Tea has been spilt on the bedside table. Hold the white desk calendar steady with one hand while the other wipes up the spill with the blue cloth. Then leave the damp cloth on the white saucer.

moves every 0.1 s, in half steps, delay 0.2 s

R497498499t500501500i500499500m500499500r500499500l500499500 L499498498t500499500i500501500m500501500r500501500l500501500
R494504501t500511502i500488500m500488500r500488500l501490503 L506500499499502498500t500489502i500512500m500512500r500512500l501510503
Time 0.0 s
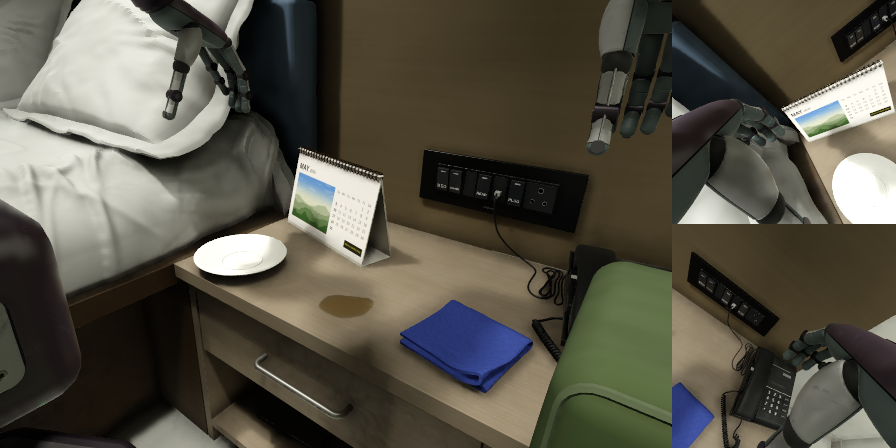C522 R563515348500600500562500579114t515476637i521609641m504609641r487610636l472611618e495396286 L452520415500600500438500421114t515524637i521391641m504391640r487390636l472389618e408392349

R488516502500504500500 L517502497501504497500
R473540506500508500500t500517502i500489500m500488500r500488500l500485501 L542508492500510493500t500483502i500512500m500512500r500512500l500515501
R460568511500512500500t500514500i500488500m500488500r500488500l500488500 L568512486501518490500t500486500i500512500m500512500r500512500l500512500
R446590515500514500500t500512500i500488500m500488500r500488500l500490499 L593516486501524486500t500488500i500512500m500512500r500512500l500510499
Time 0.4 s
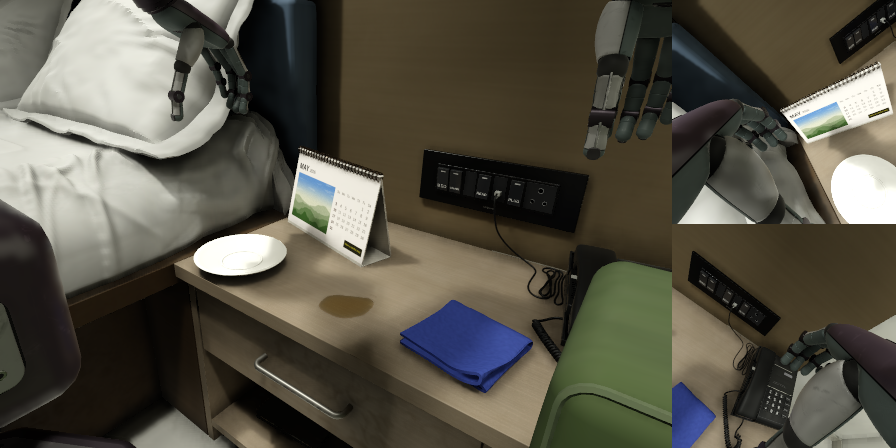C522 R562517348500600500562500578097t515486639i521598641m504599641r487599636l473601621e495396287 L453520414501600500438500422098t515514639i521402641m504402640r487401636l473399621e408392350

R439602514499516498500t500510500i500488500m500488500r500488500l500490500 L609518489499528482500t500490500i500512500m500512500r500512500l500510500
R437608515499518498500t500504500i500495500m500495500r500495500l500495500 L615522499500530479500t500496500i500505500m500505500r500505500l500505500
R435610514499520498500t500504500i500495500m500495500r500495500l500496500 L615526512500530479500t500496500i500505500m500505500r500505500l500504500
R439614514499518498500t500501500i500499500m500499500 L612532530501532478500i500501500m500501500
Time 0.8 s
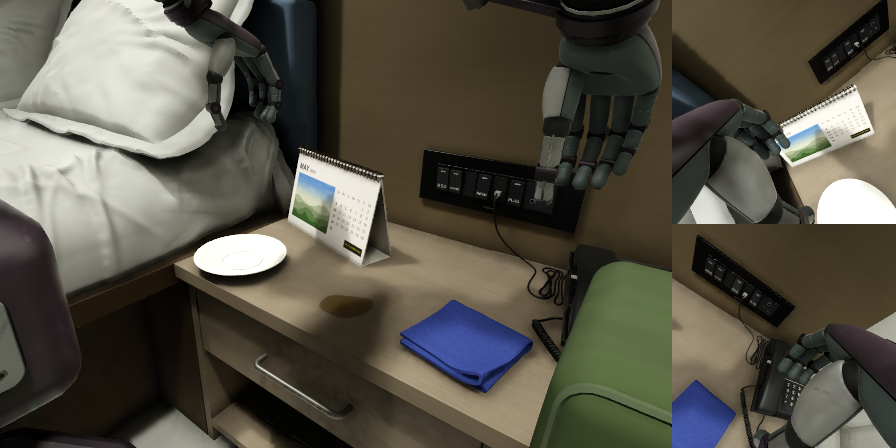C522 R553531351499600500568500573068t515501640i521584641m504584641r488585636l473586621e491400302 L468523412507600499428505431068t515499640i521416641m504416641r488415636l473414621e407395358

R442616512499516498500t500505500i500496499m500498499 L607534547501532478500t500494500i500504499m500502499
R452618509t500499500i500498500m500499500l500499500 L602536557500530479500t500501500i500501500m500501500l500501500
R461618508500506500500t500505500i500496500m500497500 L595536561500528479500t500496500i500504500m500503500
R471604505t500501500i500499500m500499500 L579532554499524482500t500499500i500501500m500501500
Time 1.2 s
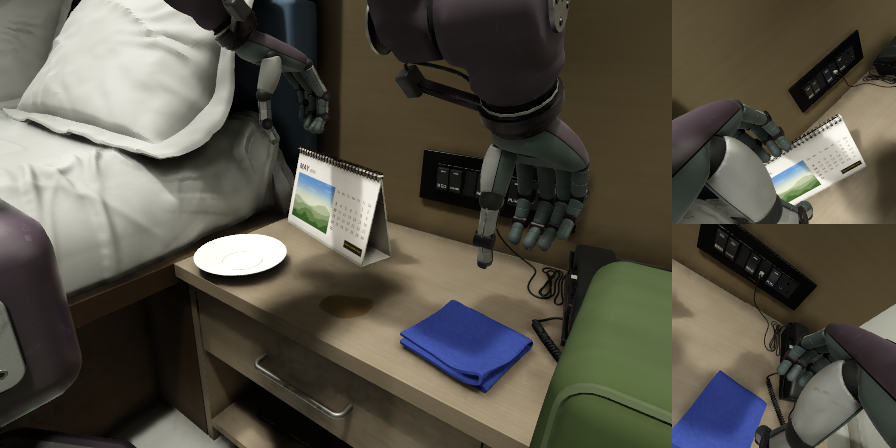C522 R544549353500600500575500566061t515505640i521581640m504582640r488581636l473584621e486411321 L486529417517598498418513444060t515494640i521420640m504418640r488419636l473416621e406404375

R480582505t500499500i500501500 L559524542501518486500t500502500i500499500
R488550502 L535514529501512490500t500503500i500498500
R494526501 L518506515t500503500
R497508499
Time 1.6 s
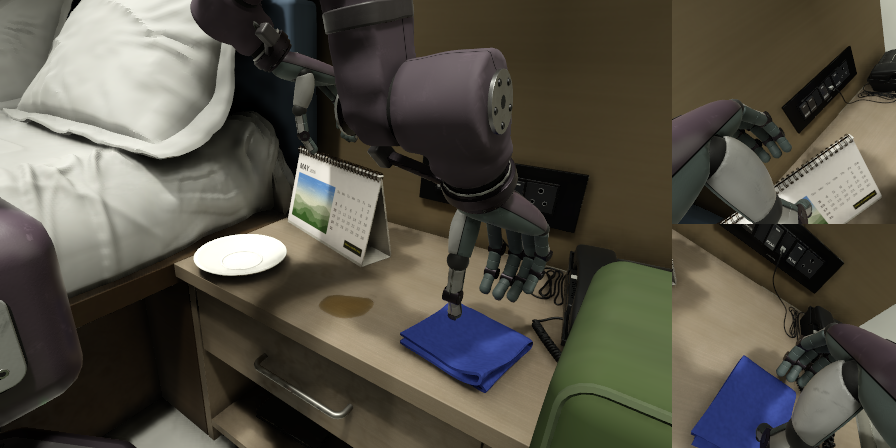C522 R540565354500600500576500565059t515505640i521580640m504580640r488581636l473584621e486425333 L499533425525597494413520455060t515495640i521420640m504420640r488419636l473416621e405419390

hold
L499500498499500498500
hold
hold
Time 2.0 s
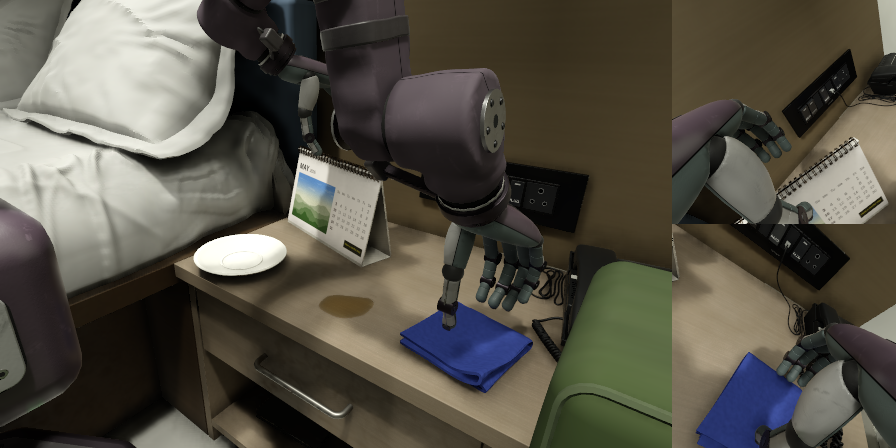C522 R539567354500600500576500565061t515504640i521580640m504581640r488581636l473584621e486428334 L501534426526596494412521457062t515496640i521420640m504420640r488419636l473416621e404422393

hold
hold
hold
hold
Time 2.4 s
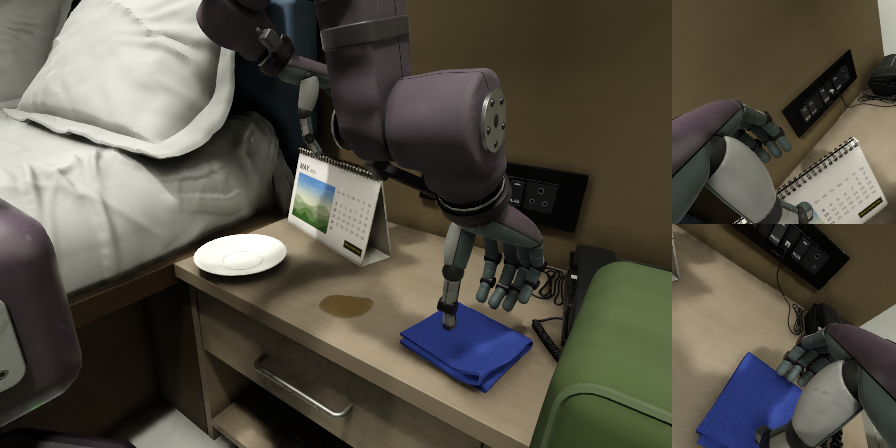C522 R539567354500600500576500565061t515504640i521580640m504581640r488581636l473584621e487428334 L501534426527596494413522457062t515496640i521420640m504420640r488419636l473416621e403423394

L499496498
R499496498
hold
hold
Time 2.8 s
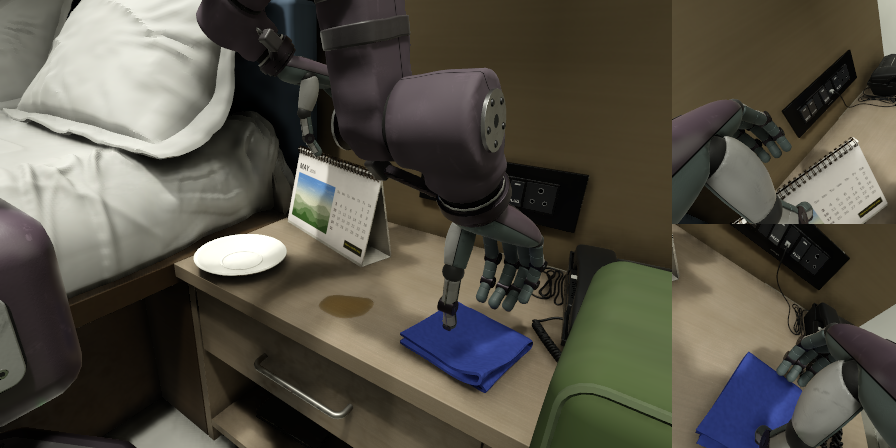C522 R539567354500600500576500565061t515504640i521580640m504581640r488581636l473584621e487428334 L501534426527596494413522457062t515496640i521420640m504420640r488419636l473416621e403423394

hold
R500502500 L502500499t500498500i500501500m500501500r500501500l500501500
R499512498 L505506501t500495500i500510500m500510500r500510500l500505500
R497526499 L509516504t500495500i500505500
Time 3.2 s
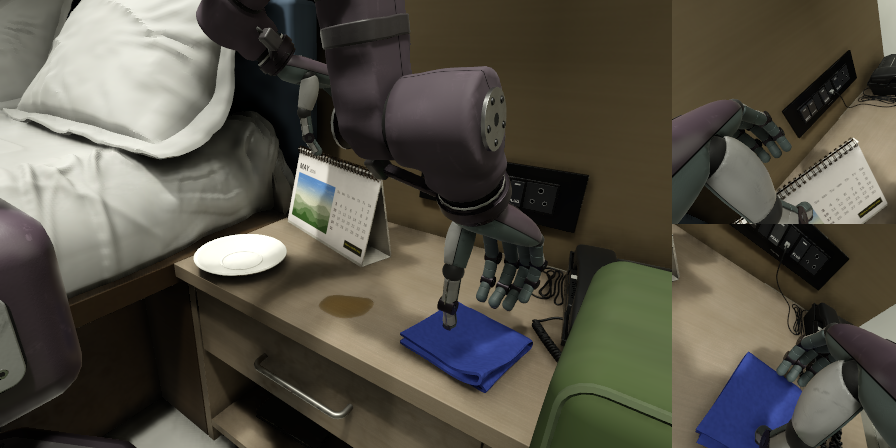C522 R539567354500600500576500565061t515504640i521580640m504581640r488581636l473584621e486428334 L501534426527596494413522457062t515496640i521420640m504420640r488419636l473416621e403422394

R496540498e505542520 L514530508i500505500m500504500r500505500l500505500
R496546498 L518540511t500498500i500503500m500502500r500503500l500505500
R499542498 L514542508l500505500
R500532500 L506536503t500498500
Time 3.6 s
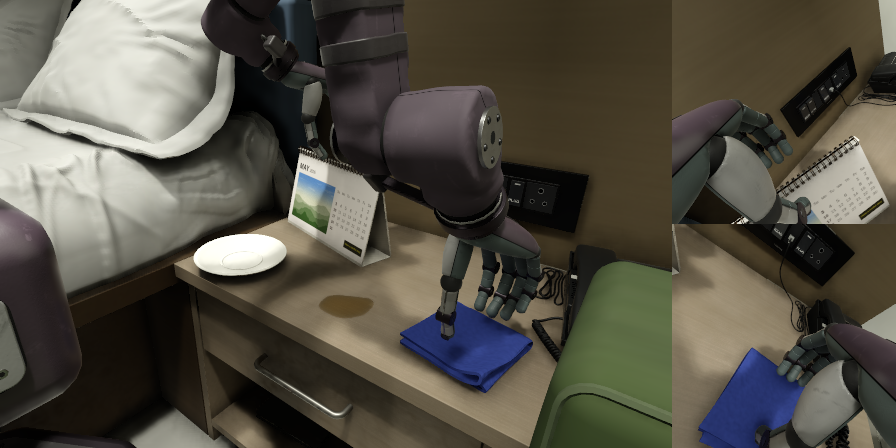C522 R539571354500600500576500565061t515504640i521580640m504581640r488581636l473584621e487431335 L502537427527596494413522457050t515491640i521426641m504428640r488427636l473422621e405425394

R499520498 L502522499t500496500
Lt500498500i500501500
Lt500494499i500504499m500502500
Rm500500501 L500500500t500498500i500501500m500501500
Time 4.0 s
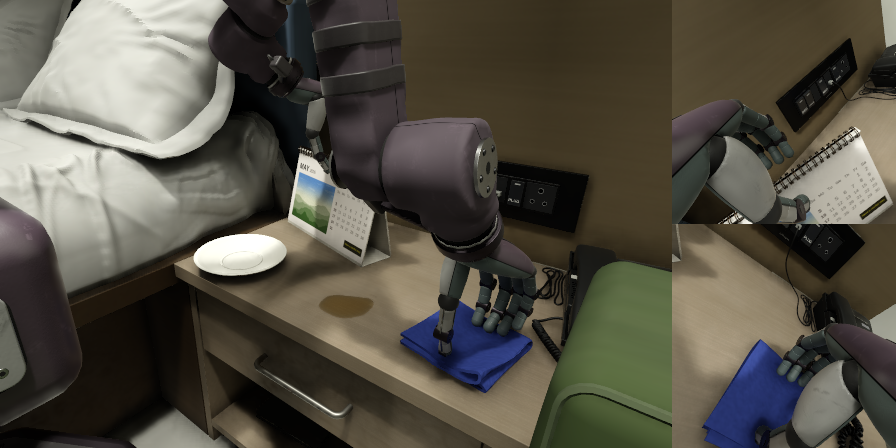C522 R539576354500600500576500565061t515504640i521580640m504580640r488581636l473584621e488436338 L504543428527596494413522457044t515488640i521429640m504429640r488429636l473426621e407430397

Lt500499500i500499500m500500501
Lm500499500
Lt500501500m500499500
Rt500505500i500495500m500495500r500495500l500495500 Lt500495500i500504500m500505500r500505500l500505500
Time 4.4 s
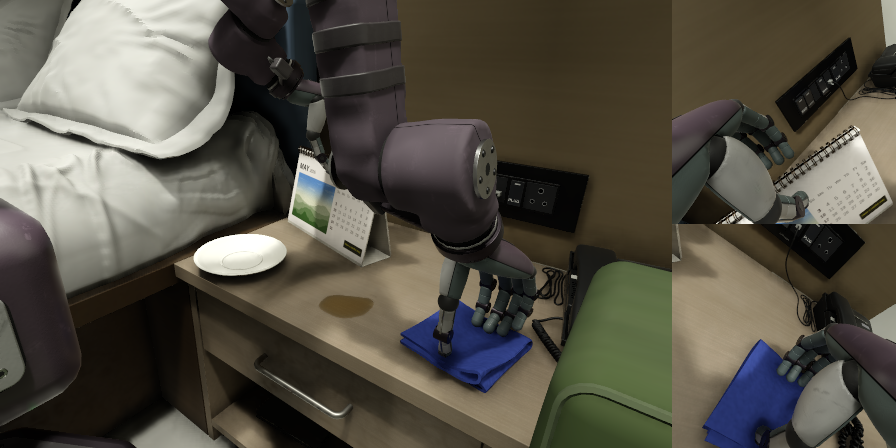C522 R539576354500600500576500565061t515504640i521580640m504580640r488581636l473584621e488436338 L504543428527596494413522457041t515486640i521430640m504430641r488429636l473426621e407430397

Lm500505500
Rm500495500r500495500l500495500 Li500504500m500505500r500505500l500505500
Ri500495500m500495500r500495500l500495500 Lt500496500i500504500m500505500r500505500l500505500
Rt500503500i500495500m500495500r500495500l500495500 Lt500496500i500504500m500505500r500505500l500505500
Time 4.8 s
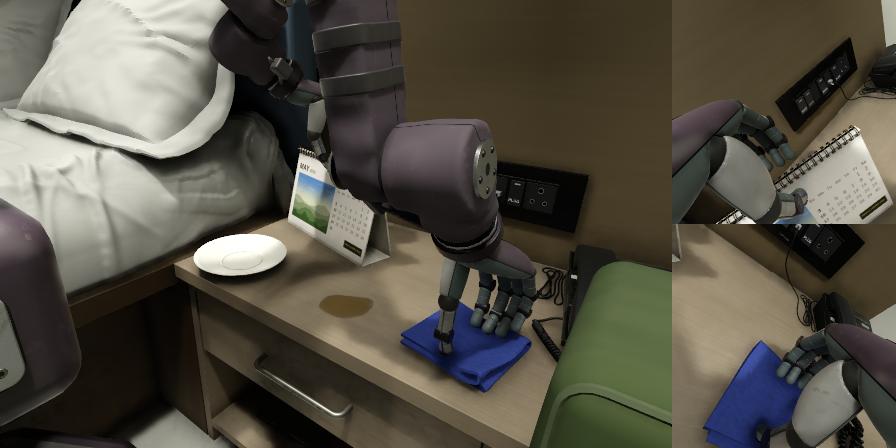C522 R539576354500600500576500565056t515506640i521577640m504577640r488577636l473579621e488436338 L504543428527596494413522457033t515482640i521434640m504434640r488434636l473430621e407430397

Rt500503500m500495500r500495500l500495500 Lt500496500i500504500m500505500r500505500l500505500
Rt500504500i500495500m500495500r500495500l500495500 Lt500496500i500504500m500505500r500505500l500505500
Rt500505500i500495500m500495500r500495500l500495500 Lt500496500i500504500m500505500r500505500l500505500
Rt500505500m500495500r500495500l500495500 Lt500496500i500504500m500505500r500505500l500505500
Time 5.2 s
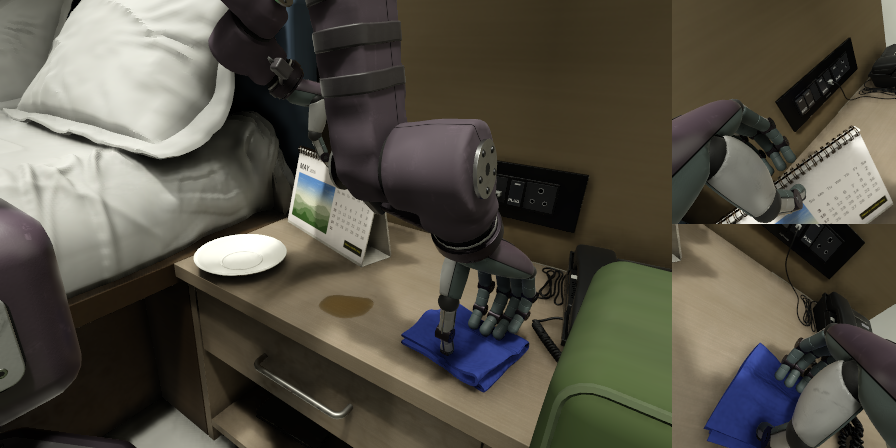C522 R539576354500600500576500565049t515508640i521572640m504571640r488571636l473573621e488436338 L504543428527596494413522457024t515478640i521438640m504440640r488439636l473436621e407430397

Rt500505500i500495500m500495500r500495500l500495500 Lt499496500i500504500m500505500r500505500l500505500
Rt500505500i500496500m500495500r500495500l500495500 Lt499495500i500504500m500505500r500505500l500505500
Rt500505500i500496500m500495500r500495500l500495500 Lt500495500i500504500m500505500r500505500l500505500
Rt500505500i500496500m500496500r500495500l500495500 Lt500500499i500505500m500501500r500505500l500505500
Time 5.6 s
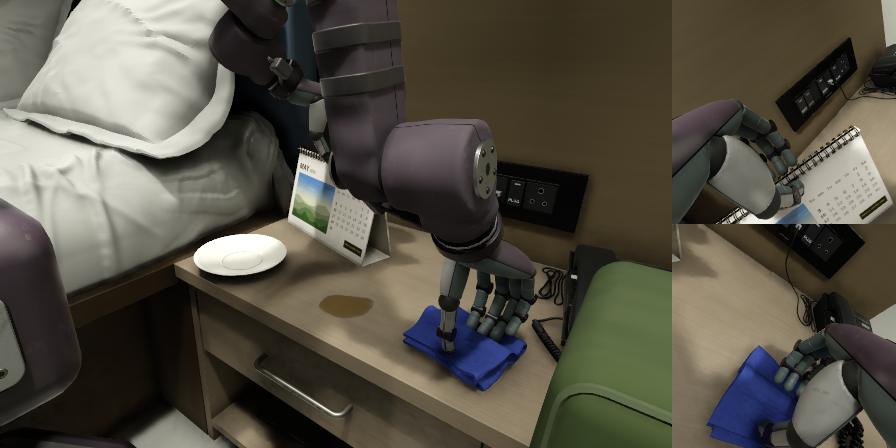C522 R539576354500600500576500565040t515511640i521567640m504566640r488565636l473567621e488436338 L504543428527596494413522457014t515473640i521443640m504446641r488446636l473443621e407430397

Rt500506500i500496500m500495500r500495500l500495500 Lt500495498i500502499m500501499r500502500l500503500
Rt500506500i500496500r500495500l500495500 Lt501489497i500503498m500502498
Rt500506500i500496500m500496500r500495500l500495500 Lt501484496i499504497m500503498
Rt500506500i500496500m500495500r500495500l500495500 Lt501486497i499505498r500502499
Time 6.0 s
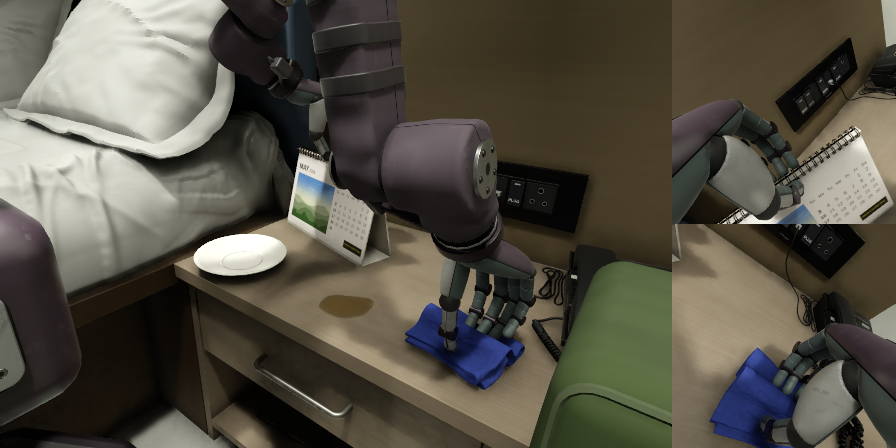C522 R539576354500600500576500565030t515516640i521562640m504560640r488559636l473561621e488436338 L504543428527596494413522457012t515473639i521445641m504448641r487450636l473448621e407430397

Rt500506499i500496500r500495500l500495500 Li499507498m500504498r500503498
Rt500507499i500496500m500496500r500495500l500495500
Rt500506500i500496500m500495500r500495500l500495500 Lt500488497r501503499
Rt500505500i500496500r500495500l500495500 Lr501502499
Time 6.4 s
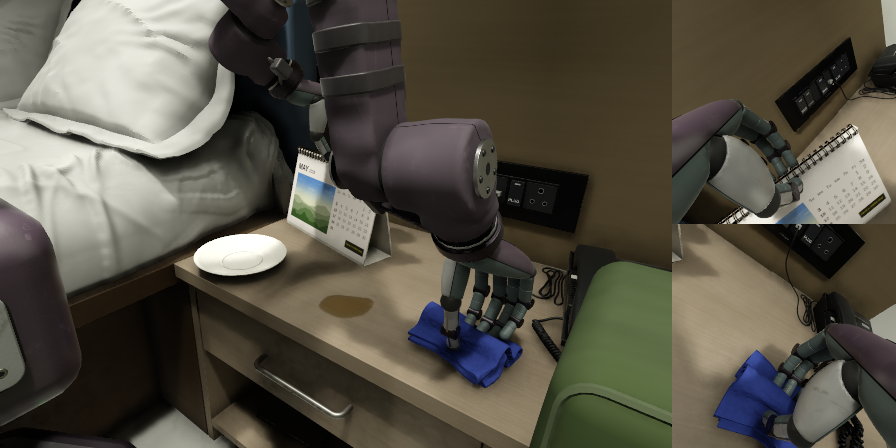C522 R539576354500600500576500565022t515520640i521558640m504556640r488553636l473555621e488436338 L504543428527596494413522457010t515471639i521444640m504447641r487450636l473448621e407430397

Rt500505500i500495500m500495500r500494500l500495500
Rt500507500i500495500m500495500r500494500l500495500
Rt500502500i500495500m500495500l500496500
Ri500494500m500494500
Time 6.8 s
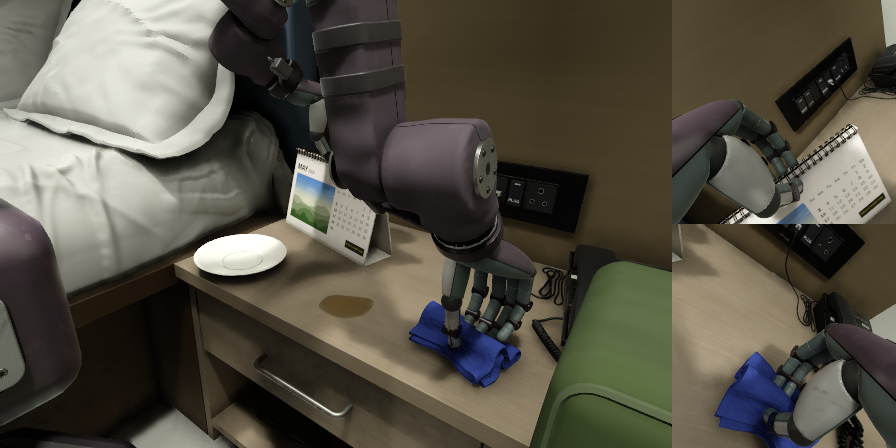C522 R539576354500600500576500565015t515523640i521554641m504551641r487546636l473548621e488436338 L504543428527596494413522457010t515471640i521445641m504447640r488450636l473448621e407430397

Ri500493499m500494499
Ri500493499m500493499
Rt501506499i500497499m500498499
Rt501512498i499496498m500497498
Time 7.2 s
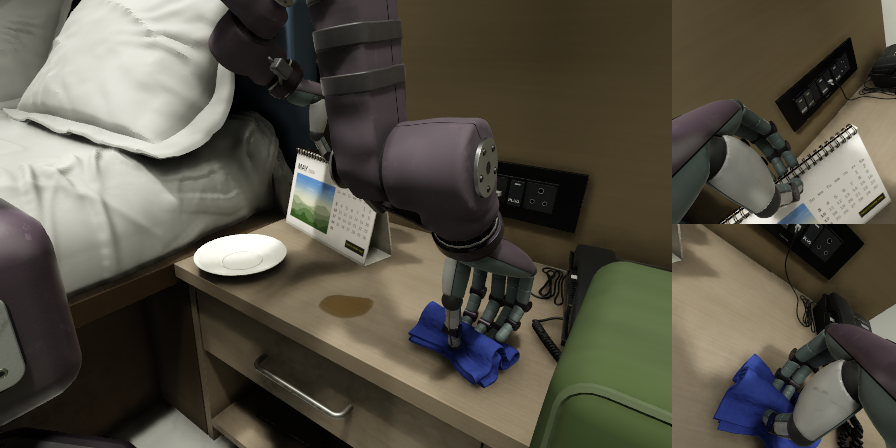C522 R539576354500600500576500565012t514521640i521549642m504547642r487543636l473545621e488436338 L504543428527596494413522456010t515471640i521444641m504447640r488450636l473448621e407430397

Rt502517497i499493497m500496498
Rt502520496i499491496m500494497
hold
Rt502519496
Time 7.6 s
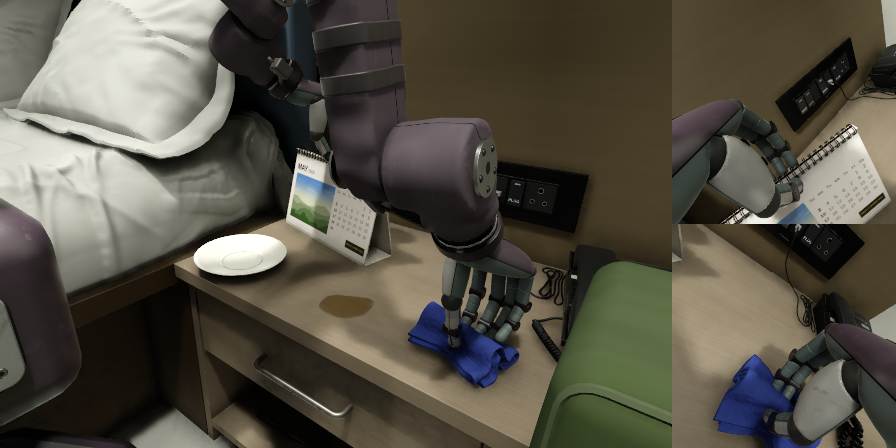C522 R539576354500600500576500565011t514522640i521549641m504547641r487543636l473545621e488436338 L504543428527596494413522456010t515471640i521444641m504447640r488450636l473448621e407430397

hold
hold
R496488500t502522494i499490495m501493496
R492470502i498489495
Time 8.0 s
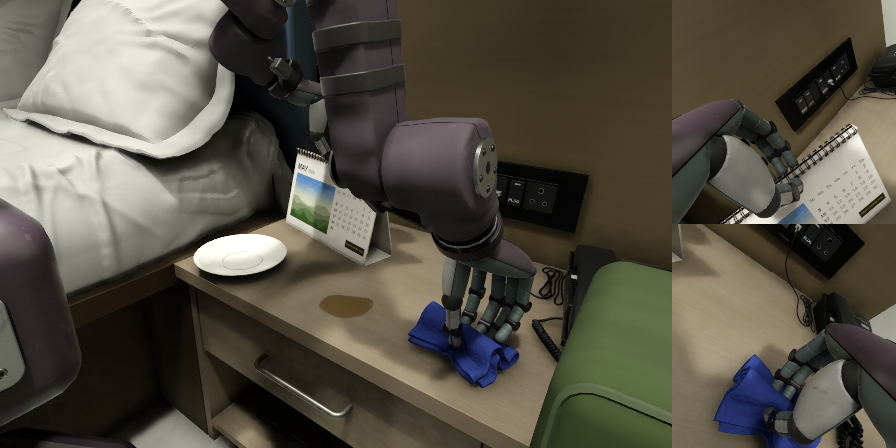C522 R539576354500600500576500565009t514523640i521548641m504547641r487543636l473545621e488436338 L504543428527596494413522457010t515471640i521444641m504447640r488450636l473448621e407430397

R483448507500496500500t502522494
R473432513500492500500 Lt499488497i500507497r500501500
R462442517500478500500
R455462521500466500500
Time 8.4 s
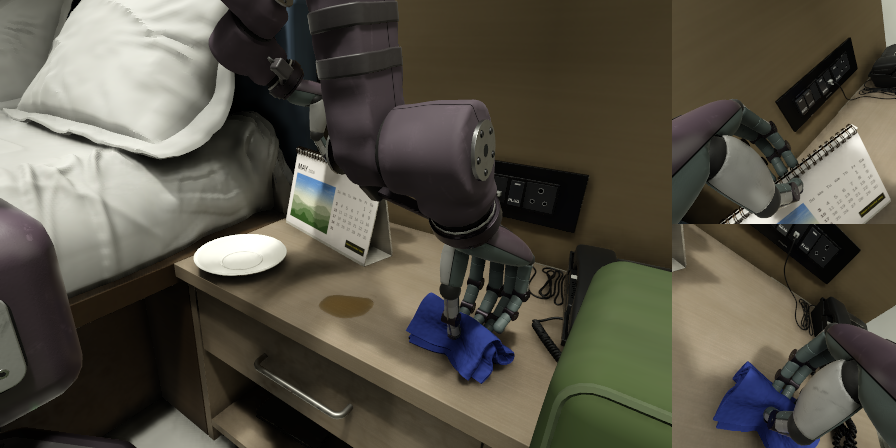C522 R538571355500600500576500566008t514524640i520548641m504548641r487543637l473545621e487433337 L504543428527596494413522456010t515471640i521444641m504447640r488450636l473448621e407430397

R447484524500456500500
R441494527500452500500
R438500529500450500500
R436500530503450501500e508494493
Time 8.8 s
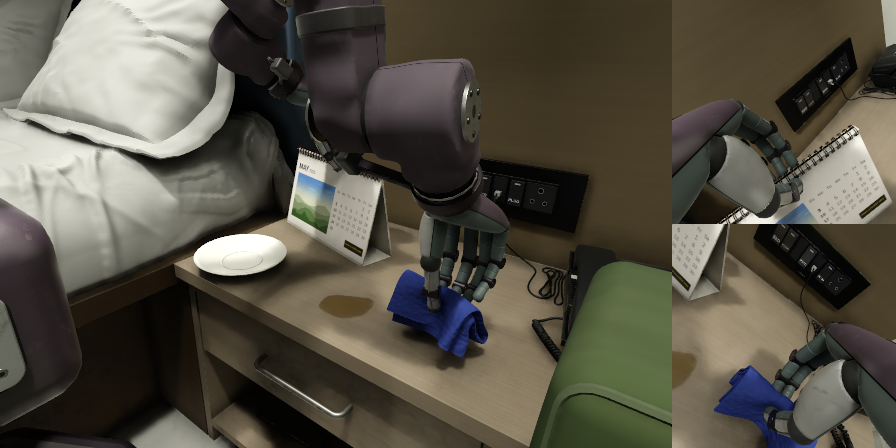C522 R531565358500600500563500578008t515524640i520548641m504548641r487543636l473545621e485425333 L504543428527596494413522456010t515471640i521445640m504447640r487450636l473448621e407430397

R435502531501450502500e506496494
R435502528501452502500
R447502524500460500500
R459500517500470500500
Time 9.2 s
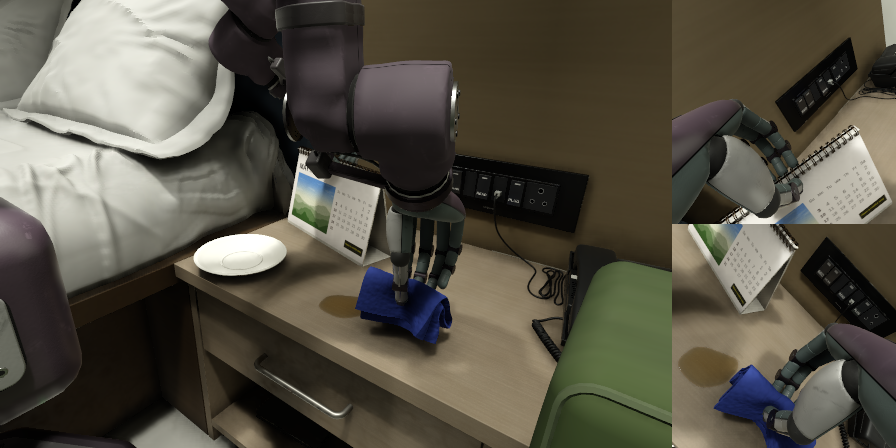C522 R522566363500600500542500591008t516524640i520548641m504547641r487543636l473545621e486424332 L504543428527596494413522457010t515471640i521445640m504447640r487450636l473448621e407430397

R475498509500482500500m500492497
R487498505501490502500
hold
hold
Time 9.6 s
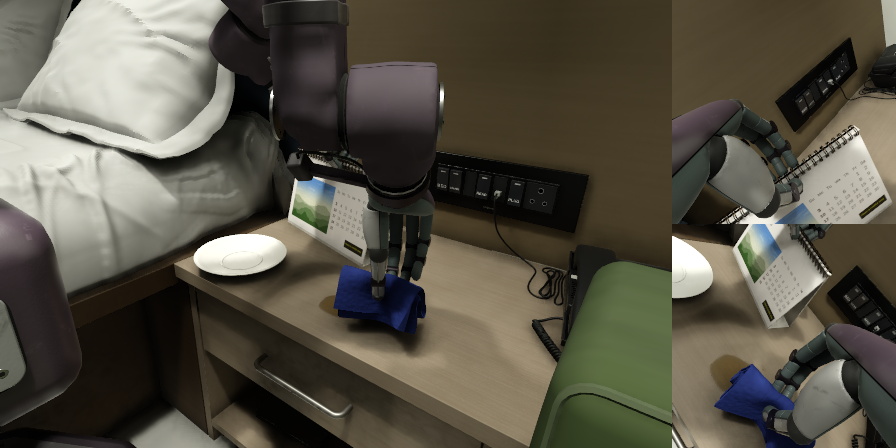C522 R515566366501600499524500597008t516524640i520548641m504547641r487543636l473545621e486423332 L504543428527596494413522457010t515471640i521445640m504447640r487450636l473448621e407430397

hold
hold
R497514502
R491532505
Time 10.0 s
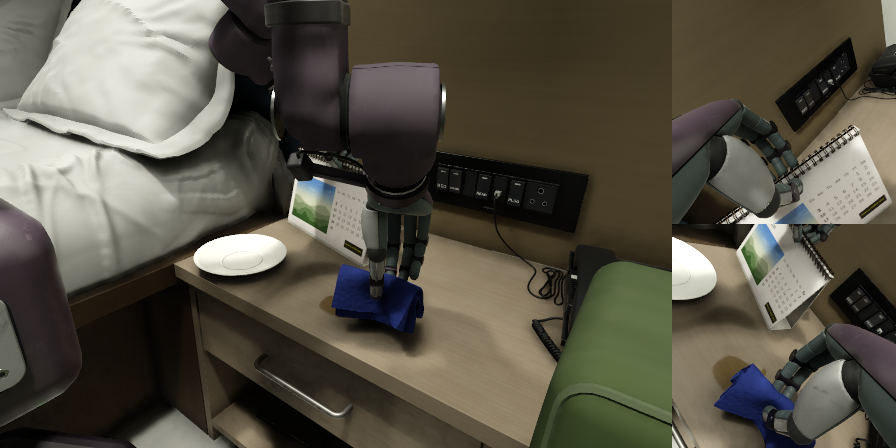C522 R514566366500600500522500597008t516524640i520548641m504547642r487543636l473545621e486423331 L504543428527596494413522457010t515471640i521445640m504447640r487450636l473448621e407430397

R483552510
R474560515
R463550524 Lr500503499
R452534532
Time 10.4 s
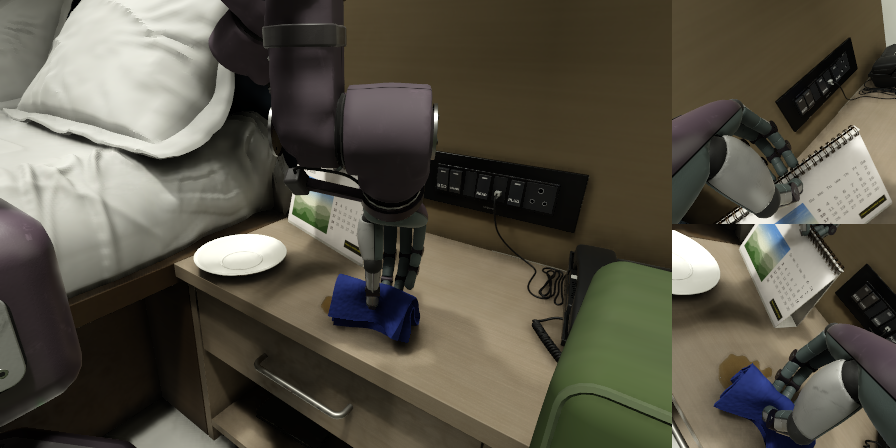C522 R513571367500600500522500597008t516524640i520548641m504547642r487543636l473545621e486427333 L504543428527596494413522457010t515471640i521445640m504447640r487450636l473448621e407430397

R443516542
R437508547
R430508551e427512533
R431506553e427514530
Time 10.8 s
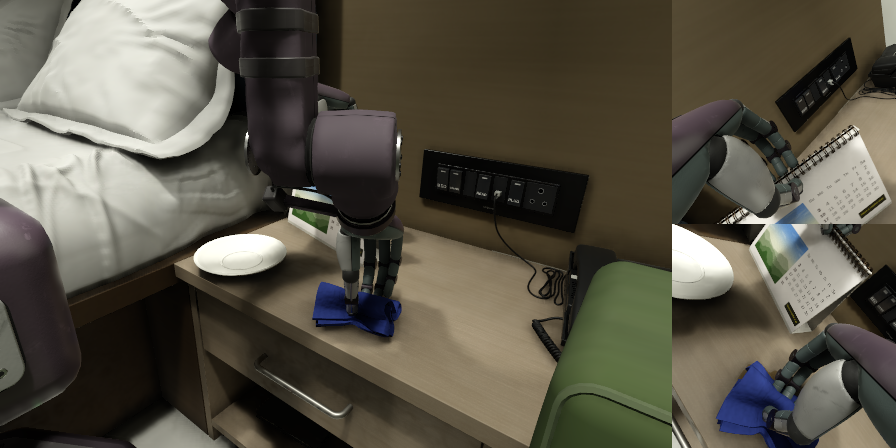C522 R506576372500600500523500597008t516524640i520548641m504546641r487543636l473545621e482432339 L504543428527596494413522457010t515471640i521445640m504447640r487450636l473448621e407430397

R448506558e442516524
R474506559t501522494e468518516
R509506541e506518506
R538506515e533514497
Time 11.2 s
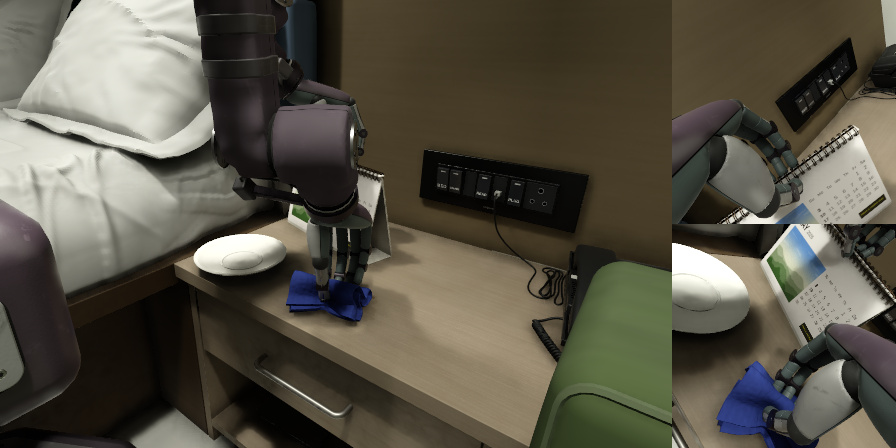C522 R498576380500600500523500597008t516524640i520548641m504546641r487543636l473545621e471433343 L504543428527596494413522457010t515471640i521445640m504447640r487450636l473448621e407431397

R558506485502500499500e558512488
R570506465e565508481
R572506449e569504476
R568506442e567504476
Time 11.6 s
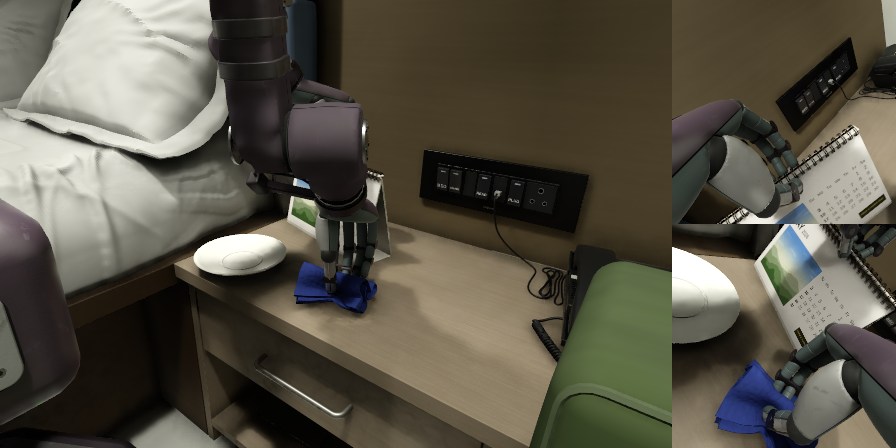C522 R502576384500600500522500598008t517524640i520548641m504546641r487543636l473545621e473434343 L504543428527596494413522456010t515471640i521445640m504447640r487450636l473448621e407430397

R543506446e546504483
R511506455 L499498498
R476506482
R454508508
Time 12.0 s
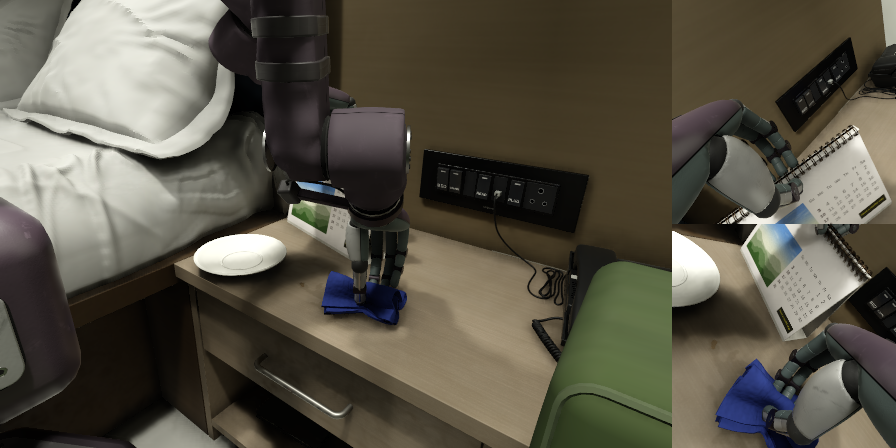C522 R510576377500600500522499597008t517525640i520548641m504547642r487543636l473545621e483434339 L504543428527596494413522457010t515471640i521445640m504447640r487450636l473448621e407430397

R437508531
R428504543
R428496548 L500498500
R434484545
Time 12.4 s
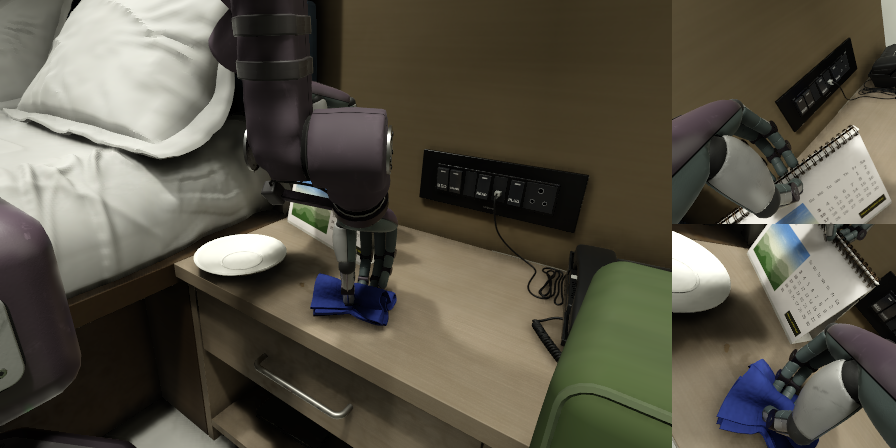C522 R505576378501600500523500597008t516524640i520548641m504546641r487543636l473545621e479433341 L504543428527596494413522457010t515471640i521445640m504447640r487450636l473448621e407430397

R447456537
R459430528501500502500
R454420533502502508500
R437430543504504516500
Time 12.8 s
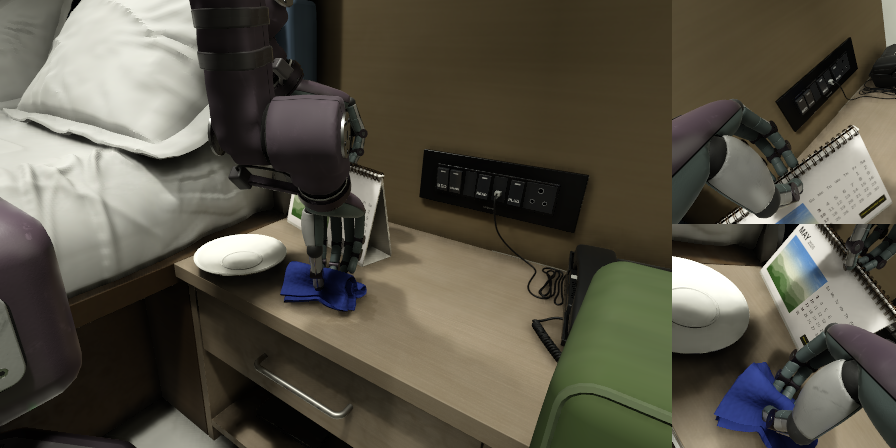C522 R495573385500600500522500597008t516524640i520548641m504547642r487543636l473545621e470432343 L504543428527596494413522456010t515471640i521445640m504447640r487450636l473448621e407430397

R414454559508508526500e489472485
R397474570509508532500
R390490574508510534500 L499498498
R392496573508510534500
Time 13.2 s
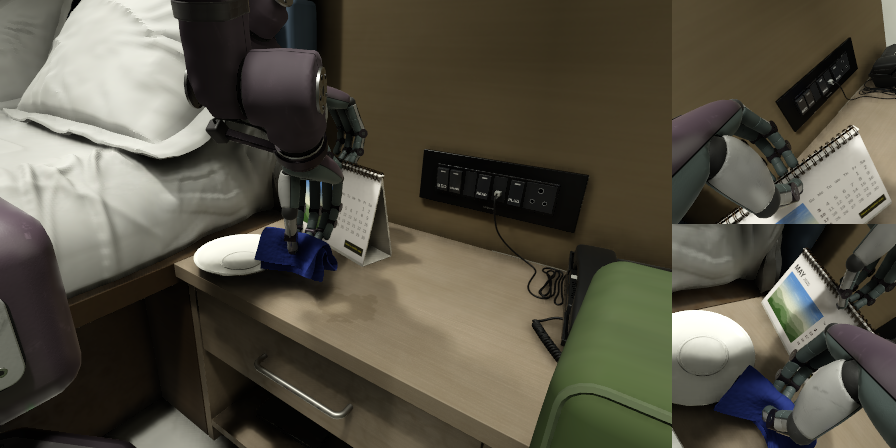C522 R484563393492600503525499597008t516524640i520548641m504547642r487543636l473545621e466423339 L504543428527596494413522457010t515471640i521445640m504447640r487450636l473448621e407430397

R408498562507508528500
R432498546506506522500
R459500526
hold
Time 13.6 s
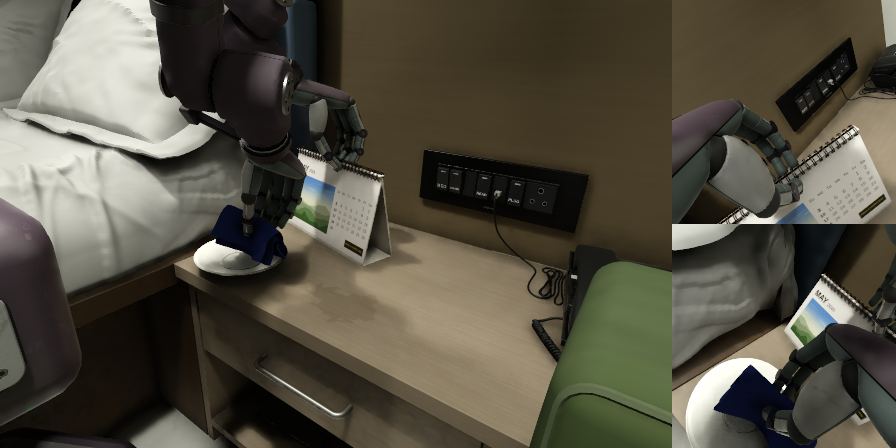C522 R467562404475596508530500595008t516524640i520548641m504547642r487543636l473545621e466425340 L504543428527596494413522457010t515471640i521445640m504447640r487450636l473448621e407430397

Lt498487496m500503499r501503498
hold
R499498498503500501500
hold
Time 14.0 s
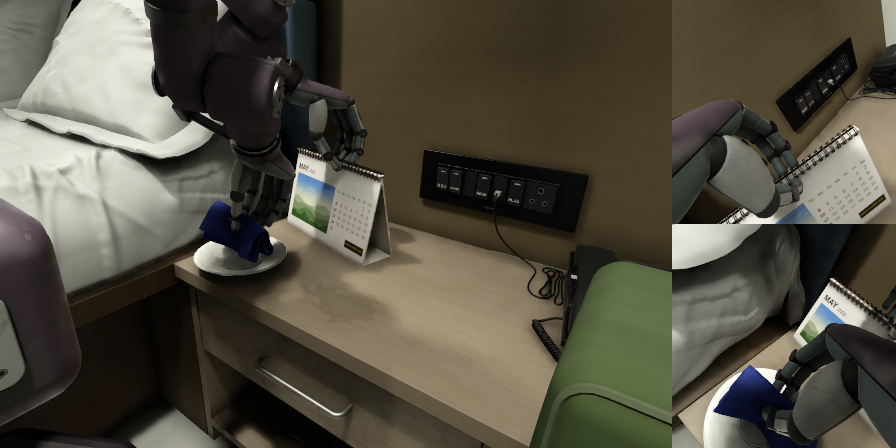C522 R463562407471595509531501595008t516524640i520548641m504547642r487543636l473545621e466426341 L504543428527596494413522457010t515471640i521445640m504447640r487451636l473448621e407430397

hold
R500498500500500500500
hold
Lt499488497
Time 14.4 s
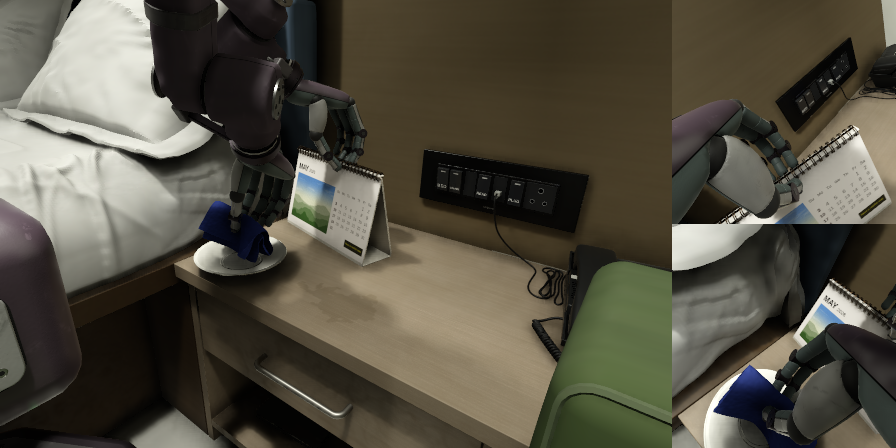C522 R463562407471595510531500595008t516524640i520548641m504547642r487543636l473545621e467426341 L504543428527596494413522456010t515471639i521445640m504447641r487450636l473448621e407430397

R501506497 Lt500494499i500503499m500501500r500501499
R499516498 Lt500501500i500499500m500499500r500499500
R499532498 Lt500502500i500497500m500498500r500498500l500497500
R499546498 Lt500504500i500496500m500496500r500496500l500495500
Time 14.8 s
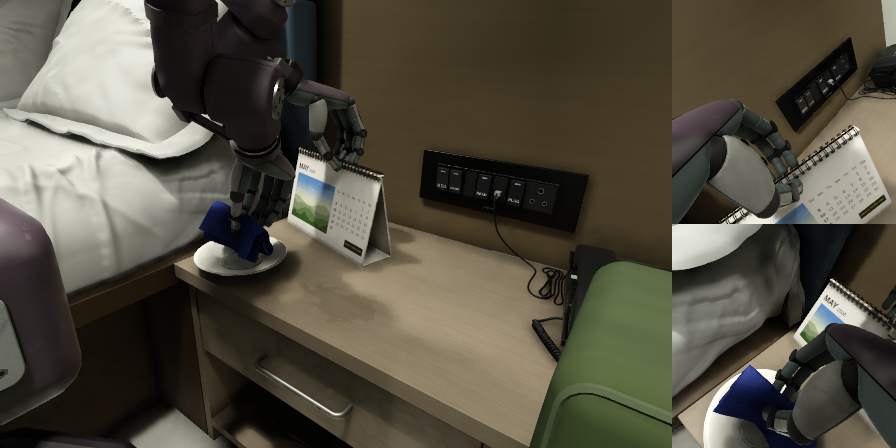C522 R463563407471595510531500595008t516524640i520548641m504547642r487543636l473545621e467427341 L504543428527596494413522456011t515472640i521445640m504447641r487450636l473448621e407430397

R499550498 Lt500511500i500488500m500487500r500486500l500486500
R499544498 Lt500514500i500487500m500485500r500481500l500481500
R499530498 Lt500511500i500491500m500488500
R499516498 Lt500505500
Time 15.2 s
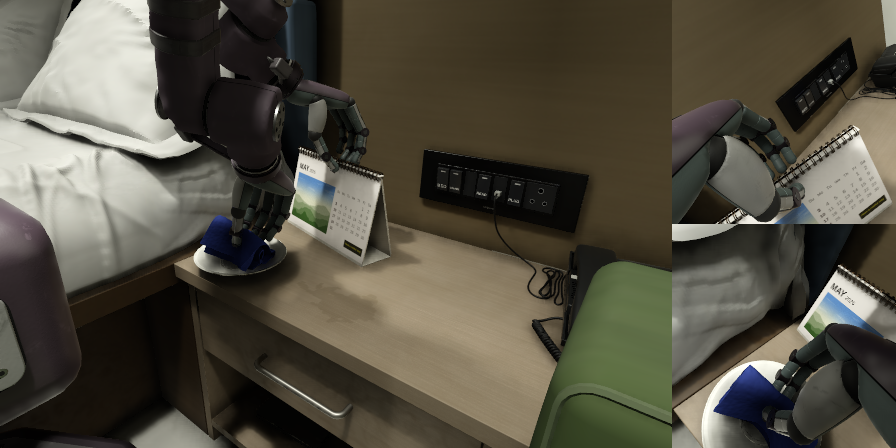C522 R463570407471595509531500595008t516524640i520548641m504547642r487543636l473545621e467432343 L504543428527596494413522457027t515479640i521436640m504438641r487441636l473439621e407430397

Li500499500
hold
hold
hold
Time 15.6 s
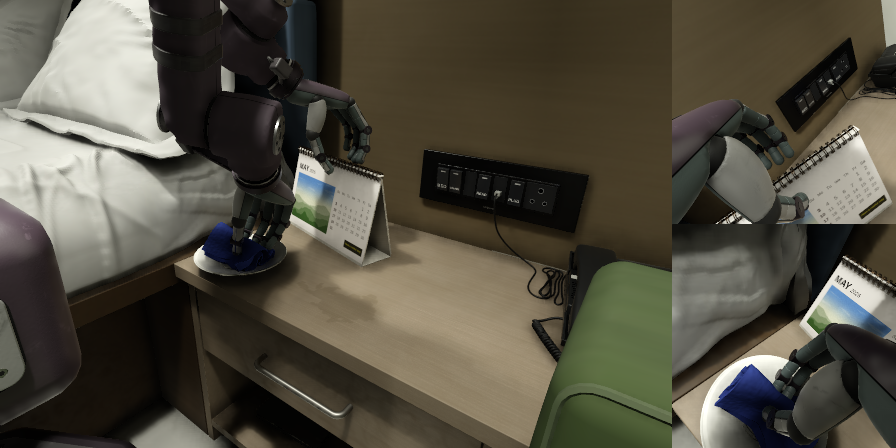C522 R463572407471595509531500595008t516524640i520548641m504547642r487543636l473545621e468435345 L504543428527596494413522457042t515487640i521430640m504430641r487429636l473427621e407430397

hold
Rt500519495i500492496m501496497r500502500l499502500 L501490497
Rt500507498i501504499m500507499r499513501l499511501 L499482498
Rt499494499i501517500m500520500r499519500l499522501 L498466497
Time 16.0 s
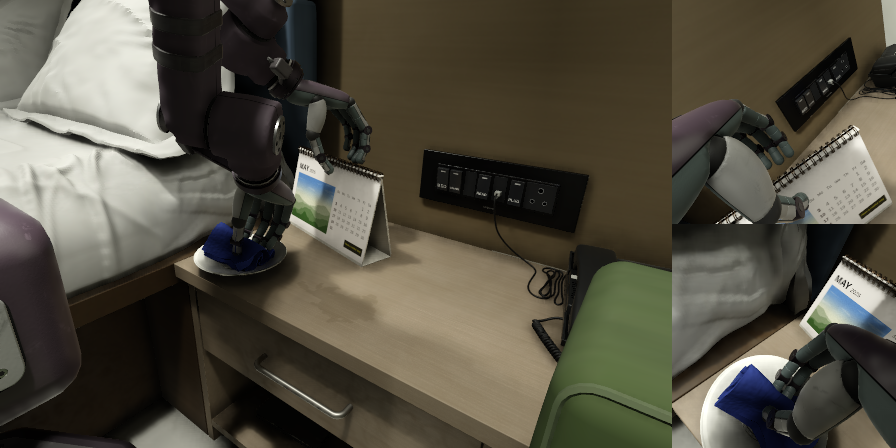C522 R463572407471595509531500595008t516524640i520548641m504547642r487543636l473545621e467435345 L504543428527596494413522457042t515487640i521429640m504430641r487429636l473427621e407430397

Rt499488499i500518499m500517499r499521500l499524500 L495454496
Rt499486500i499518499m500517499r501514499l501517499 L494442494
R500496500i499509499m500508499r502514499 L490436490
R500484500t500498500i500503500r502512499l501504500 L480432481
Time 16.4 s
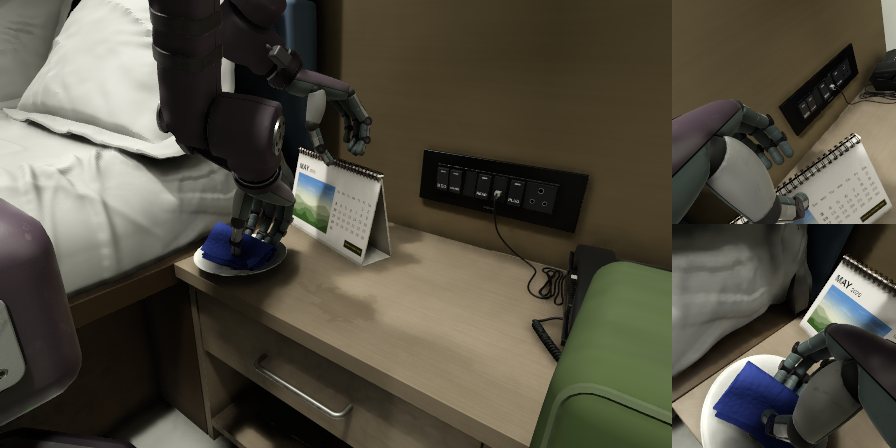C522 R463573407471595509531500595032t515518639i521565640m504565641r487563636l471568621e467435345 L504538428527596494413522456042t515487640i521429640m504430641r487429636l473427621e406427395

R502466499r501510500 L471430473
R501440497t500501500l500501500 L460430463
R501420495r499498501 L456432459
R506406478r499495501 L454438460
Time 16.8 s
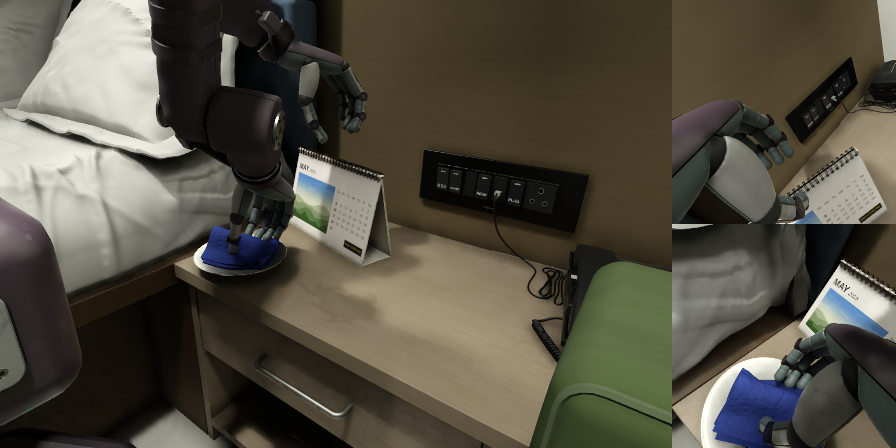C522 R463570407471595510531500595043t515513639i521571640m504571640r489576635l472574621e467434344 L500528425527596494413522456042t515487640i521429640m504430641r487429636l473427621e403419391

R513402458 L459446464
R524408429 L469458469
R530416407r500499500e531414425 L478470478
R534426395
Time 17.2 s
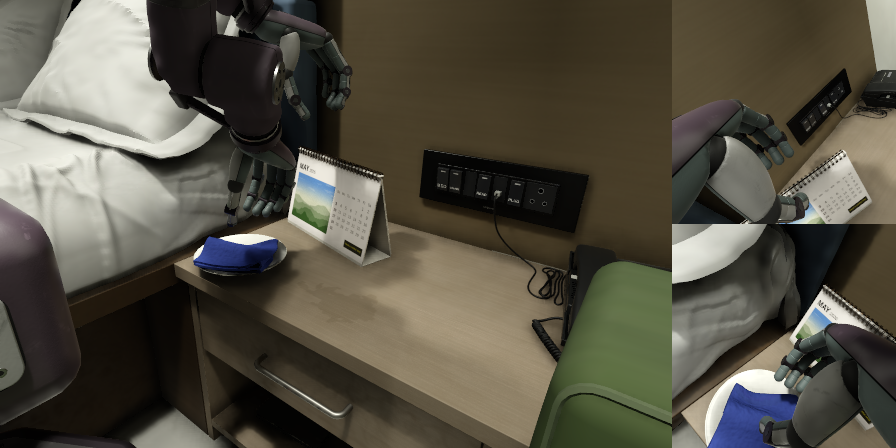C522 R464556403471595510531500595042t515513639i521571640m504571640r488572636l472574621e468422338 L493518419527596494413522456042t515487640i521429640m504430641r487429636l473427621e396409386

R534432395
R528446412 L498496497
R521460435
R510476462 L499498498
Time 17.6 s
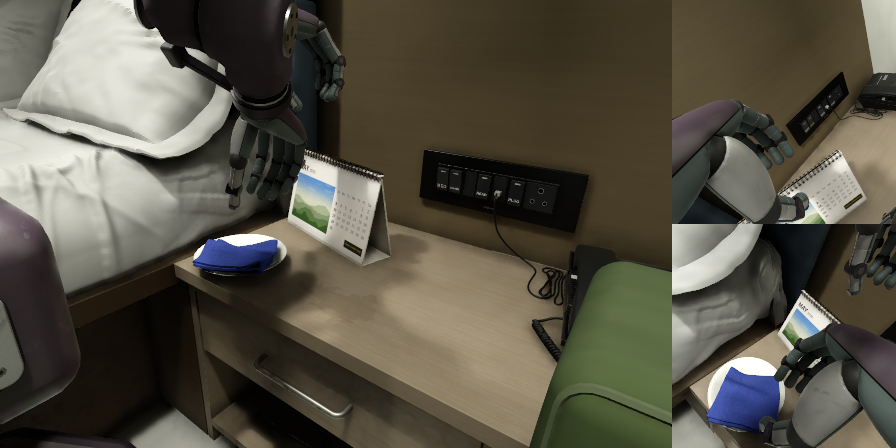C522 R470544388471595510531499595042t515513639i521571640m504571640r488572636l472574621e473409326 L491516417527596494413522456042t515487640i521429640m504430641r487429636l473427621e393406383

hold
hold
hold
hold
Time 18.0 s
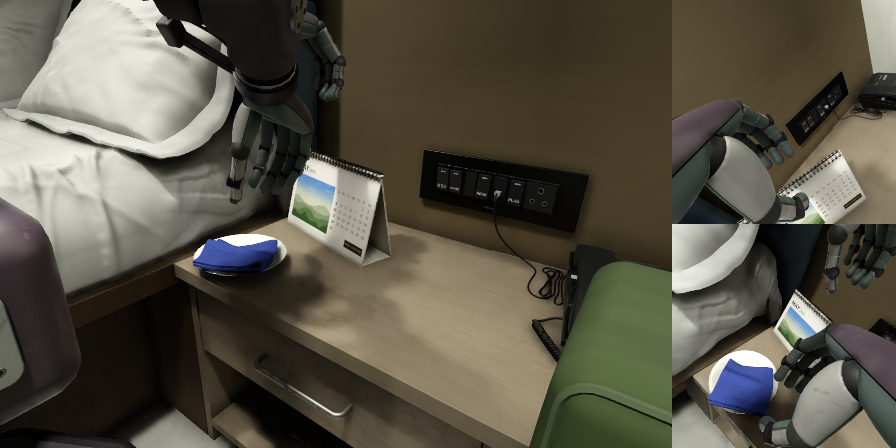C522 R471540381471595510531500595042t515513639i521571640m504571640r488572636l472574621e476403318 L491515417527596494413522456042t515487640i521429640m504430641r487429636l473427621e393405383

hold
hold
hold
hold
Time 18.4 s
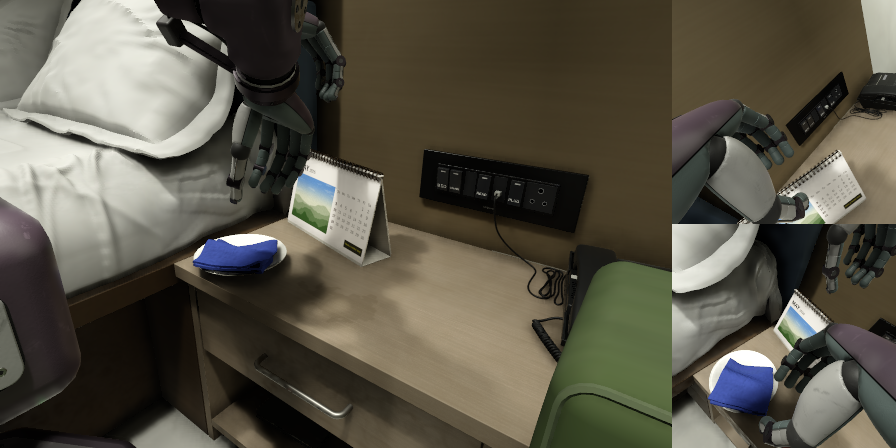C522 R471540381471595509531500595042t515513639i521571640m504571640r488572636l472574621e476403318 L491515417527596494413522457042t515487640i521429640m504430641r487429636l473427621e393405383

hold
hold
hold
hold
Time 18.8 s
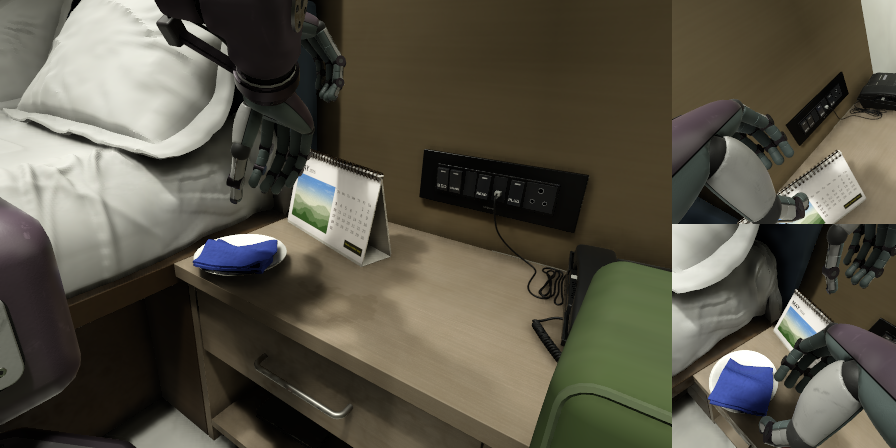C522 R471540381471595509531500595042t515513639i521571640m504571640r488572636l472574621e476403318 L491515417527596494413522457042t515487640i521429640m504430641r487429636l473427621e393405383

hold
hold
hold
hold
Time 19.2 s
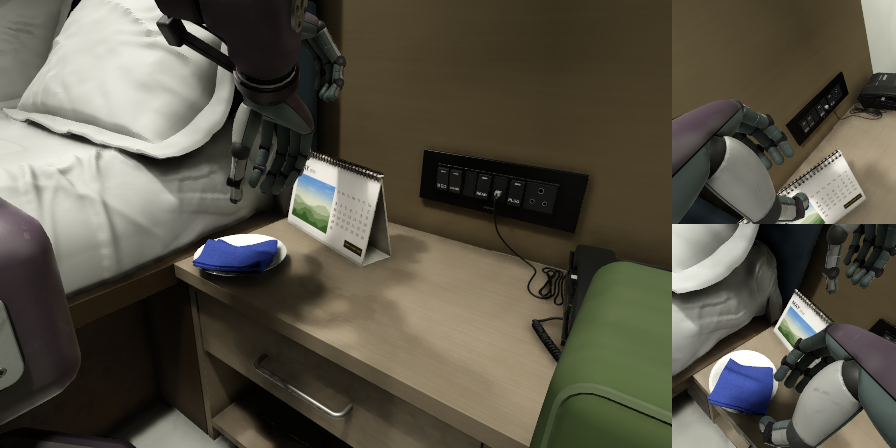C522 R471540381471595509531500595042t515513639i521571640m504571640r488572636l472574621e476403318 L491515417527596494413522457042t515487640i521429640m504430641r487429636l473427621e393405383

hold
hold
hold
hold
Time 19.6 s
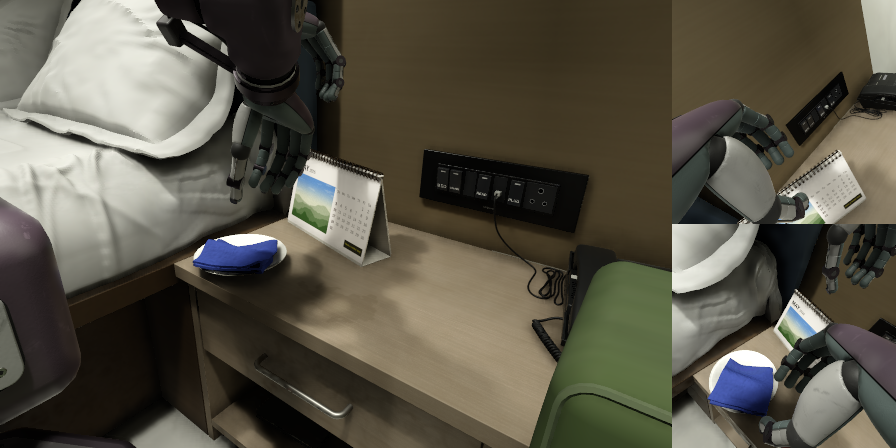C522 R471540381471595509531500595042t515513639i521571640m504571640r488572636l472574621e476403318 L491515417527596494413522457042t515487640i521429640m504430641r487429636l473427621e393405383

done
